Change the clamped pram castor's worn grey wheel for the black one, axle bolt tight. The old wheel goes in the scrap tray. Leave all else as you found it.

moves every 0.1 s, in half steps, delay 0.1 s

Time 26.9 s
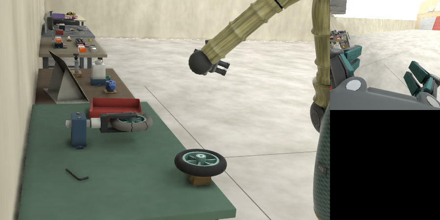C516 R554568663530514594589531467112e625481584

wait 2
R503500500500502500500
R504500501499504502500
R507500500498506503500
R510500500498508503500
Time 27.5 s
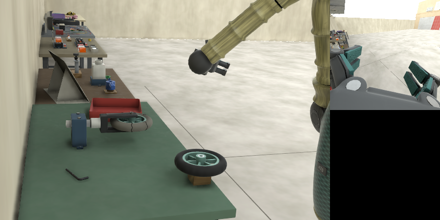C516 R555568663532514594588531465112e624481584

R513500500496510502500
R514500501495512504500
R517500500494516505500
R521500498492518507500
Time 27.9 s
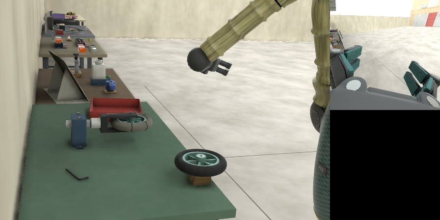C516 R558568663539518590584532457112e625481585

R522500497491520506500
R524502495491522506500
R522502494488522506500e500496523
R522504491487524508500e501494528
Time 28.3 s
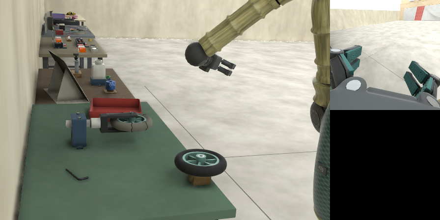C516 R562568662551526582575533443112e625480588

R521506488485526506500e501496528
R519506484482528507500e500498527
R516508479478526506500e501496528
R511512476474526505500e502496534
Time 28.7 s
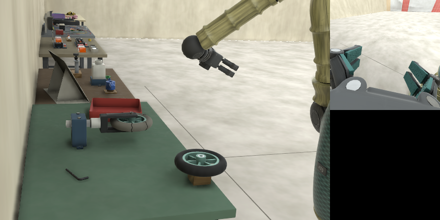C516 R567570659564539567561528426112e626479594

R503516472470524507500e500496540
R492520467464520508500e501496546
R481522458457514511500e501496556
R470526450450510513500e502498564
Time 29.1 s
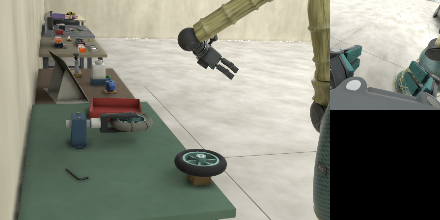C516 R566573653570556545547511413112e626478602

R458528446448504516500e500500570
R449528442447496518500e501502573
R445524437446492519500e501504576
R440518430445488524500e503506577
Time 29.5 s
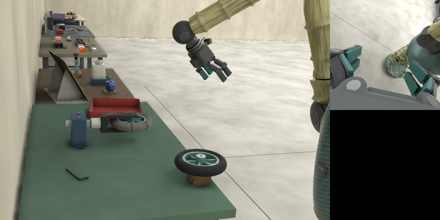C516 R557579641563576519547482414112e626478616

R437510428445486527500e503508580
R435504424446486529500e503512580
R433498420446486532500e503514582
R433492420449488535500e504518585
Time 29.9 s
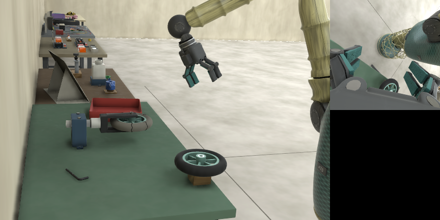C516 R543581625547588491561461432112e626480632

R433490420451492536500e504522585
R434490421453500537500e501526586
R435492424458510536500e501528588
R435496429461520533500e500532587
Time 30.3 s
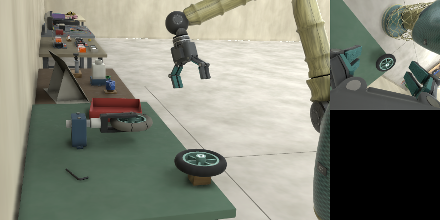C516 R529579608525589462574457449112e625485649

R438502436462530527500e498538586
R441504446466540519500e497540585
R446506455466546512500e498542583
R450506463464550508500e497546580
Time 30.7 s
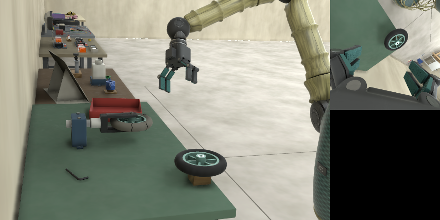C516 R515580594496576435566454441112e623494669

R453504470465552504500e499550579
R457500478463552500500e499554579
R462496484461552496500e497558580
R469494492462548491500e499562579
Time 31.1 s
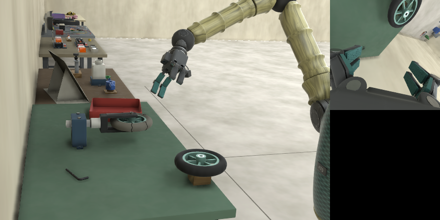C516 R506580589472560425545439435112e623502681

R475490496461546489500e500566577
R478486499458546486500
R478476499456546485500
R473468502455548484500
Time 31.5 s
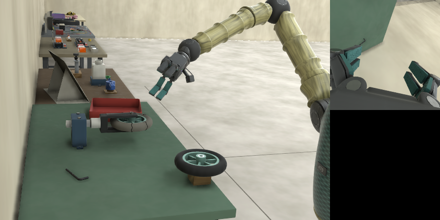C516 R500578589451541423517418446112e622514696

R468460506454550481500
R463458513457550481500
R461456519460548480500e485542526
R462458521462546481500e484532518
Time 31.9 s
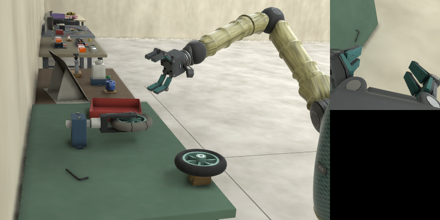C516 R493569591429526435488404474112e621526706

R466458525463546483500e484528515
R472464531464546481500e483528512
R478472536464544481500
R485478536464544481500e486524509
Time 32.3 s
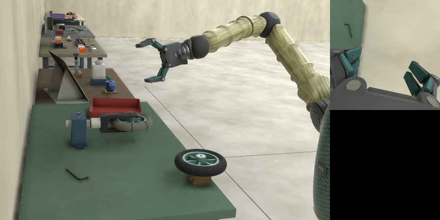C516 R486561597414523455470405508112e618531709

R490480537466542482500e484522508
R496484539468540483500e485518506
R503488540469540482500e488516506
R509494539470538483500e488518506
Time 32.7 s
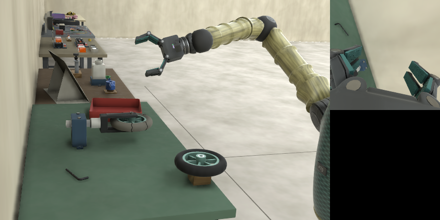C516 R484557606407527476465416542112e615536711

R511496538472538484500e489516504
R514498538472536484500e490514503
R520502537475534484500e491516506
R523504537475534484500e492518507
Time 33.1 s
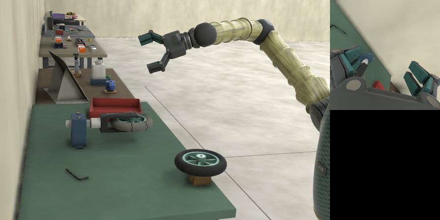C516 R487556616407537497471435570112e613541713

R525508536473534482500e492518507
R528510536473532482500e493524510
R533512537470530483500e495530514
R533518537468530483500e497538518
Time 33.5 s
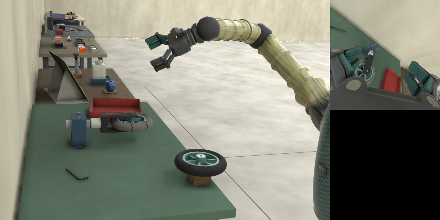C516 R492558623413548508481452586112e612545715

R529520534468526483500e498540519
R526520532472522484500e500540520
R524516528475518486500e503536520
R520516523477514488500e505534516
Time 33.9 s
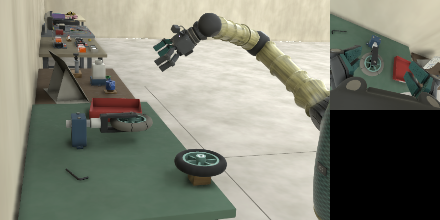C516 R499563630421560511494475597112e612554719

R517514520479512492500e506532515
R514512518483510492500e505530514
R514510515485508494500e507522510
R512508511486508495500e506520509
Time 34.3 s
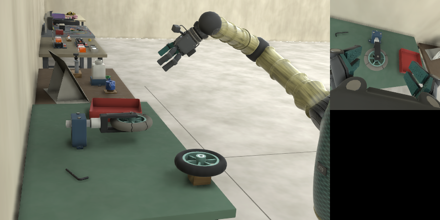C516 R502566635426567508501490599112e613561723

R510506510489506494500e504516508
R507506508491506496500e502514507
R505504506492504497500
R505504504495502496500
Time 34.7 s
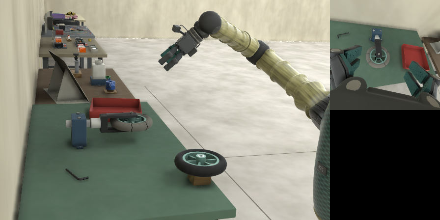C516 R504567637429570505506498600112e615565725

hold
R503500500
hold
hold
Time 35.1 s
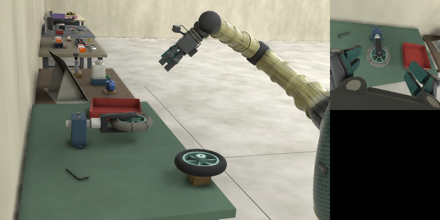C516 R505568638430571505506500600112e615565725

hold
hold
hold
R500498497
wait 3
B500500501
B500500505
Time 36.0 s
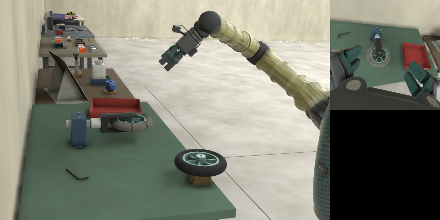C516 R504568638430571505506500600112e615565725

B500500512
B500500520
B500500528
R499500494 B500500535
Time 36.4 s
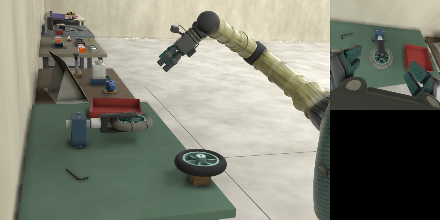C516 R502567632429571502503500600112e609565723

B500500541
B500500547
B500500554
R500498497 B500500559
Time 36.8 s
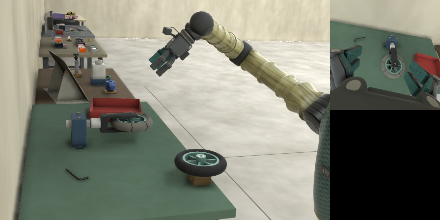C516 R493568605430571492489500599112e583565708

B500500564
B500500569
R502500497 B500500573
R502500497 B500500577
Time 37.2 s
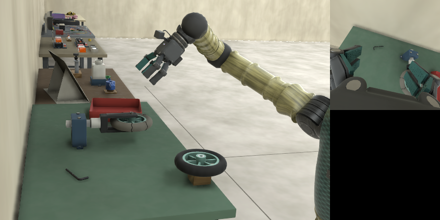C516 R488567571432571480472500596112e562565691

B500500580
B500500581
R501498498 B500500583
B500500585
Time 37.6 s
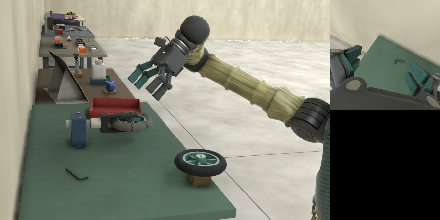C516 R490568524439571465450500587112e534565658

R502498497 B500500585
B500500583
B500500582
B500500581
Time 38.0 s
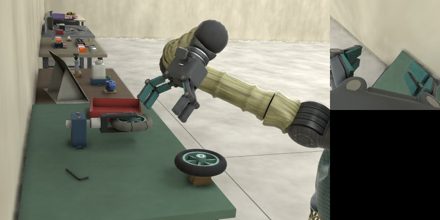C516 R505568475450571451430500571112e513565616

B500500579
B500500575
B500500572
B500500568
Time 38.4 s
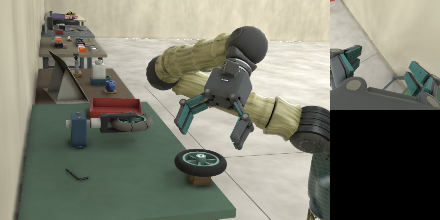C516 R529568434463571440415500553112e504565573

R502500501 B500500563
B500500558
R500498503 B500500551
B500500546
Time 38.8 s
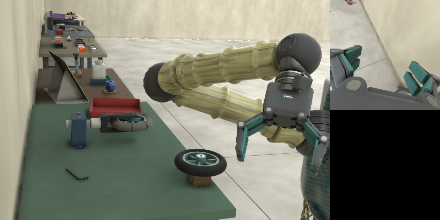C516 R555568407475571434407500536112e504565538

B500500539
R500500500 B500500532
R499500502 B500500525
B500500519
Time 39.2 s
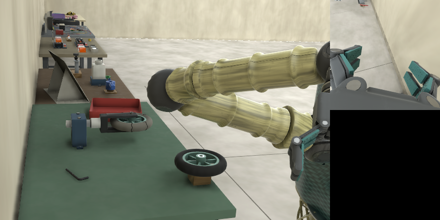C516 R574568392483571432403500524112e508565516

R500498503 B500500511
R500498503 B498500504
B490500500
B477500499
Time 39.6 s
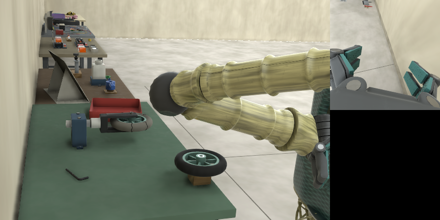C516 R581568388485571431402500520112e509565510

B464500500
B453500500
B444500500
R500498503 B440500500
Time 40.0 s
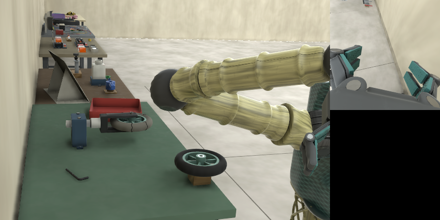C516 R581568403486571431402500520112e510565525

B440500500
B445500500
B453500500
B464500500
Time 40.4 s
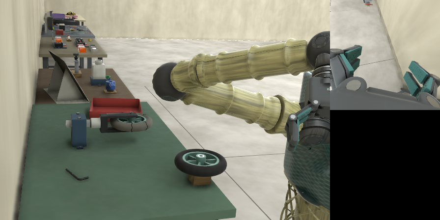C516 R582567429486571431402500520112e510565550

B477500500
B491500499
B499500494
B501500485
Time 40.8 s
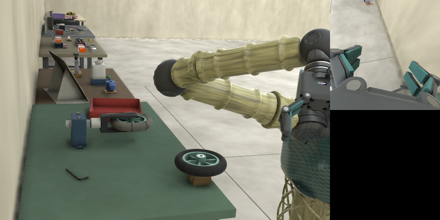C516 R582567439485571431402500520112e511565561

B500500475
R500496507 B500500466
B501500458
R500500500 B501500451
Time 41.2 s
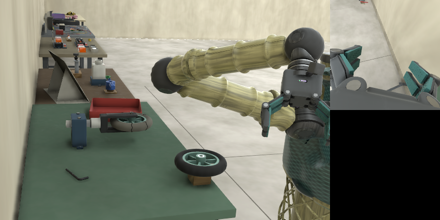C516 R568567449480571432404500528112e507565579

B500500443
R499498504498502499500 B500500436
B500500431
R500498500500500500500 B500500427
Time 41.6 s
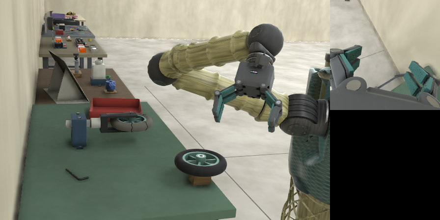C516 R545568469470571436410500543112e505566603

B500500423
R502498501 B500500419
B500500417
B500500417
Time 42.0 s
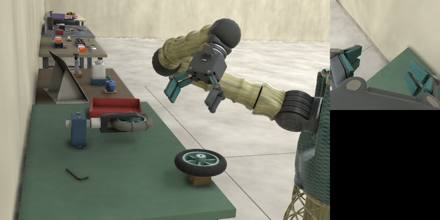C516 R517568505456571445422500563112e509566645

B500500419
B500500421
B500500424
B500500427
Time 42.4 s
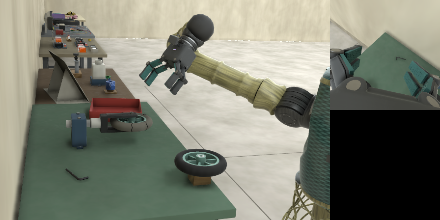C516 R497568549444571457439500580112e523566688

B500500433
B500500438
B500500445
R502498497 B500500452
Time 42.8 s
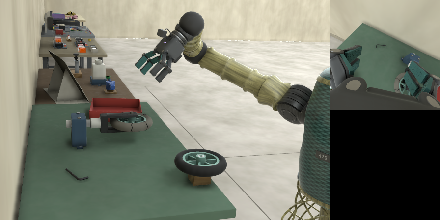C516 R489568590436571469457500590112e543566720

B500500460
R501500496 B500500469
R501500496 B500500478
B500500488
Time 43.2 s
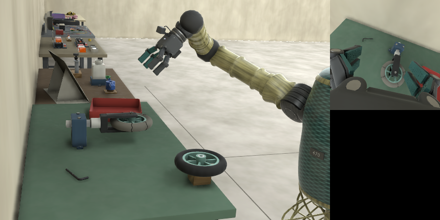C516 R489567616433571478469500595112e560566738

R501500496
hold
hold
R501498498
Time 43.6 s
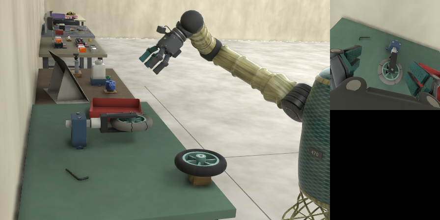C516 R489568618432571479471500596112e561565739

hold
hold
hold
hold
R489508484504490498460
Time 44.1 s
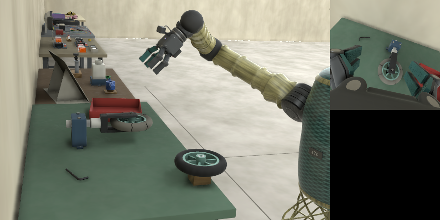C516 R489567618432571479471500596112e561565739

R474520468510478497460
R458536449516466495460
R447544438522456494460
R441550429523450492460
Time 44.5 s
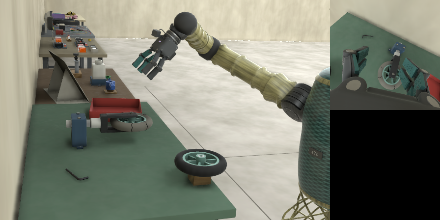C516 R484572612438574475457494590075e558564735

R439550427523448492466
R439548427523448492500
R440548430523450492500e447488421
R439550427523450492500e445496414
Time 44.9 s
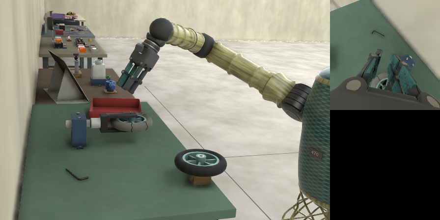C516 R471582597453582468427484566026e548559721

R439550427522448494500
R439548427522448494500
R440548430524450495500
R441552431525450494500
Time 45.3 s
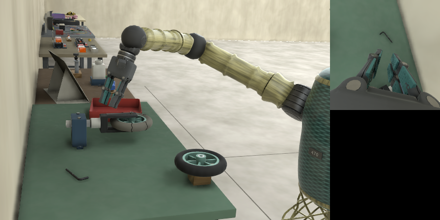C516 R457593581470590469407480530026e536558701

R443556433525448494500
R445560434523448492500
R447566438523448492500
R452572444525448494500
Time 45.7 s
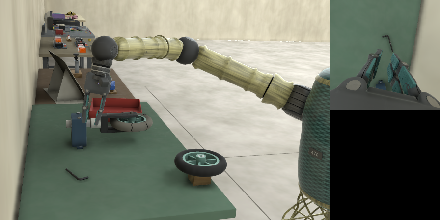C516 R445606567487597478402484489026e526561674

R457578451524450495500
R464578458522454497500
R469572464521458496500
R479554474515468496500
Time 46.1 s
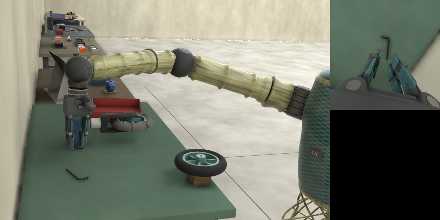C516 R435622556498600492412494452026e521569647

R488534483510480500500
R494514495
R498502499502498501500
hold
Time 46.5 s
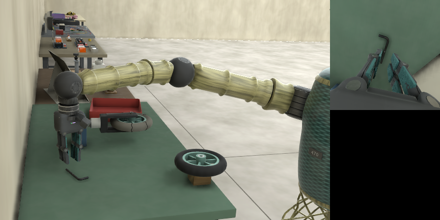C516 R432631552500600500422500438026e520575634

hold
hold
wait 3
R500498503
hold
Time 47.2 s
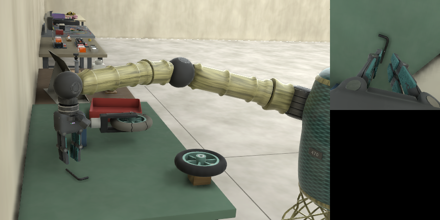C516 R431631552500600500422500438026e520575634

hold
R501500498
hold
R502508501500500500493
R502524504
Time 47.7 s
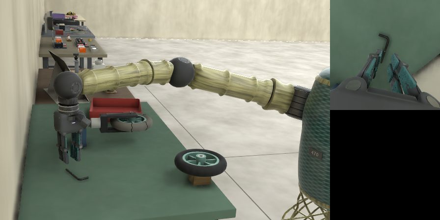C516 R431631553500600500422500438026e520575634

R501540506
R501546506
R502542504500502500500
R502532501
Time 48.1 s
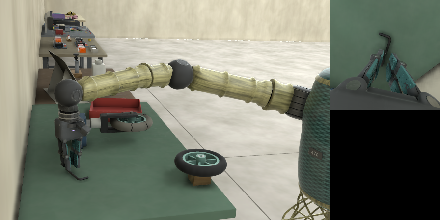C516 R432638554500600500422500438019e519578636

R503524500
R501518498
R500510500
R500510500500500500481
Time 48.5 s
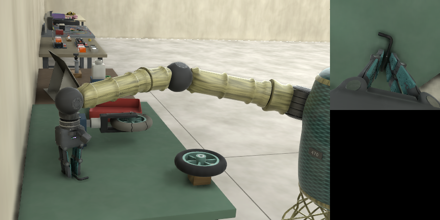C516 R432644554500600500421500438019e519580637

hold
hold
R500508500501500498500
hold
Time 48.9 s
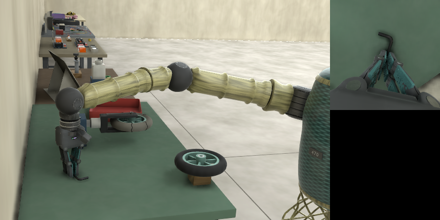C516 R432644554499600500421499438006e519580637

hold
hold
hold
R500488500500502507500
R500464503498506513500
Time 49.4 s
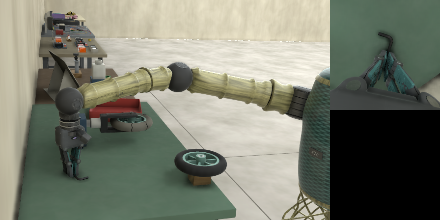C516 R432643554498600500421498439006e519580638

R510434520494512525500
R521418538494516535500
R532422561493516540500
R539438574491516538500
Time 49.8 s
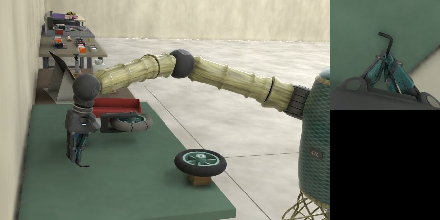C516 R434630560478597497418480446006e521570652

R543448579491518536500e536460639
R545446581491518536500e538470623
R543444577493518537500e542476614
R544446578494518538500
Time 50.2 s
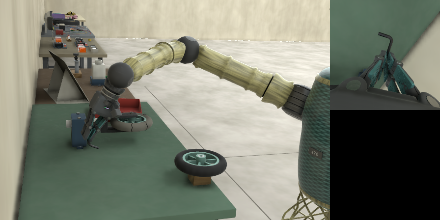C516 R443618577450587495422453459006e528560682

R545448581494518538500
R543452582493518537500
R545456583491518538500
R547462585493518540500e541524588
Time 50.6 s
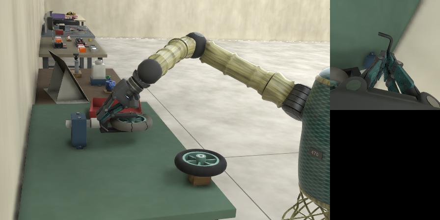C516 R453607595427569498434430473006e538557704

R547468587493520540500e539536584
R547474590493520540500
R548482593495520541500
R549488591494520538500
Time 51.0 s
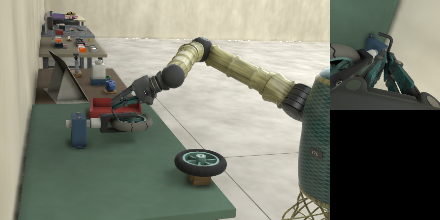C516 R464601614411544505455412485006e548564724

R549496591494520538500
R548502593493520540500
R548504593493520540500
R547506587494518535500
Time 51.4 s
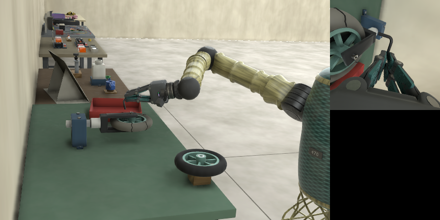C516 R475600634403518516481402496006e557577739

R536512569497516528500
R524520548498512519500
R511528526500508510500
R503528510
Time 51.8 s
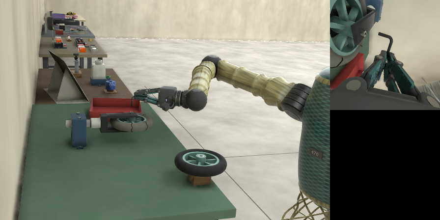C516 R482603647403501524499400500006e565588749

R499518502
hold
hold
hold
hold
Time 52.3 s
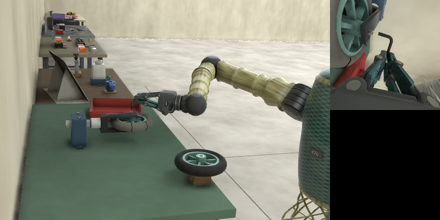C516 R482606647403500525500400500006e565589749

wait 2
R502504501
R502514504
R502518507
R502514504499498502500
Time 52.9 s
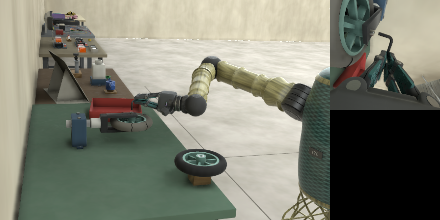C516 R482608648403501525499400500006e565590749

R501508498
R501504496
hold
R502500501
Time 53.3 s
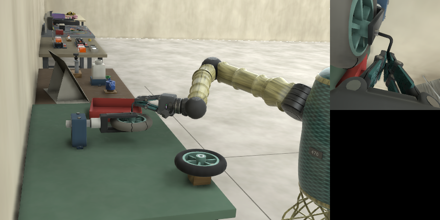C516 R482610648403500524501400501006e566591750

hold
R500498497
R500500497
R499500502
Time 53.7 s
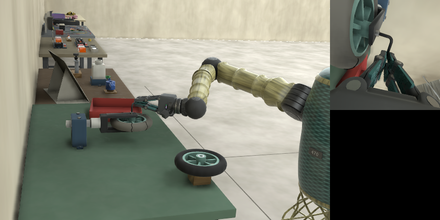C516 R482610648403500524500400501006e566591750

R500500503
R500500500
R500500497
R501502498
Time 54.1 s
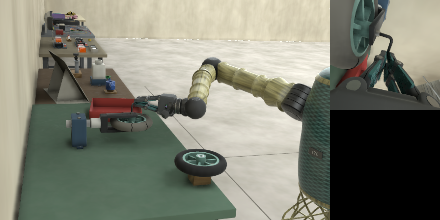C516 R482610648403500524500400501006e566591750

hold
hold
R500500500
R500502500
hold
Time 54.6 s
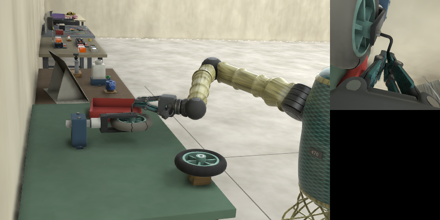C516 R482611648403500524500400500006e566591750

hold
R501500498
R500500500503500500510
R497498500503500500508
R493498502
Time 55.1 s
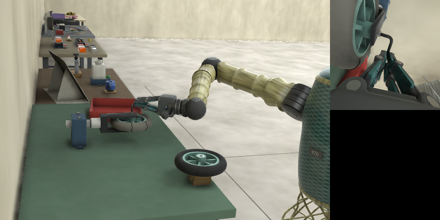C516 R482611648403500524500400500007e566591750

hold
R498500499
R500500497500500500486
hold
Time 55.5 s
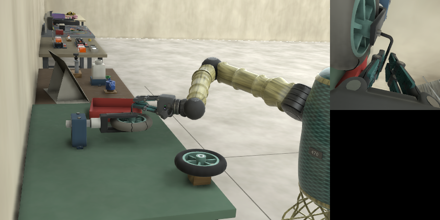C516 R481611649403500524500400500014e566591750

hold
hold
R500500500
R497500500500494500500
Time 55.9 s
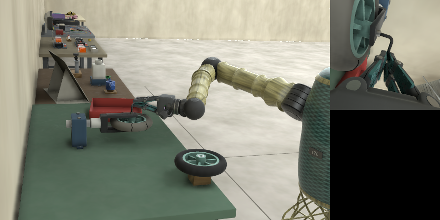C516 R481611649403500524500400500006e566591750

R493500502500486500500
R486500505501480498500
R484500505501478498500
R488500503502484501500
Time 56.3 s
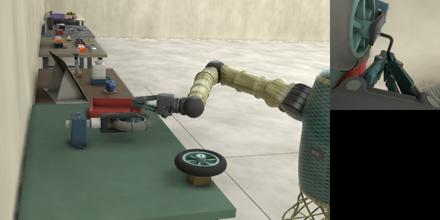C516 R479611649401500513500400500006e571596754

hold
R494500501500500500500
hold
R493500500500498500500
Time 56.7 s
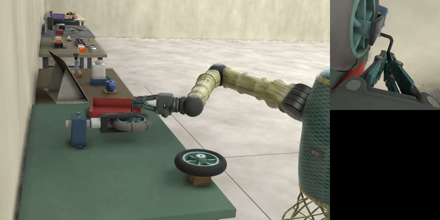C516 R479611649400500509500400500006e576600757

R486500502500486500500
R480500503500474500500
R479502504500468500500
R480500503500468500500
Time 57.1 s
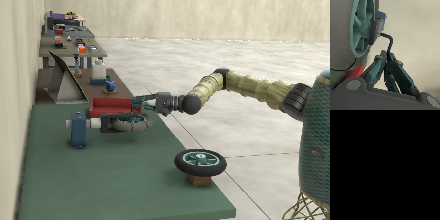C516 R477611650400500496500400500006e581605761

R482500501500470500500
R484500501502470501500
R484500498502470501500
R485500496503470500500
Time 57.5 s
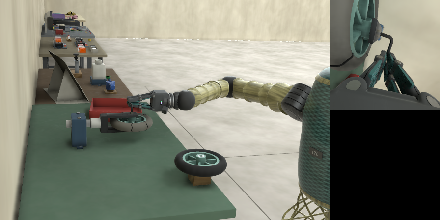C516 R473611650405500469500400501006e595618767

R491500498502482501500
hold
hold
R500490500
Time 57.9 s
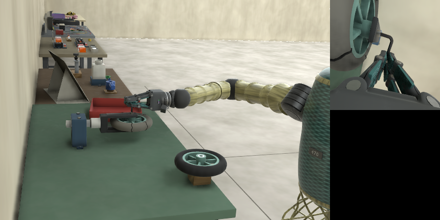C516 R472611650408499461501400500006e597620768

R500480497501500498500
R493464482505498494500
R483458460509498484500
R471474428515498474500
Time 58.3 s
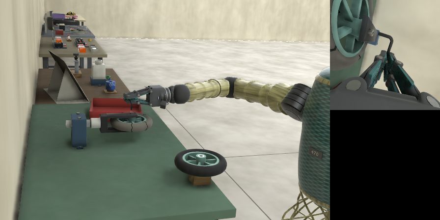C516 R470606648408504460497400498006e595617767

R463494405521496466500
R460504396523494462500
R462506394524494461500
R461508399523494460500
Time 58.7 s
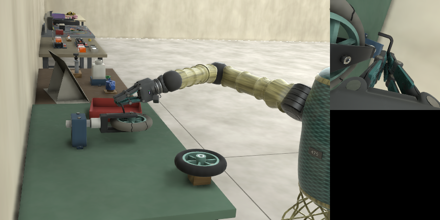C516 R462605628414532460473405483006e575598757

R462512404521494461500
R462518404521494461500
R461524401524494461500
R461530401524494461500e420422370
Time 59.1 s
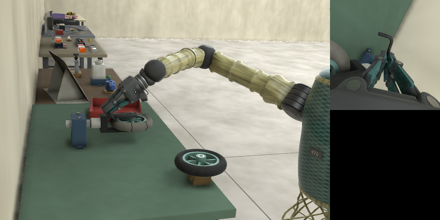C516 R453608607430561464448421466006e554574736

R463534405523494460500
R464540408521494461500
R465544409521494461500
R467548408523494462500
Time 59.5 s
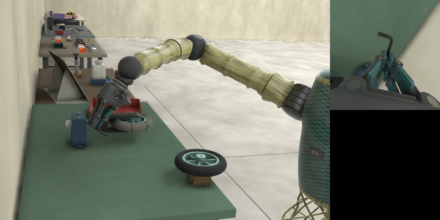C516 R445616586453585475431447451006e538560706

R467550411522496464500
R466550415522496464500
R465550417522494464500
R469548422519494467500
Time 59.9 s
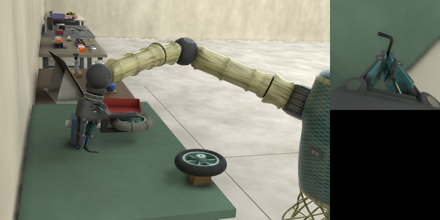C516 R436629565484598491421482441006e523562661

R474544431518496473500
R482542454512498484500
R489542474506498492500
R495538494502500497500
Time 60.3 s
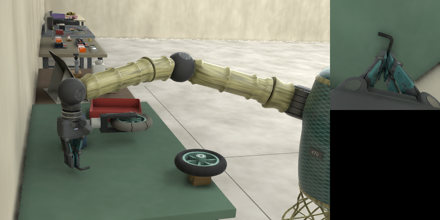C516 R432638554499600500422499438006e521571638

R497532500
R499520502
R500506500500500500517
hold
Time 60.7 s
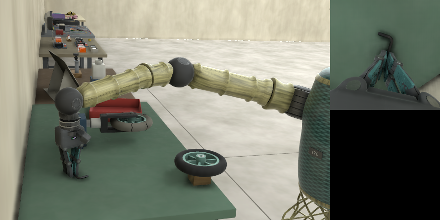C516 R432644554500600500422500438006e520575635

hold
hold
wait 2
R500480500496504502500
R502458501490510503500
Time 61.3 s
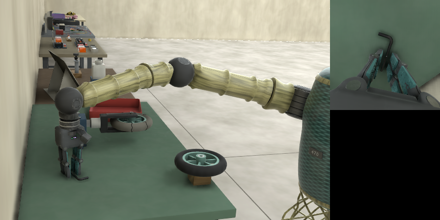C516 R432643554500600500422500438023e520575635

R510430513480520507500
R518416526472528511515
R530422547465534514500e524434648
R541442563462538514500e538440670
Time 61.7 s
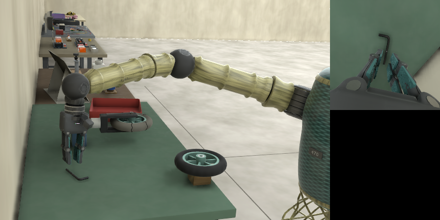C516 R433631557494599487414488450026e521567650

R548452573459540515500e547462682
R549454574456542515500
R550456577455542514500
R550458577456542515500
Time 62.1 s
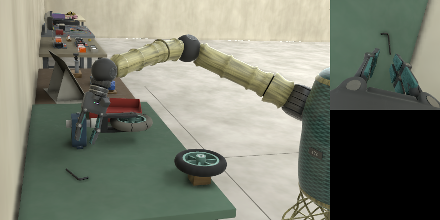C516 R444618573472588461407466489038e534558696

R551464578456540515500
R553470577456540515500
R550476577458540513500
R549482574459540515500e565566613
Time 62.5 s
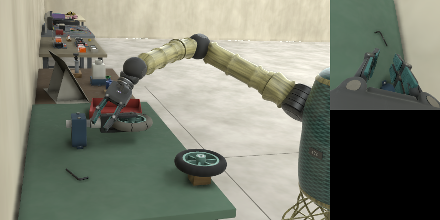C516 R453611588452570448413458525038e546561719

R549486574460540513500e561588603
R549490579459540515500
R549494581459540515500
R551496583458542516500
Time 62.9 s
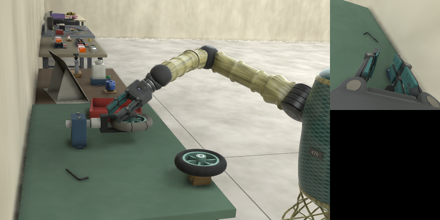C516 R464608605430548447430463561038e560578742

R551500585458544516500
R553500587458542516500
R549502581459540515500
R545502576462538514500
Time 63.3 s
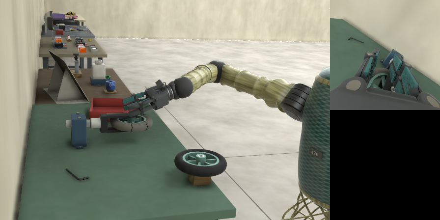C516 R476608623411524460456480587038e574598757

R535502561472530511500
R522502541481522508500
R510502520490512503500
R502502507497506500500
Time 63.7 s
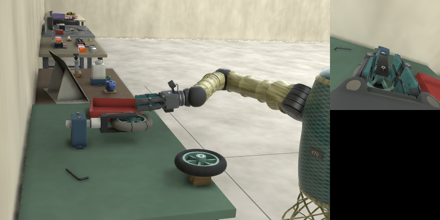C516 R484608636403509477476499597038e583606762

R499500502
hold
hold
hold
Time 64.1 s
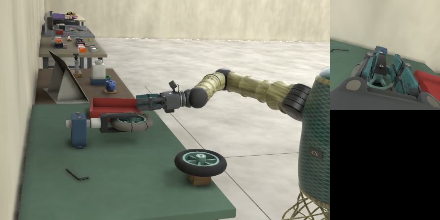C516 R484608638403509479479500598038e583606762

hold
hold
hold
R501500498
R500500497
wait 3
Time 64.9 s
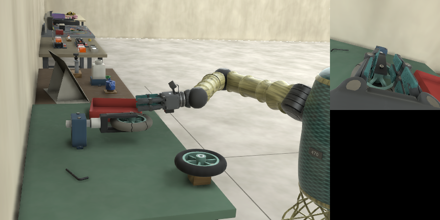C516 R484608637403509479479500598038e583606762

R489514494500500500478
R477528490
R470526490
R473512490
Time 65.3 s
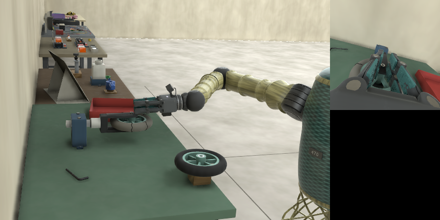C516 R480613636403509479479500598016e580604760

R485502486
R493500480
R484500478
R470500477
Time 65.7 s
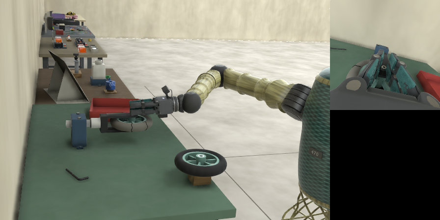C516 R477613635402509480480500598018e577601758

R462500477
R462500477
R474500495
R491500516
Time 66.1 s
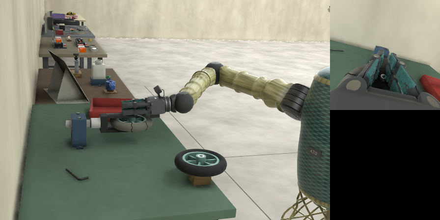C516 R469613633403509479479500598017e571597754

R513500522
R532500517
R538502516
R537504517
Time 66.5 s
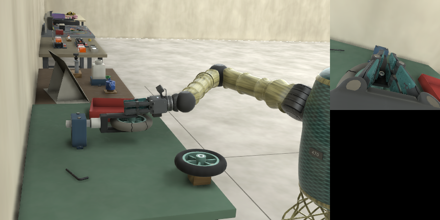C516 R473613635403509479479500598016e576601758

R527504498
R514502478
R490500473
R470500477
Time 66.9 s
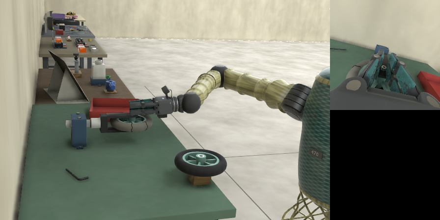C516 R477613635402508480480500598018e577602759

R459500475
R460500477
R472500497
R489500514
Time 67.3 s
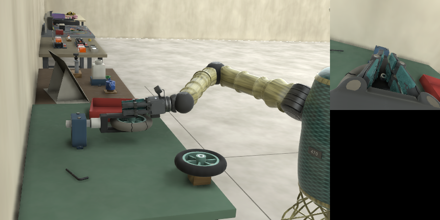C516 R469613633403509479479500598017e572597755

R510500520
R530500520
R540500517
R539500514
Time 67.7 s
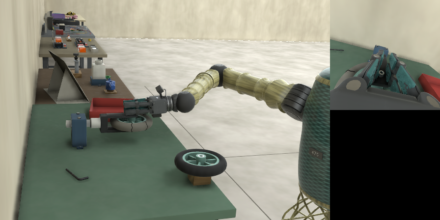C516 R473613635403509479478500598018e576601758

R530500497
R514500478
R490500473
R470500477
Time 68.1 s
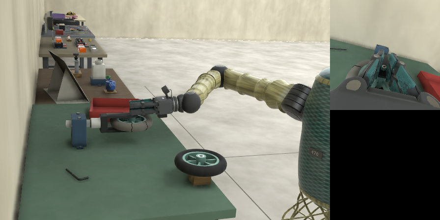C516 R477613635402509480480500598018e577602759

R461500476
R460500477
R472500497
R488500513
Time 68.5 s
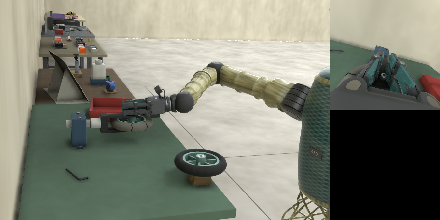C516 R469613633403509479479500598017e572597755

R510500520
R530500520
R540500517
R538502513
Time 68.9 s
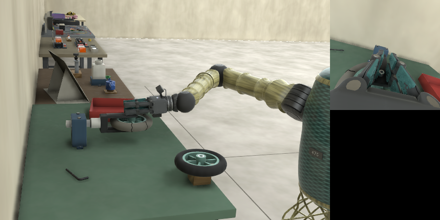C516 R473613635403509478478500598018e576601758

R528500496
R514500478
R490502473
R471500478
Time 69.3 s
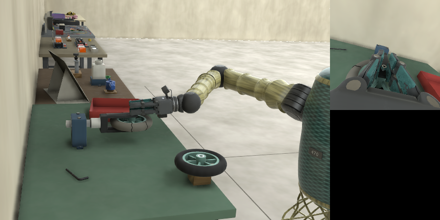C516 R477613635402508480480500598018e577602759

R461500476
R458500476
R471500496
R489500514
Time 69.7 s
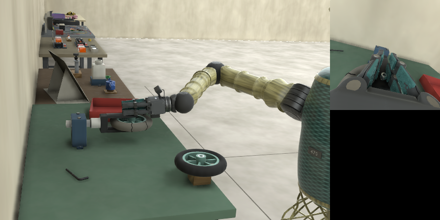C516 R469613633403509479479500598017e572597755

R512500521
R531500518
R540502517
R538502516499500502500
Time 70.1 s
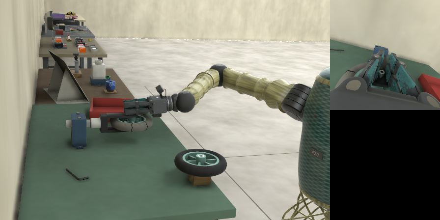C516 R473613635403509479479500598017e576601758

R526500505498502509500
R514498495498502516500
R503498492498500513500
R502498494
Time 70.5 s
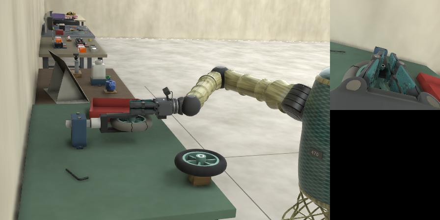C516 R477613636402501479479500598016e579603759

R502498494502500501500
hold
R501500498500500500484
hold
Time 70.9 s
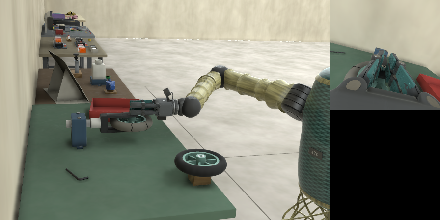C516 R477613635402500479479500598016e578603759

R501498498
hold
R501496498500496500500
R501494498500488500500
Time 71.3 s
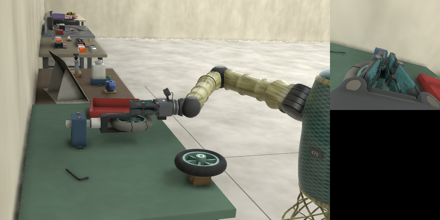C516 R477613636402500479479500598012e578603759

R501492498500484500500
R500494500500484500500
R500496500500488500500
hold
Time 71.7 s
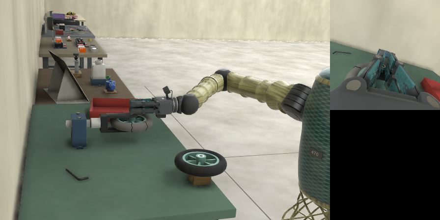C516 R477612636405500469469500595012e583607762

hold
hold
R501478498
R501454498
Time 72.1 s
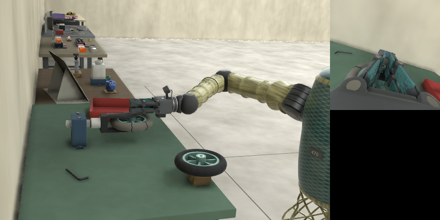C516 R477611636406500467467500594012e585608763

R501424498
R496408505501500498500
R480436530505502484500
R464478555509502467500
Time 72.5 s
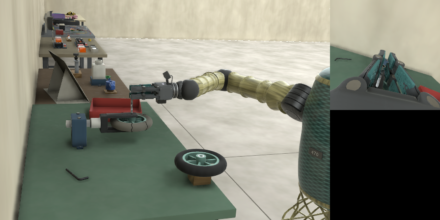C516 R477595637405502467467500595012e584607762

R453510573512502457500
R450528580513504452500
R451538579513504450500
R455542574513504445500
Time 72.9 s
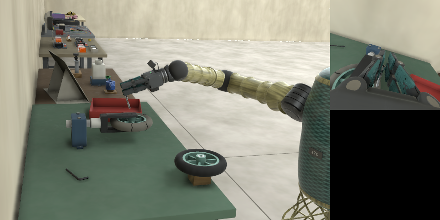C516 R466598653411535471470502595012e586608764

R462546564516504445500
R470552550515504446500
R481556536515506446500
R490558520516504445500
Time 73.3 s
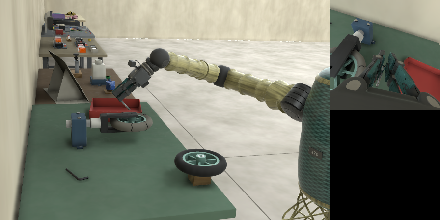C516 R458609666431569478473503596012e581602761

R497560510516504445500
R501562506517504448500e440448453
R501562506517504448500e438456449
R501562506515504446500
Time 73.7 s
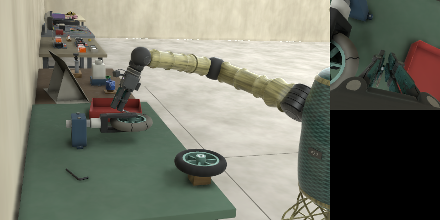C516 R457623670464593489477502597012e570591753

R500558503513504452500
R500554503511504461500
R500550503509502474500
R500550503505502486500
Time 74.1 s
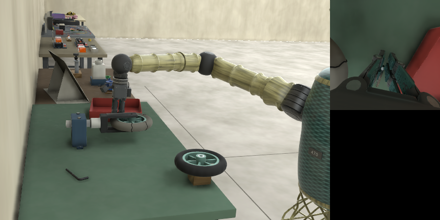C516 R457636670496600499480501598012e558583742

R500542503
R502530501
R501512498
R502502497500500500515
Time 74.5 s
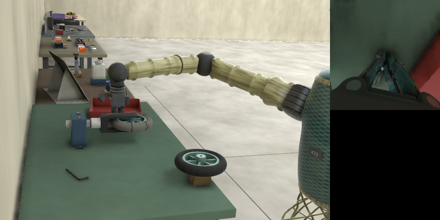C516 R457644671500600500481500598012e556584739

hold
hold
hold
hold
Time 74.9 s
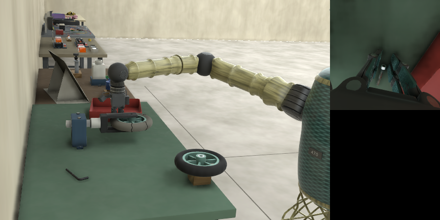C516 R457644671500600500481500598026e556584739

hold
R500498500
R500480500
R501454498
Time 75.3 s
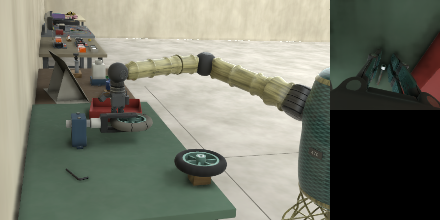C516 R457643671500600500481500598027e556584739

R504420495500504507500
R507398490501512516514
R518392483503522530500
R528398473504530538500
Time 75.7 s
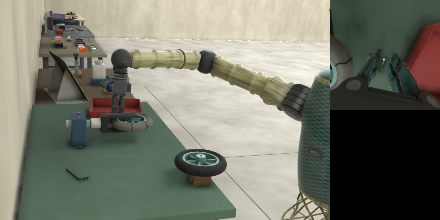C516 R457626670492600500487499599030e558581741

R545420456502536544500
R559444441504536545500
R567472437502532541500
R565488439501528536500
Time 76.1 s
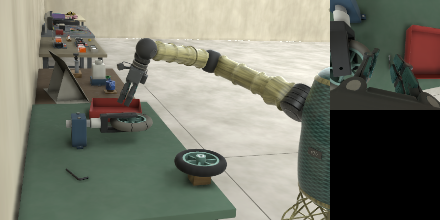C516 R468610660461592508514497599041e564581746

R551498455501522526500e499508502
R529500474499514514500
R513504490499506504500
hold
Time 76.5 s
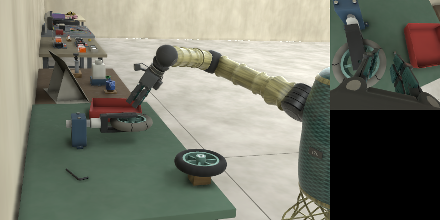C516 R477610652448584515528500596041e564582747

hold
R501498498500500500500
R500500500
hold
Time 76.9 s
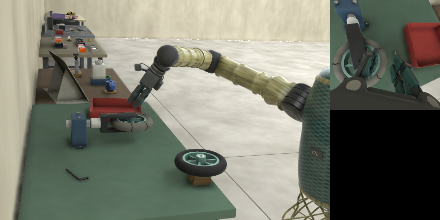C516 R477610652448584515528500596041e564582747

hold
hold
R499518502500496500500
R495536504500492500500
R496544505500492500500
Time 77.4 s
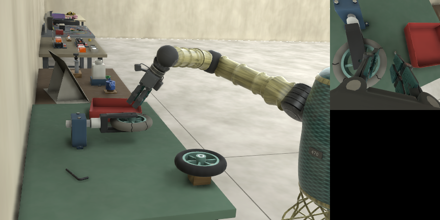C516 R477611652448584514527500596041e565582747

R498542503
R500536500500498500500
R501528498
R501516498
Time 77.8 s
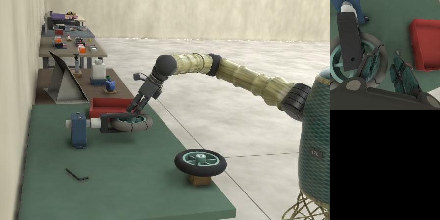C516 R476620653447584513523500597041e566586749

hold
hold
R501504498500500500460
hold
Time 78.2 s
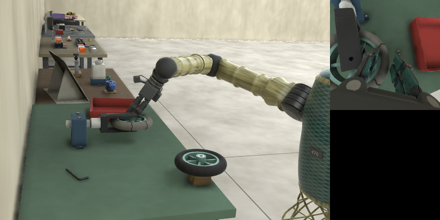C516 R476622653447584512523500597041e566587749

hold
hold
hold
hold
R515504506
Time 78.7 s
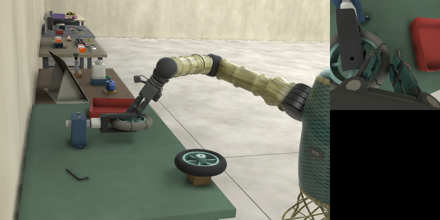C516 R477622652446583512523500597033e566587749

R534504511
R552504517
R572504521
R590504527
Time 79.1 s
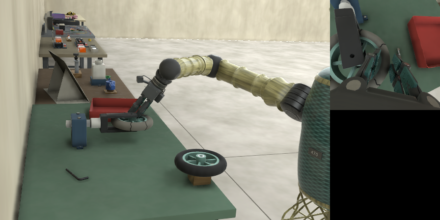C516 R480622653445582514527502596034e568588751

R597502530
R597496527
R591492533
R554484555501504498500
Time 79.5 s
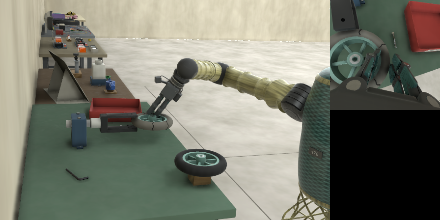C516 R500622660446584512523500597033e579600760

R511474583501508498500
R481470596498510499500
R470468597500512500500
R462468594500512500500
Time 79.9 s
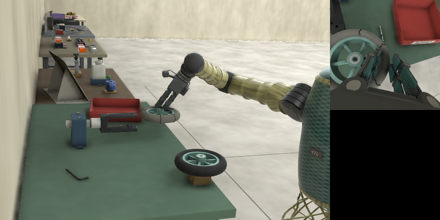C516 R504618678448584515528500596033e591614766

R455472591500514500500
R445478587500516503500
R438484583500516503500
R431490579500518503500
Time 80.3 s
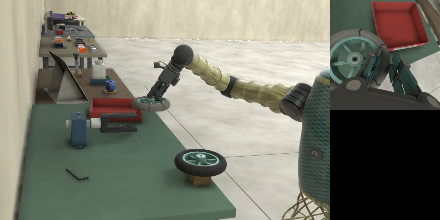C516 R495613695450584519536500593033e594617766

R426494572502518501500
R421496566502520501500
R417500561500520503500
R417506561500520503500
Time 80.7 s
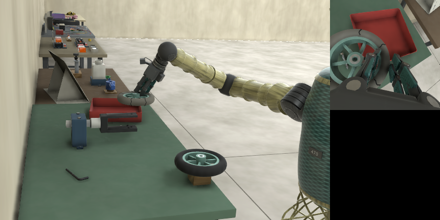C516 R479613711453584526548499588033e591613765

R425510561500518503500
R441522559500514503500
R461530553500508503500
R477526540500504503500
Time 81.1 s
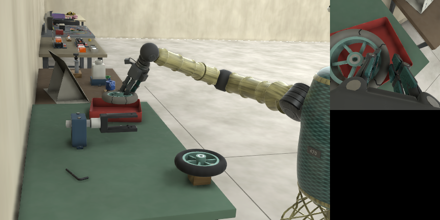C516 R462618726457584532559499580033e586607763

R490514523500502503500
R499502504
R505494494
hold
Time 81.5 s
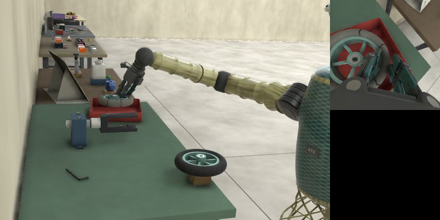C516 R458623733457584533561500579033e586608764

hold
hold
hold
hold
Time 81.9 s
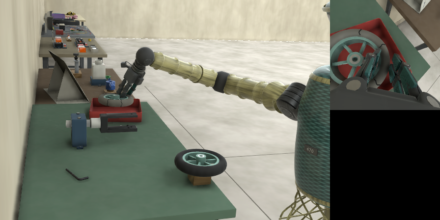C516 R458622732457584534561500579033e586608763

hold
hold
hold
R501502498
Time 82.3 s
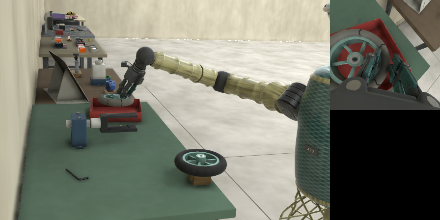C516 R459622732457584534561499579033e586608763

R501504498
hold
hold
hold
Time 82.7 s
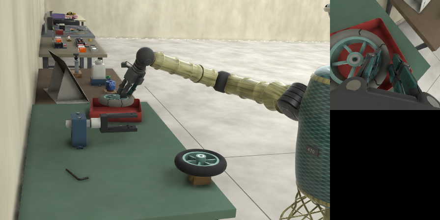C516 R459622732457584534561499579033e586608763

R498520503
R495540506500500500500
R496552509503500500500
R497550508503500500500
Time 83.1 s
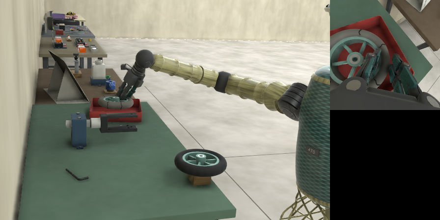C516 R458627733457584534561499579033e587609764

R499540504
R500524500
R501510498
R502504497500500500510
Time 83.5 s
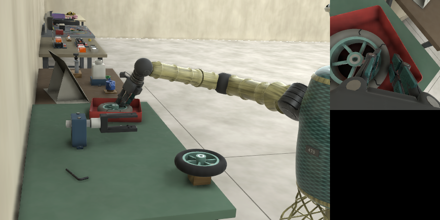C516 R457635734458583535561498579033e588610764

R502504497501500498508
hold
hold
hold
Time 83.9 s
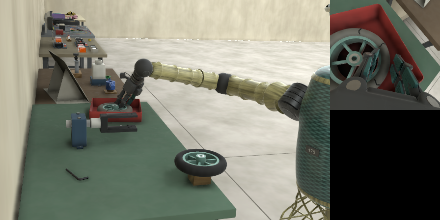C516 R457636734458584535561498579041e588611764

hold
R501480498
R500454497
R503424490500498500500
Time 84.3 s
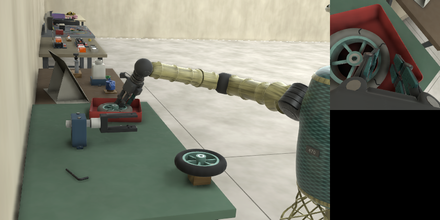C516 R457634734458584535561497579041e588610764

R508406479500496500500
R516400462500492500500
R522406447500488500500
R529420432500484500500
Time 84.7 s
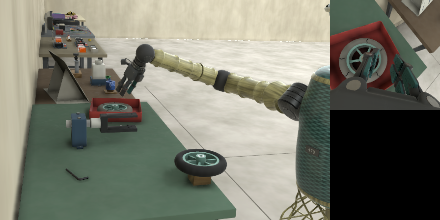C516 R459616730457584533558498581041e585606763

R534432418500484500500
R538454409500484500500
R540472403500484500500
R541488401498484499500
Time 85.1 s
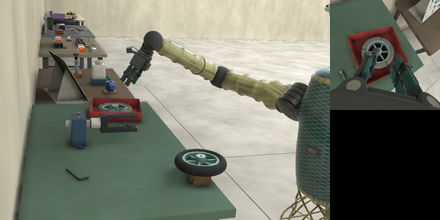C516 R466601714453583528548498587041e582601761

R541498401500484497500
R540506403498486499500
R540508403498486499500
R541508405498484499500
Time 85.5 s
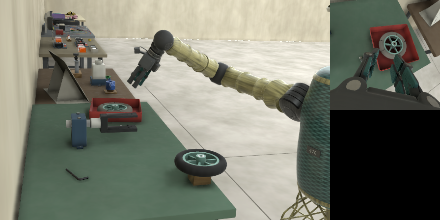C516 R476599692450583523538497592041e579597759

R539508407498484499500
R538508409497486498500
R537508410497486498500
R538506406497484498500e471470476
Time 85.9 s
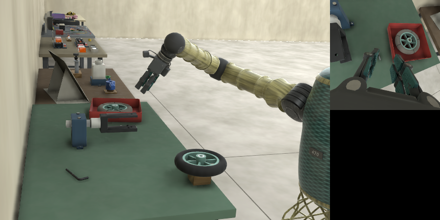C516 R485599670448583517528497596041e575592757

R542502399498484499500
R545500396498486499500
R545498396497486500500
R544500398498484499500
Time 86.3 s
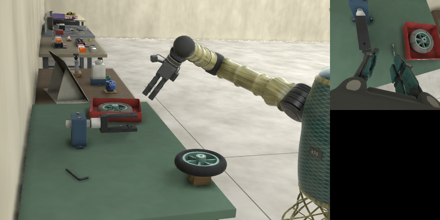C516 R494600650447584511517498599041e568583750

R542502399498484499500
R542502399498484499500
R544500398498484499500
R544498398498484499500e459452442
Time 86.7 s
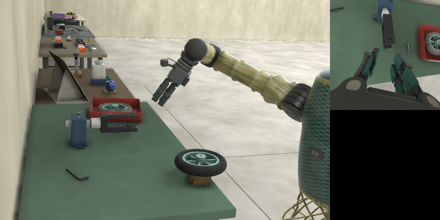C516 R503600628446584504506499600041e561572741

R542500399497486500500e459454437
R542502399497486500500e461452431
R544502398498484499500e462450427
R544504398498484499500e463452423
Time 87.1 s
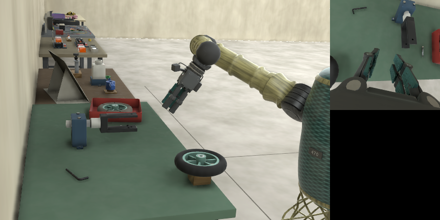C516 R513600606445584498495499600041e552561727

R541508398498484499500e464456421
R541518401498484499500e465464417
R539526404497484500500e467472418
R536540415499484502500e467484423
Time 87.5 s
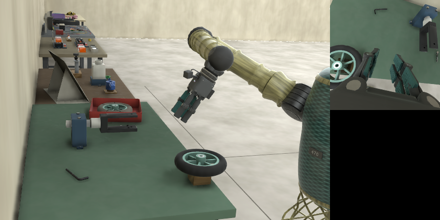C516 R522602585447584492483499599041e544551709

R530546430498486499500
R520542450498490499500
R513528470498494499500
R506514485
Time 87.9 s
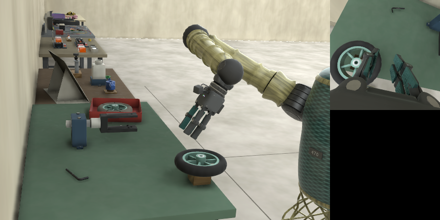C516 R529611569447584487474499597041e538548695

hold
hold
hold
hold
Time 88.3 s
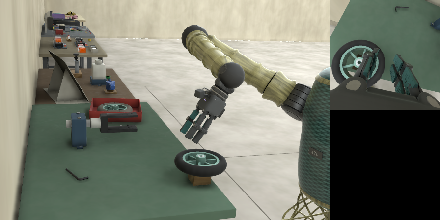C516 R529612567448584485473500596041e537548693

hold
hold
R502498501
hold
R500498500
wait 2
R504518498
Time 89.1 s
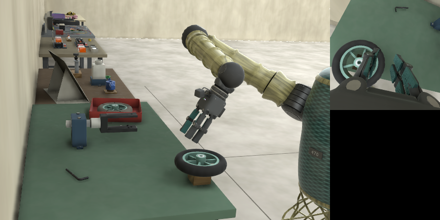C516 R529612568448584485473500596041e537548693

R507538498
R507546498
R504544498499500502500
R503538500
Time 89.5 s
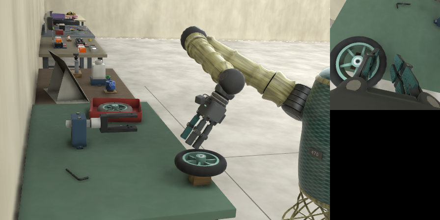C516 R530620567448584485473500596041e535551691

R501532498
R501518498
hold
hold
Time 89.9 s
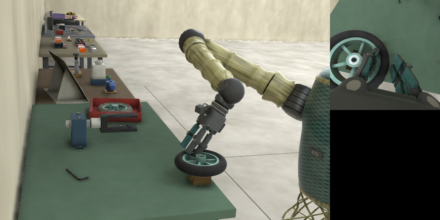C516 R530625567447584485473500596041e534553691

R500500500500500500460
Re498506499
hold
hold
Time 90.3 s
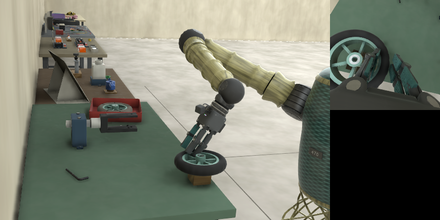C516 R531625567447584485473500596034e534553691

hold
hold
R500482500
R499466504
R491460528500500500500
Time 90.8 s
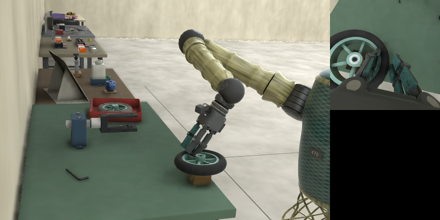C516 R530623567447584485473500596034e535552692

R480464560
R471478586500500500500e535534601
R467492595502500501500e537548607
R464498595e543554607
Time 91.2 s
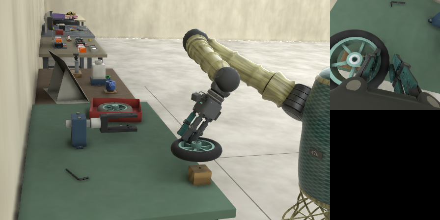C516 R527617579447584486473499596034e540555705

R465498597500502503500
R466498599500502503500
R466500599502502501500
R467500598502502501500
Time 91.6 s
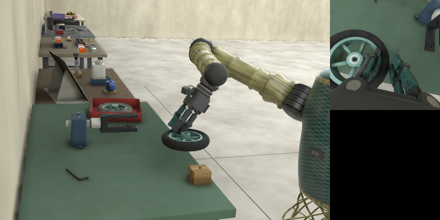C516 R518617600446583486473498596034e550567728

R469502599
R470502600
R470502600
R472504598
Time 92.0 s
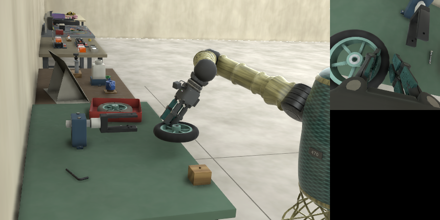C516 R511618622445583487473497596034e564582747

R473506600
R473506600
R473506597
R468506586
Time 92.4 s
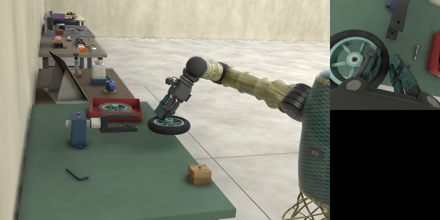C516 R505620644445583487473497596034e580600760

R464504568
R465500537
R471498506
R483496492
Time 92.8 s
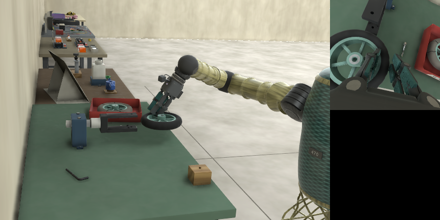C516 R497621659445583487474497596034e588610764

hold
hold
R501498498500500500500
hold
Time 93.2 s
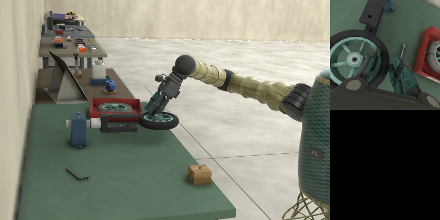C516 R495621658445583488474497596034e587608764

hold
hold
hold
R479496494
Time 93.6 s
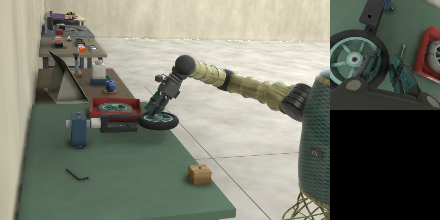C516 R495621658445583488474496596034e586608764

R455496487
R436496479
R428496479497500500500
R440494483
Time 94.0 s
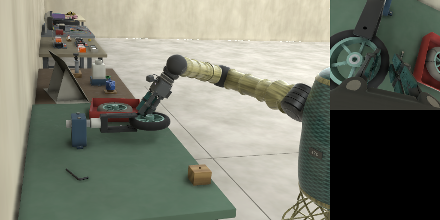C516 R484621655445583488474496596034e581602761

R461496489
R480496493
R494496495
R497498498
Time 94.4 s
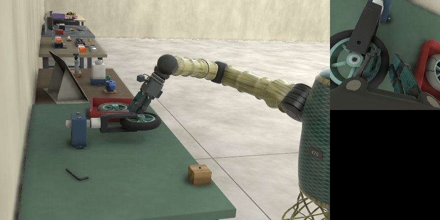C516 R477621654445583487473497596034e576597757

hold
R497500498
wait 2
R495502496
hold
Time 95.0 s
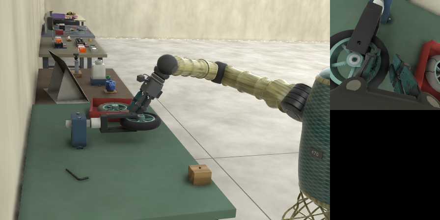C516 R477621654445583487472497596034e576597758

R494502495
R489502494
R485500494
R485500494
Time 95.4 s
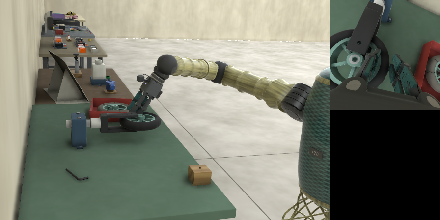C516 R477621654446583486471497596034e576597758

hold
hold
R488500493
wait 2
R498500496
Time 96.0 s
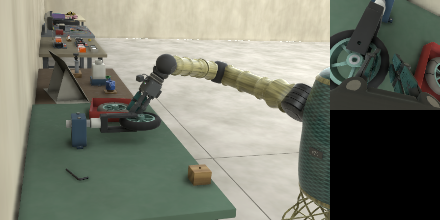C516 R476621653446583485469497595034e576596757

R508500499
R514500501
R519498502
R516496502
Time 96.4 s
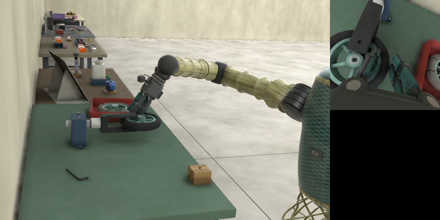C516 R478621653445583488474497596034e576597758

R508496503
hold
hold
hold
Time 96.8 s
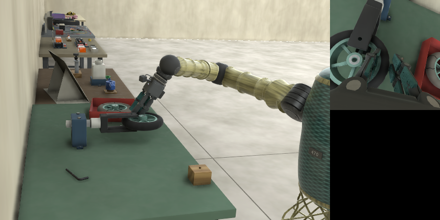C516 R479621654445583488474497596034e577598758

R501498496
R499496494
R498492496
R495490496
R491492496
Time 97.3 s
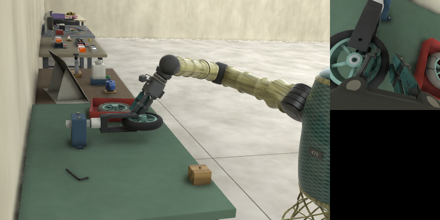C516 R479621654445583488474497596034e577598758

R489496494
R494500495
R497500498
hold
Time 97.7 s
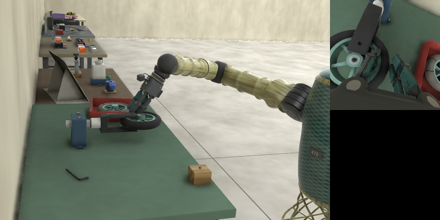C516 R477620653445583487473497596034e576596757

R498502499
hold
R497504498
R497504498
hold
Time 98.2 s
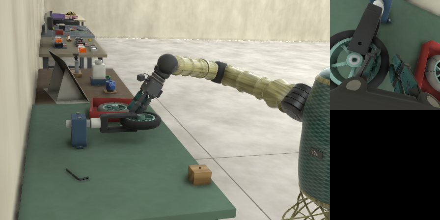C516 R477620653445583486473498596034e576597757

R497506498
hold
R497506498
R497506498
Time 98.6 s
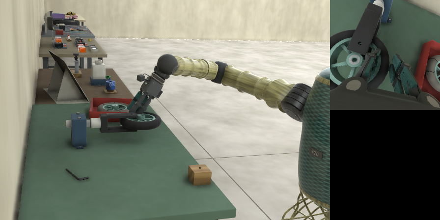C516 R477620653445582486472498596034e576597758

hold
R497506498
R497506498
hold
R495506496
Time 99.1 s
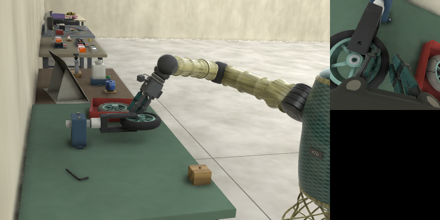C516 R477621653445582486473498596034e576597758

R492504497
R486500495
R484498495
hold
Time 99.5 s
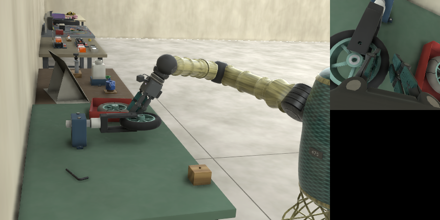C516 R476621653446583485470497595034e576597757

hold
hold
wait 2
R498500499
R507500500
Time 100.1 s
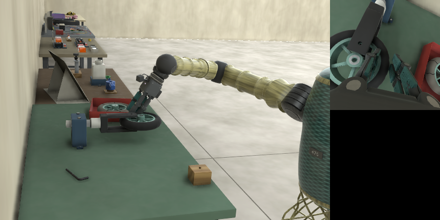C516 R476621653446583485469497595034e576596757

R515500504499508502500
R519500504
hold
R507496500
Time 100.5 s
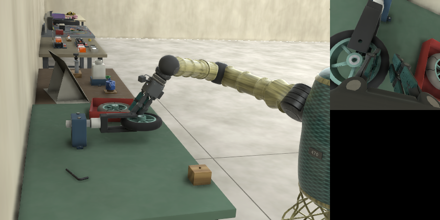C516 R479621654445582488474497596034e577598758

R503498500
hold
R500496497
R498492496
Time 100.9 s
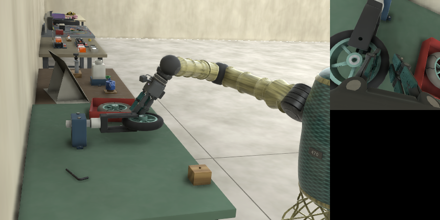C516 R479621654445582488474497596034e577598758

R496488495
R494490495
R491496496
R490498497
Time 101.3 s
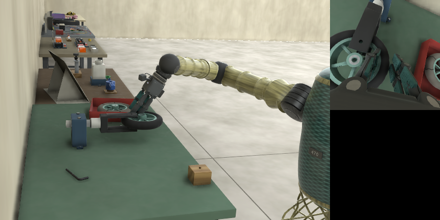C516 R478620653445582488474497596034e576596757

R494500498
hold
R498500499
R498502499
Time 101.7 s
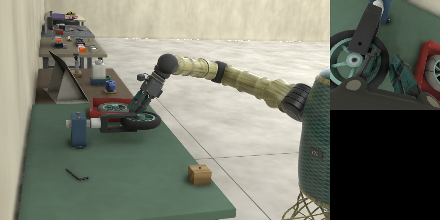C516 R477620653445582487473497596034e576596757

hold
hold
R498504499
hold
R498504499
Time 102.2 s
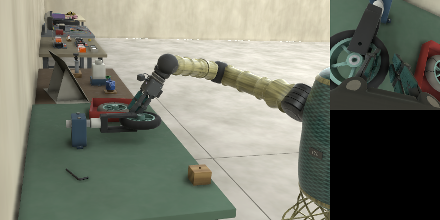C516 R477620653445582487473497596034e576597757

R497504498
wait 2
R497506498
hold
R497506498
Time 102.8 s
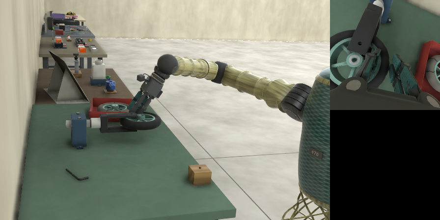C516 R477620653445582486473498596034e576597758

hold
R497506498
R497506498
R497506498
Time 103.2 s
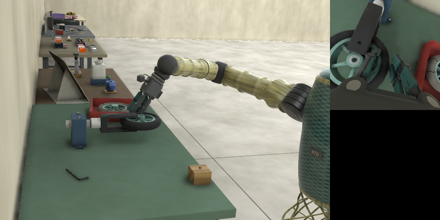C516 R477621653445582486473498596034e576597758

hold
R501504498
hold
R498504499
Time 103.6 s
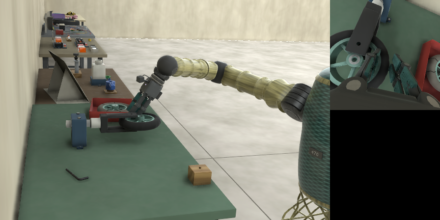C516 R476622653445582487474498596034e576597757

R492500497
R489494494
R491494496
R497494498
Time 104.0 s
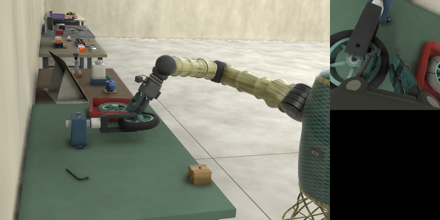C516 R475621653445583488473496596034e575596757

hold
hold
hold
R488496493
R474496491
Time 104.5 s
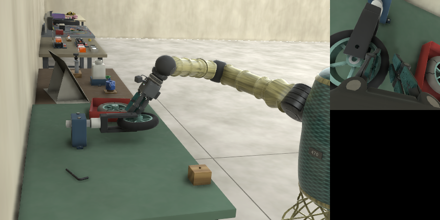C516 R474621653445582488474496596034e574595756

R470496490
R474498491
R486498495
R497498498500500500510
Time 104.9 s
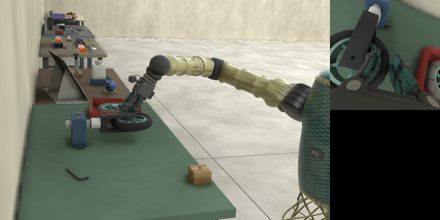C516 R468621651445582488474497597034e571592754

R501498498500500500507
hold
hold
hold
hold
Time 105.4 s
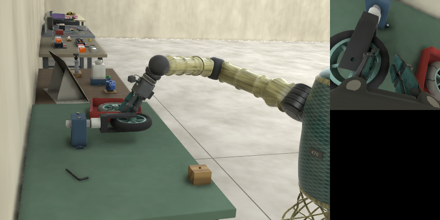C516 R468621651445583488474497596041e571591753

R503476500
R502450501e495496496
R496424509502502494500
R485418524504502485489
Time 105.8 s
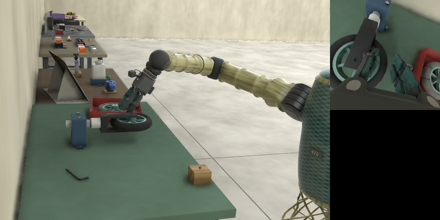C516 R468614651445583488474497597041e570591753

R466446549506504472500
R455498574507506460500
R457550568506506455500
R469582552507506453500
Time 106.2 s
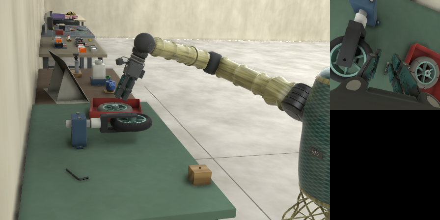C516 R460608663466594493477499597030e566584748

R482594531509506457500
R491588518509506464500
R497566510506504475500
R499540504504502485500
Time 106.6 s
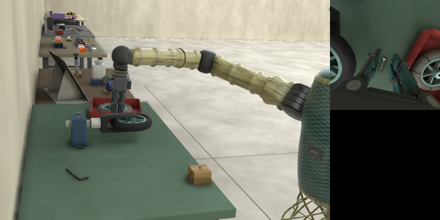C516 R456627670495600499481500598030e558580741

R500518500502502494500
hold
R501498498500500500500
hold
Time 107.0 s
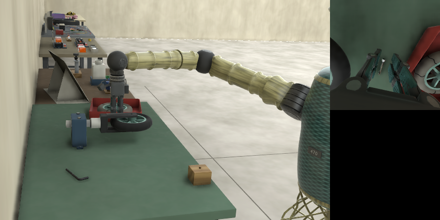C516 R456631671500600500482500598030e555580738

hold
hold
R502500501
hold
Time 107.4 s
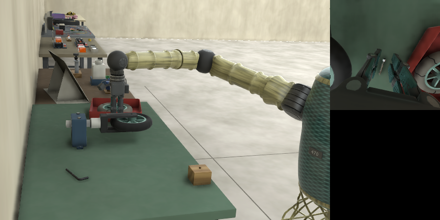C516 R456631670500600500481500598030e555580738

hold
hold
R501512498
R503526500
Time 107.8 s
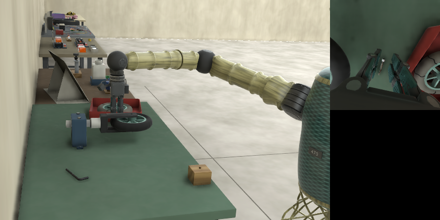C516 R456632671500600499481501598030e555580739

R502538501
R502542501
R502540501
R502532501
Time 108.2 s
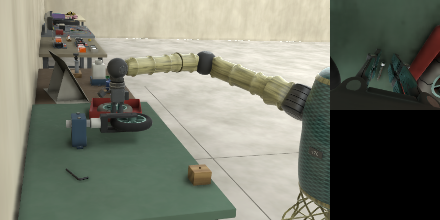C516 R456640671500600500481500598030e556582739

R503522500
R502512497
R502506497502498501490
R501506498501498498470
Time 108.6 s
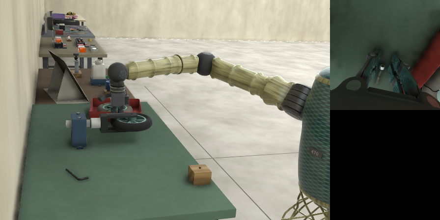C516 R456644671499600500481500598026e556583740

hold
hold
R500506500
hold
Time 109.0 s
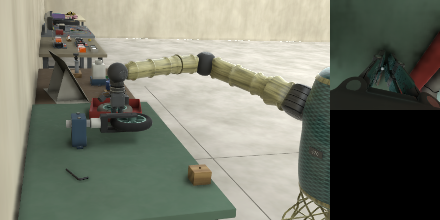C516 R456644671500600500481500598012e556583739

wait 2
R500484500500500503500
R501460498498500509500
R502428494495500524500
R504408491493500540500
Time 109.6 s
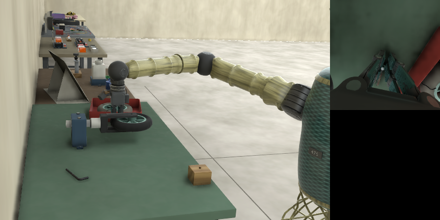C516 R456641672497600499481500598012e557583741

R507408488491500548500
R505416486490500550500
R505422486489500552500
R506424485489500552500
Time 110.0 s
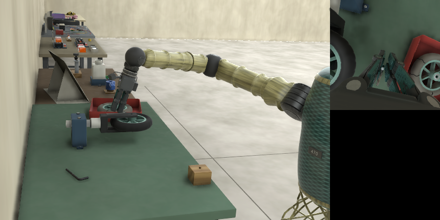C516 R457622670465593493481500598012e567588750

R509426482489498552500
R512432477489498552500
R521440468489500552500
R529444457489500554500
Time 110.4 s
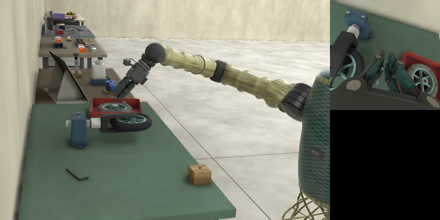C516 R459606665433572486480500598012e577596758

R537452443489500554500
R543460432489498552500
R551470421490498550500
R558480416491498548500
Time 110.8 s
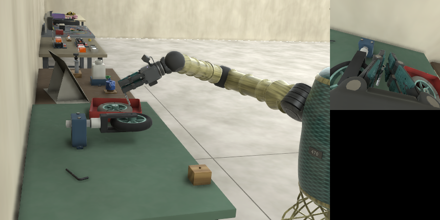C516 R466595654410540482480500598012e582603762

R557496417492498541500
R552508424493498532500
R537512443496500519500
R525508464497500510500
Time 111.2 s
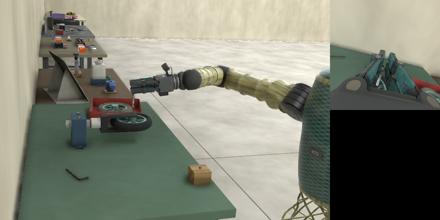C516 R478593637403510479479500598012e580602760

R513504482499500504500
hold
hold
hold
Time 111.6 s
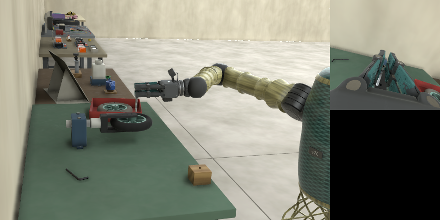C516 R482594633402505479479500598012e577599758

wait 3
R497500500
R495500504
R492502504
R492502504
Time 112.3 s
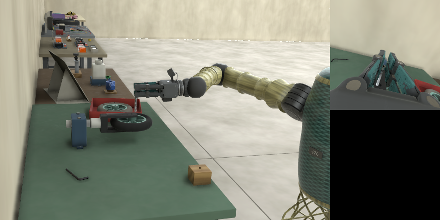C516 R481594633402505479479500598012e577600758

R492502504
R492504504
R493506502
R496508502
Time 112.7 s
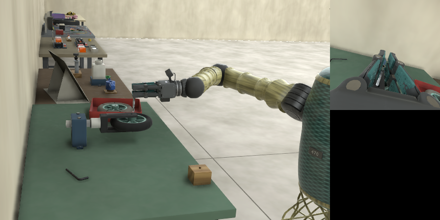C516 R479595634402505479479500598012e578600759

R496508502501500498500
R496508502
R494510501
R496510502
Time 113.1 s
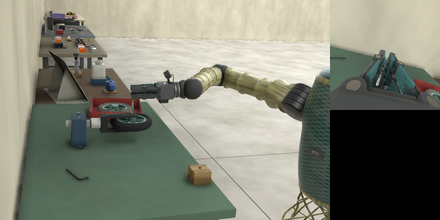C516 R478597635402506479479500598012e578600759

R497510500
R500510500
R500510500
R500508500
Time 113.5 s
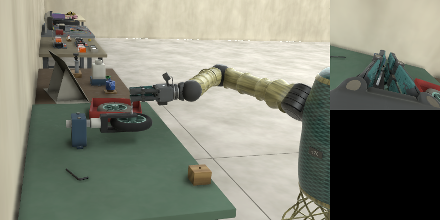C516 R477599635402506479479500598012e578601759

hold
R501500498
hold
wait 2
R501518498
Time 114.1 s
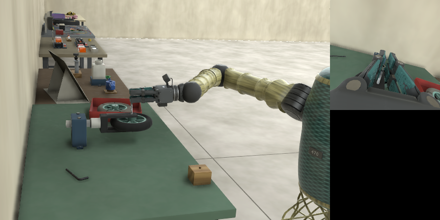C516 R477601635402506479479500598012e578601759

R501536498
R500544500
R501544498498500499500
R501538498
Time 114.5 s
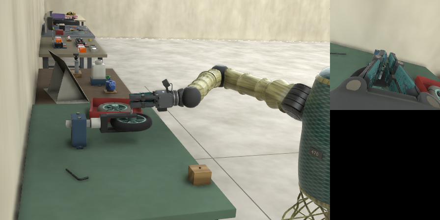C516 R477607635402506479479500598012e578602759

R501524498
R501512498
R500504497500498500510
R501502496500498500504
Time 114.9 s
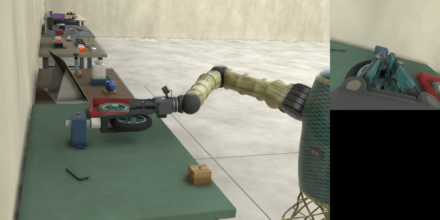C516 R477613636402506479479500598012e578602759

hold
hold
R502498501
R498498509502500497500
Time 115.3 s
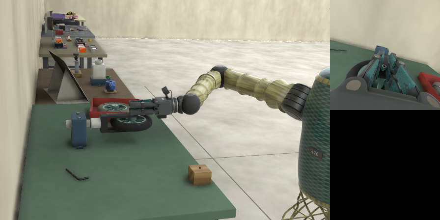C516 R477613635402506479479501598016e578602759

R495500514502500494500
R481500508
R466500502
R454500498
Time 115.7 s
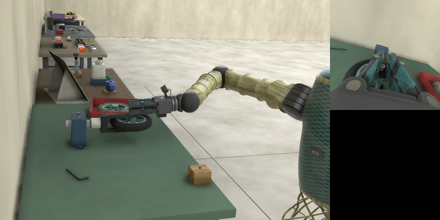C516 R476613636403509478478500597017e579603759

R457500498
R475500486
R495500476e472486481
R520500477
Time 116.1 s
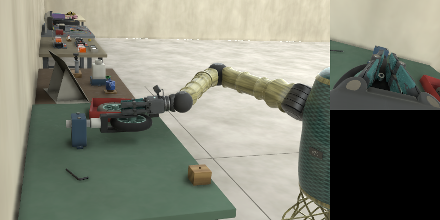C516 R469613634403509479479501598016e574598756

R536500492
R550500497
R548500496
R530500507
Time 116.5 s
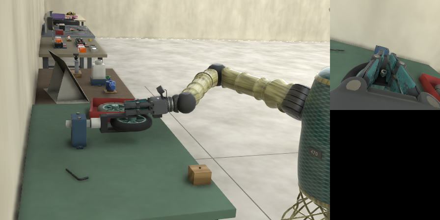C516 R474613634403508479479500598017e575600757

R510500517
R488500513
R468500503
R456500499
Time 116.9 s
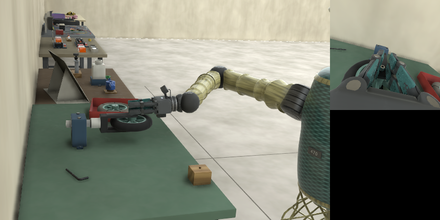C516 R475613636403508478478500598016e577602758

R457504501
R477502488
R496500475
R520500480
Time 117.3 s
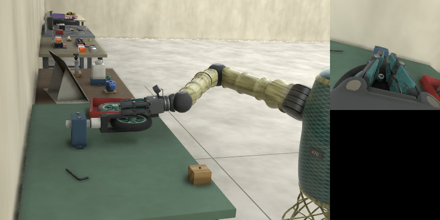C516 R468613634403509479479501598016e574599756

R537500490
R548500496
R548500496
R531500508
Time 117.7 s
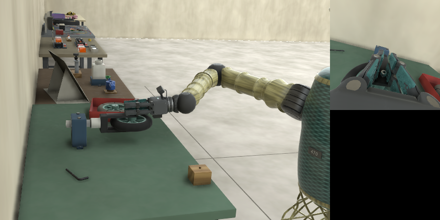C516 R473613634403508479479500598017e575600757

R511500518
R488500513
R468500503
R456500499
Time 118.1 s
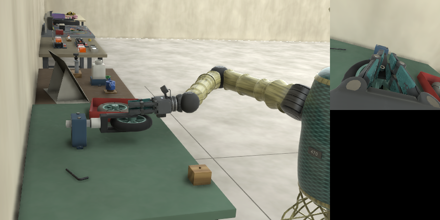C516 R475613635403508478478500598016e577602758

R460504500
R477502488
R498500476
R520500480
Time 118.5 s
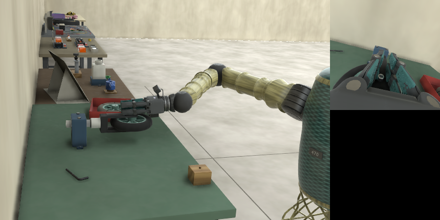C516 R469613634403509479479501598016e574599756

R537500490
R548500496
R548500496
R531500508
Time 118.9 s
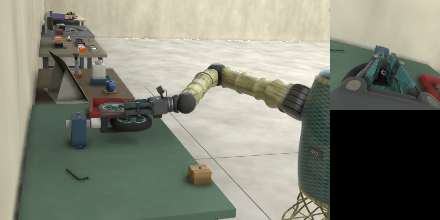C516 R473613634403508479479500598017e575600757

R511500518
R488500513
R468500503
R457500501
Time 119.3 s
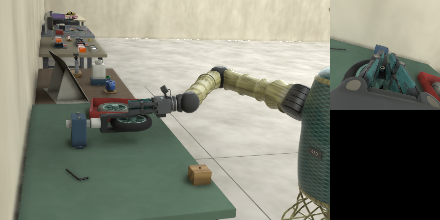C516 R475613635403508478478500598016e577602758

R460504500
R475502486
R496502475
R520500480
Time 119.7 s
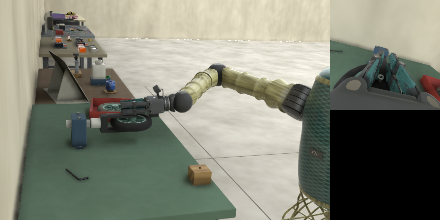C516 R468613634403509479479501598016e574599756

R537500490
R550500497
R550500497
R530500507
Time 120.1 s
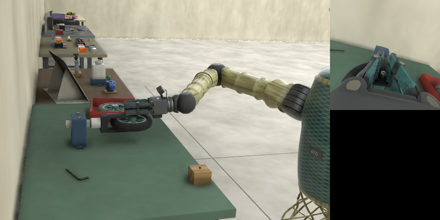C516 R474613634403508479479500598017e575600757

R510500517
R486500515
R469500504
R457500501
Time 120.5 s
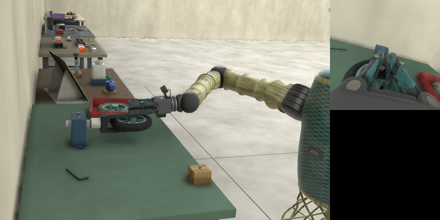C516 R476613636403508478478500598016e578602759

R457504501
R475502486
R496500475
R520500480
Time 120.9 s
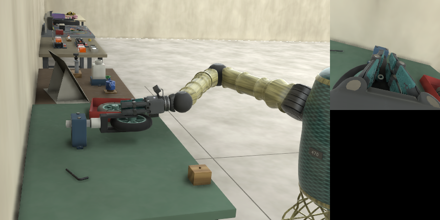C516 R469613634403509479479501598016e574599756

R536500492
R550500497
R550502497
R540500503
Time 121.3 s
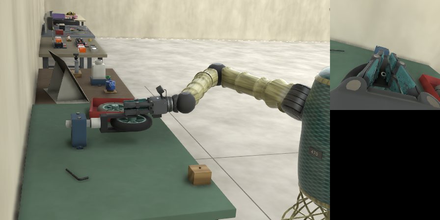C516 R474613634403508479479500598018e575600757

R524500508
hold
R507500500
hold
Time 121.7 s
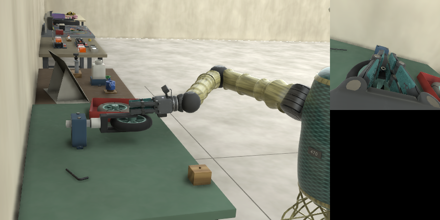C516 R477612635403508479479500598017e578602759

hold
R500486503502496497500
R499474502509492494510
R495478504522482487500
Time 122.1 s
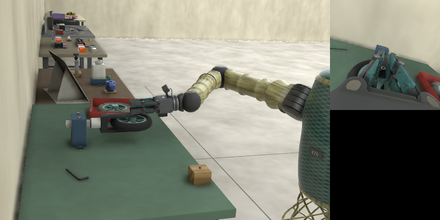C516 R477611635403509478478499597016e579603760

R490492507533470479500
R488500509537464477500
R490500507536464479500
R490500507536464479500
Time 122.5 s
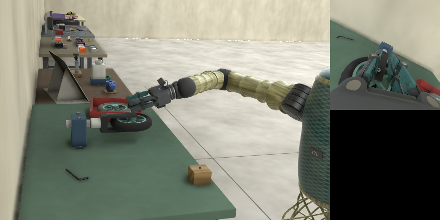C516 R475609637411527464459483590026e584607763

R490500507537464477500
R490504510540464477500
R489504512540462477500
R488508513541462475500
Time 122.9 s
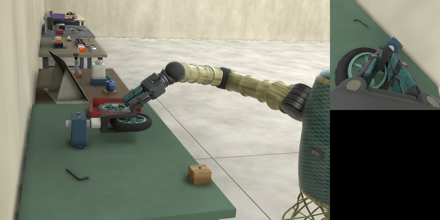C516 R473608639428551453434470569026e583604762

R488506513542460477500
R490500510542460477500
R491496508542462477500
R492500507542462477500
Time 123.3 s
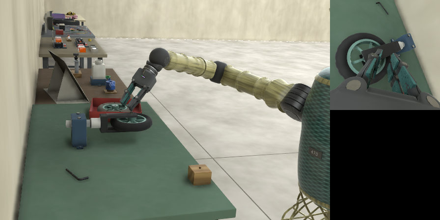C516 R470610642452575455413467537026e574595756

R492508507544462475500e442444447
R493514510544462475500e443450445
R492518511542462477500
R492520511541464478500
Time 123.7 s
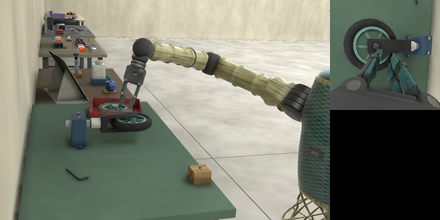C516 R468611644478593471403478501026e563583746

R490524513538468479500
R491516508532474484500
R496510505523482490500
R500504503514490495500
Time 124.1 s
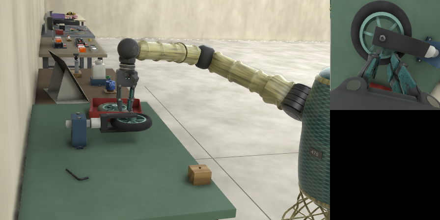C516 R466615647497600494404496473026e553574734

hold
hold
R501500498500500500500
R501498498
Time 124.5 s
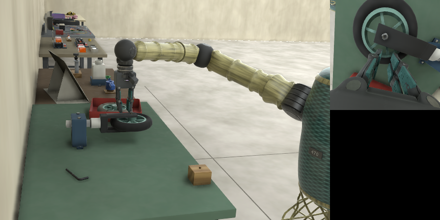C516 R466616647500600500405500469026e551572731

hold
hold
R501500498
R502500497
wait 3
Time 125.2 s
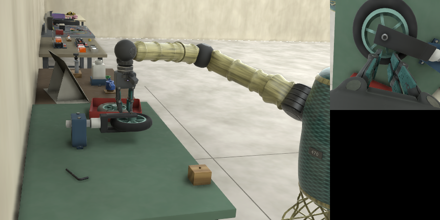C516 R466616647500600500405500469026e551572731

hold
R501498498
R502498497
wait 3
R501498498
R500498497
R501498496503500500500
hold
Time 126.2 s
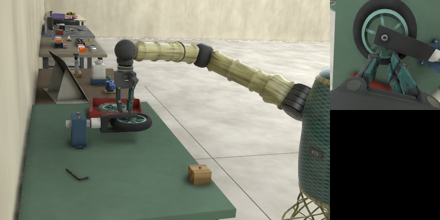C516 R466616647500600500405500469026e551572731

R501498498500500500500
hold
hold
hold
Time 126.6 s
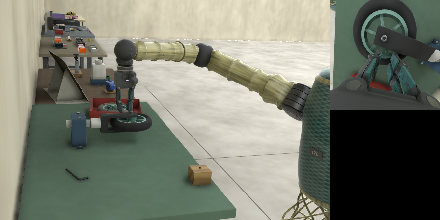C516 R466616646500600500405500469026e551572731

R502500497
hold
hold
R501498498
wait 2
R502498497
hold
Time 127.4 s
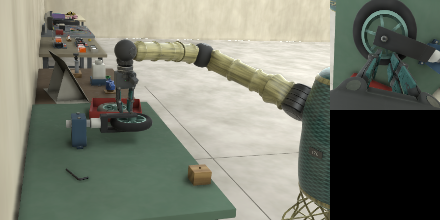C516 R466616646500600500405500469026e551572731

R502498497
hold
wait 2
R502500497
hold
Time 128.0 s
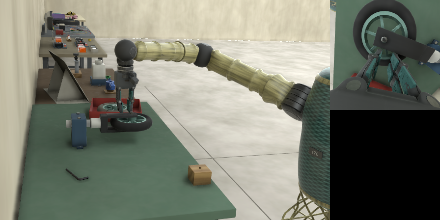C516 R467616646500600500405500469026e551572731

hold
hold
R502498497
hold
R501498496
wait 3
R504498495
hold
R502498494
hold
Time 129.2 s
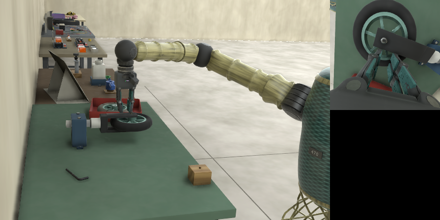C516 R467616645500600500405500469025e551572730

hold
R502476494
R501454488
R489448457499496502500
R477460428500492500500
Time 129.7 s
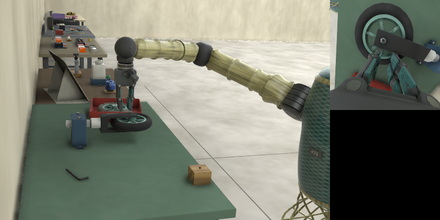C516 R467612644500600500405500469026e550570729

R463478405500490500500
R461490399500490500500
R461496399500490500500
R462498394499490502500
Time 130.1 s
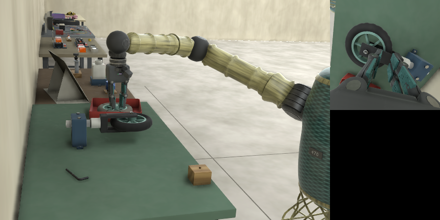C516 R460606626500600500407500463026e542562713

R460498393499490502500e457488403
R459496395499490502500e459490397
R459498395499490502500e463494395
R460498396500490503500
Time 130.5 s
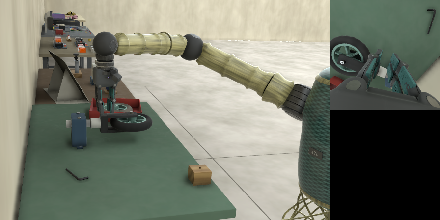C516 R451606604501600500410501456026e532558692

R460502396500490503500
R460504396499490502500
R462518397499490502500
R461532401499488502500
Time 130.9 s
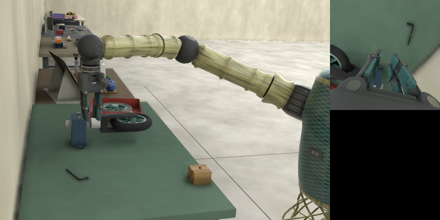C516 R442606581501600500414501449026e526558667

R466554412500488503500
R469570424500490503500
R474580441499490502500
R480578453499490502500
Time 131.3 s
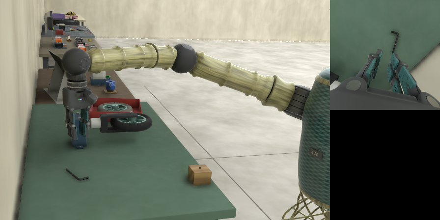C516 R435617562500600500418501443026e522565645

R488562469
R493540480500496503500
R497516490
R500504497
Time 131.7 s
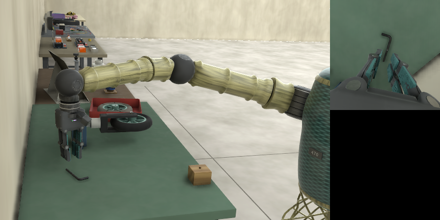C516 R432630554500600500421500438026e521572636

hold
hold
hold
hold
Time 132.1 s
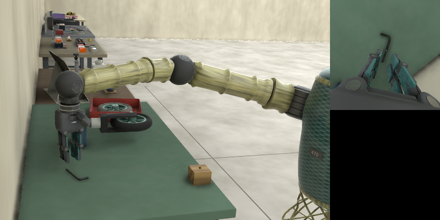C516 R432631554499600500422500438026e521573635

R500518500500500500493
R500536500500502500500
R501548498
R501546498
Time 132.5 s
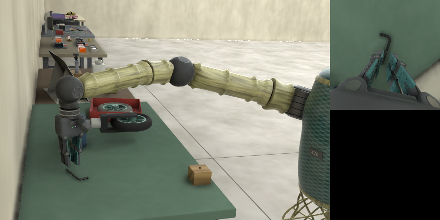C516 R432636554500600500421500439019e520575636

R501540498
R500532500
R500522500
R503514500
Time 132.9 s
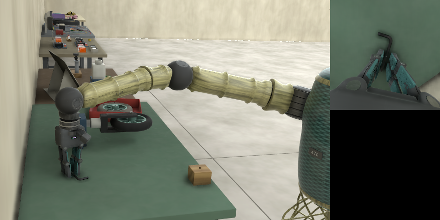C516 R432644554500600500421500439019e519579636

R501514498
R501514498501500498491
R501514498501500498491
R501514498501500498491
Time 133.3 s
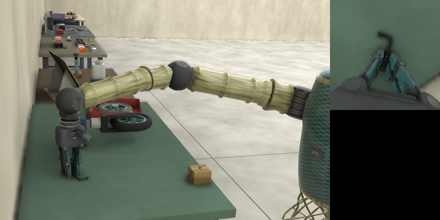C516 R432644554499600500421499439015e519579636

R502514501501500498491
hold
hold
hold
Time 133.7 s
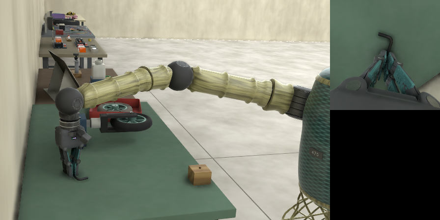C516 R432644554499600500421499439006e519579636

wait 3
R503492500498502506500
R502468504493502512500
R508434523488504523500
R518416543483508532500
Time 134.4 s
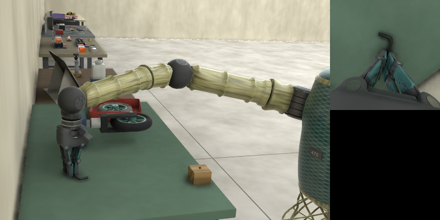C516 R432640554493600497420492440006e520573647

R529422564482508534500
R536438579482508534500
R538444583482508534500
R539444584482506534500
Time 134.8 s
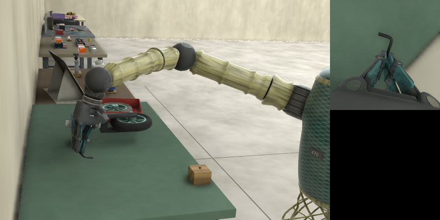C516 R438625569466593485423464448006e527562680

R539442584482506534500
R539446584482508534500
R539446584482508534500
R538450586484508535500e559534621
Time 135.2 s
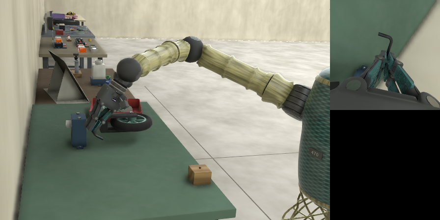C516 R445614585445580477432441457006e536562703

R539456589484508535500e562552618
R540462590482508534500
R541468593481508536500
R542474594483508537500
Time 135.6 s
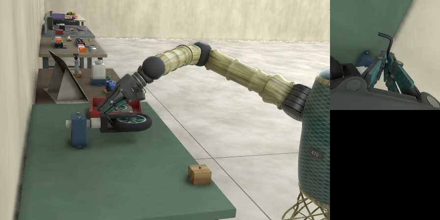C516 R454604604425559471448420470006e550572729

R544482595483508537500
R543490597483508537500
R542496598484508535500
R543498597484506535500
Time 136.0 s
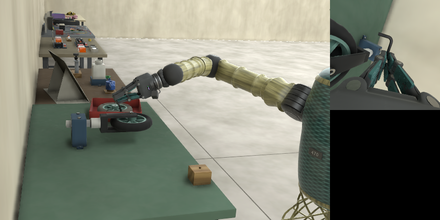C516 R464600625411533469471406484006e567590751

R537500595482500534500
R528504586482490531500
R507508558487472520500e595572541
R488512526494456511500e564534525
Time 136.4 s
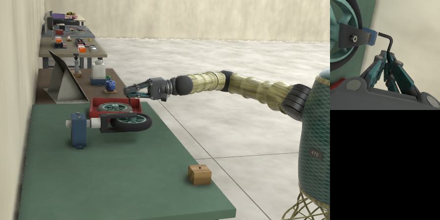C516 R472599645406506466495400498006e590611765

R481518506499458504500
R483524500499466502500
R490524497500480500500
R494526498
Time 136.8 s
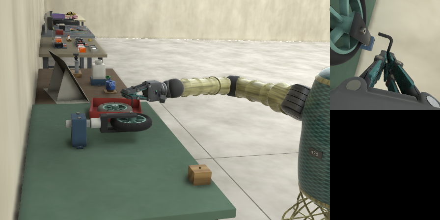C516 R469604648421500439500400500006e599615769

R498518499
hold
hold
hold
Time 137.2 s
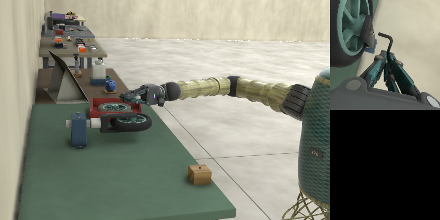C516 R469607648421500438500400500006e599616769

hold
hold
hold
R501502498
R503510502
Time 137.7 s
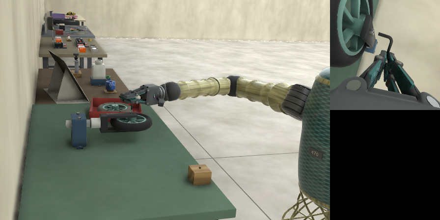C516 R469607648421500438500400500006e599616769

R504514505
R502510504
R500506500
R502506494
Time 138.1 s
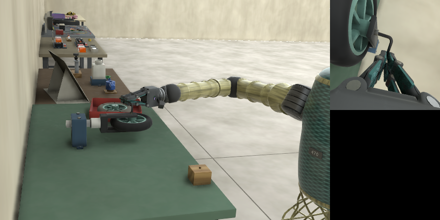C516 R469609649421500438500400500006e600617769

hold
R497502500
hold
R500502497
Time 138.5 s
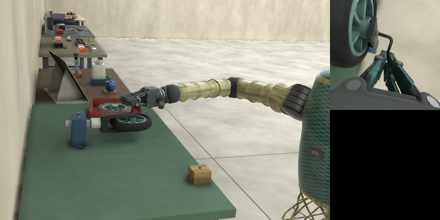C516 R469610649421500438500400501006e600618769

R501500496
R498500499
R497500500
R500500497
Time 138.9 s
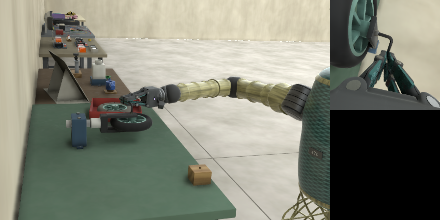C516 R469610649421500438500400500006e600617769

R502500497
R503500500
R502500501
hold
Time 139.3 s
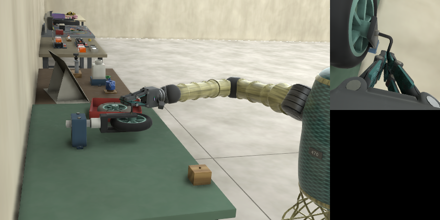C516 R469610649421500438500400500006e600618769

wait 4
R500502500
R500502497500498500500
hold
R501502496502498501500
R502500497
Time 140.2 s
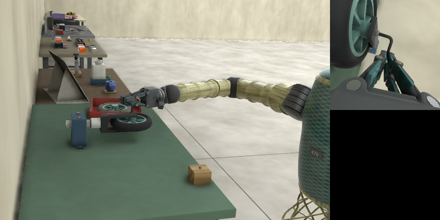C516 R469610649422500438500400501006e600618769

R501500498502502501500
R503500500
R503500500500504500500
R501502498
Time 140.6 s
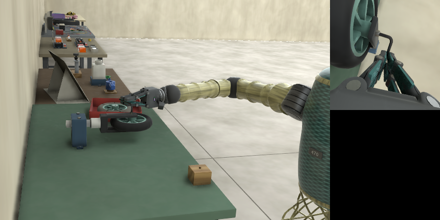C516 R469610649421500438500400500006e600618769

R500500497501500498500
hold
hold
R501502498
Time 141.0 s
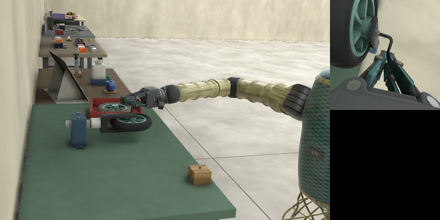C516 R469610649421500438500400500006e600617769

hold
hold
R500500497502498501500
R498502499
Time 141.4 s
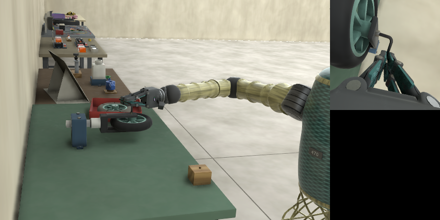C516 R469610649421500438500400500006e600618769

R498502499500498500500
R497498500
R500498500
R502498501500504500500
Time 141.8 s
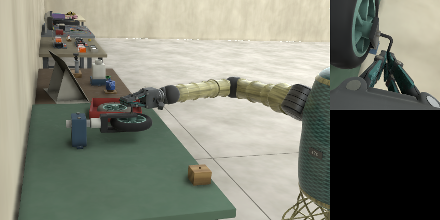C516 R469611649423500437500400500006e600617769

R503500500
R500500500500504500500
R500502500
R500502500500502500500
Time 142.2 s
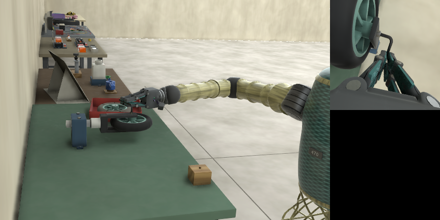C516 R469611649421500438500400500006e600618769

R500502500500500500500
hold
hold
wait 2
R498500499502500501510
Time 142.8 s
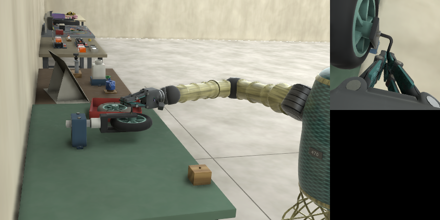C516 R469611649422500438500400501006e600619769

R495500496502500501508
R490500493
hold
hold
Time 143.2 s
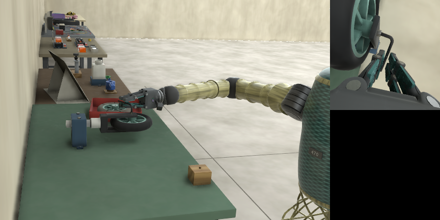C516 R467611648422500438500400500014e598618768

hold
R501500498500500500486
hold
hold
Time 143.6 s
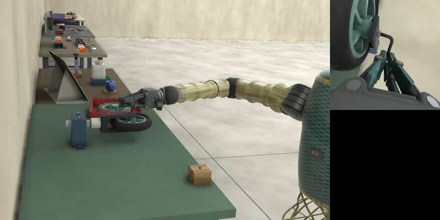C516 R468611648422500438500400500006e598618768

hold
R504500501501508498500
R512502504501520498500
R518500506502528501500
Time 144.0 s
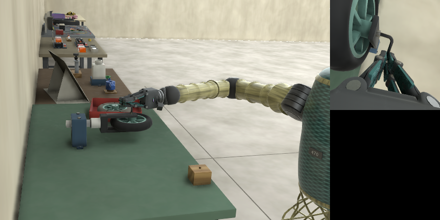C516 R468611648419500442499400500006e598619768

R520500507502528501500
R516502505500522500500
R510502503
R507502500
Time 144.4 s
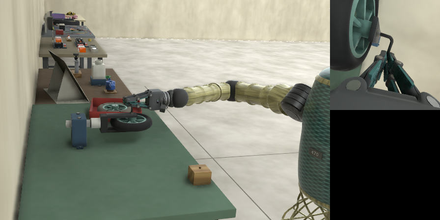C516 R471611649409499458501400500006e598622767

R507500500501500498500
hold
hold
R510500503500504500500
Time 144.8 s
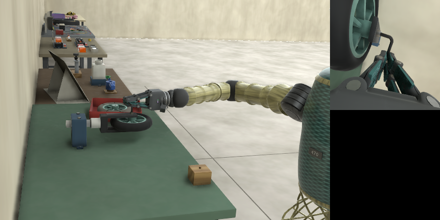C516 R471611649409500458500400500006e598622767

R516500505500508500500
hold
hold
hold
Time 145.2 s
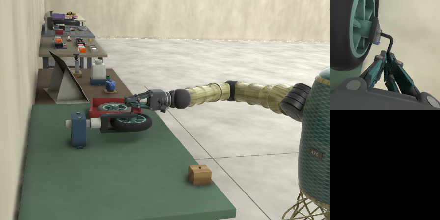C516 R471611650408500462500400500006e597622767

R513500502501504498500
R515500504501508498500
R513500502
hold
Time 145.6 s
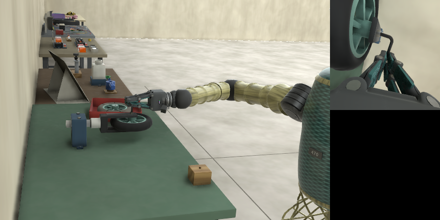C516 R472611650406500466500400500006e596621767

hold
R513500502502504501500
R516500502502508501500
hold
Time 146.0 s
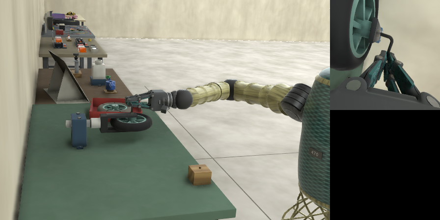C516 R472611650405500469500400500006e596621767

hold
hold
R513500502500504500500
R516500502500506500500
hold
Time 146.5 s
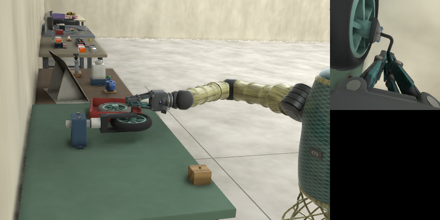C516 R473611650404500471500400501006e595620766

hold
hold
R507500500500498500500
R500498497500494500500
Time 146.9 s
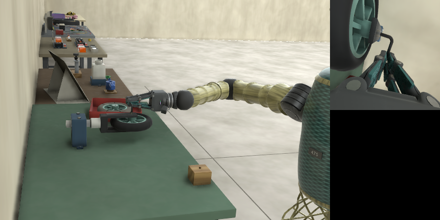C516 R473611650404500471500400500006e595620766

R500490497
R501480496501498498500
R494462481503498492500
R485454459506498485500
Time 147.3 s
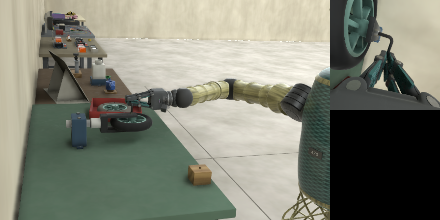C516 R472608649405501468499400499006e595619767

R471474431514496475500
R463496410518494466500
R460504400520492463500
R461506401521492461500e402386424
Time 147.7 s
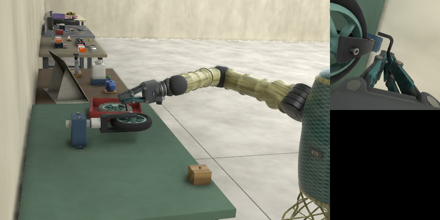C516 R465604634409523466479403489006e579602760

R462508404521492461500e408394416
R460514403521492461500
R458518402521492461500
R461520401520492460500
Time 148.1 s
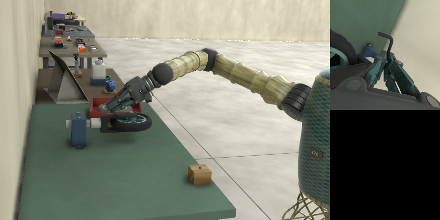C516 R455607610424556467452418470006e555572735

R462528404521494458500
R463534405523494460500e429434365
R463538405523492460500
R464544408520492460500
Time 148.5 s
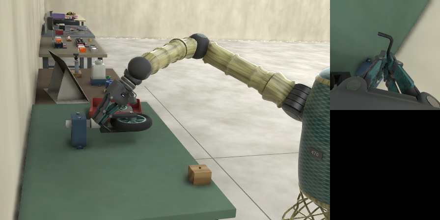C516 R447613592444579474434439457006e543559714

R464546411519492462500
R466550412520492463500
R466552412521494461500
R464552411521494461500
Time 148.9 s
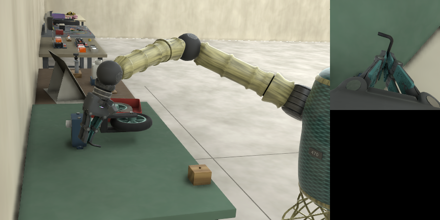C516 R439624573471595485423468445006e529557681

R467550418518494466500
R471544431516494472500
R479540454512496481500
R489542472507498490500
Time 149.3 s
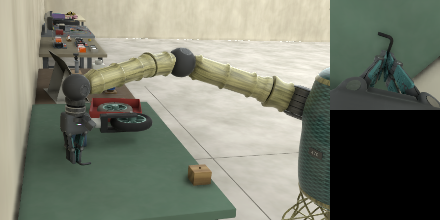C516 R433635556497600498421496439006e522567644

R496538489502500497500
R498532499
R499520502500500500500
R500510500500500500517
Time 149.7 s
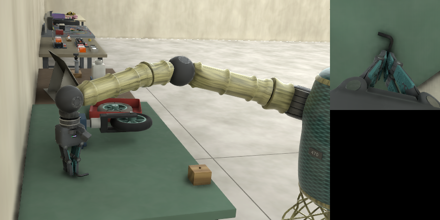C516 R432643554500600500421500438006e520574635

hold
hold
hold
hold
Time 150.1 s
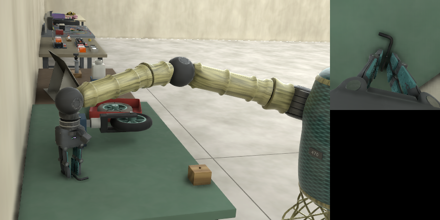C516 R432643554500600500421500438023e520575635

hold
hold
R500478500
R502454501499502502500
R510428503494514508500
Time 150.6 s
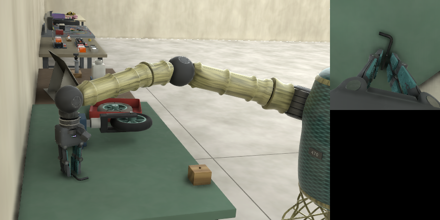C516 R432641554500600500421500438023e520574635

R521414508485528516540
R529416514478542523540
R535426516472550527540
R538434513470552527540
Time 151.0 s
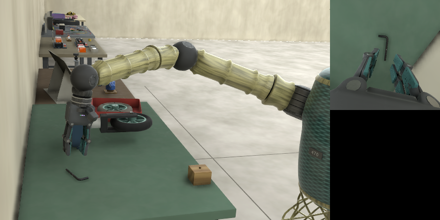C516 R436624556485598489410482460054e523561650

R536436515470552527540
R536438515471550526536
R532444514475544524500
R523460510482534517500
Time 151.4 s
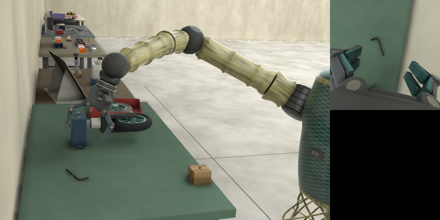C516 R444610559459589479409459502112e531548671

R514476505487522510500
R506490502
hold
R500500500
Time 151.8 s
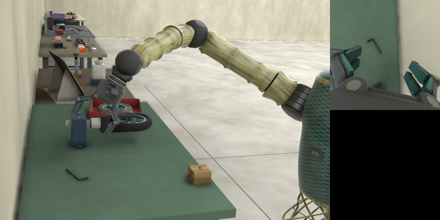C516 R447606560450584478413453517112e535542677

hold
hold
hold
hold
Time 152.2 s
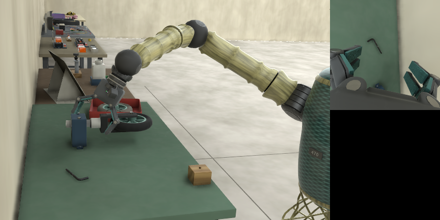C516 R447606560450584478413453517112e535542677

hold
hold
hold
hold
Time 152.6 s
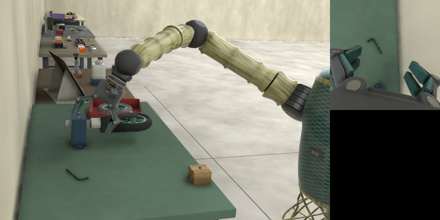C516 R447606560451584478413453517112e535542677

done
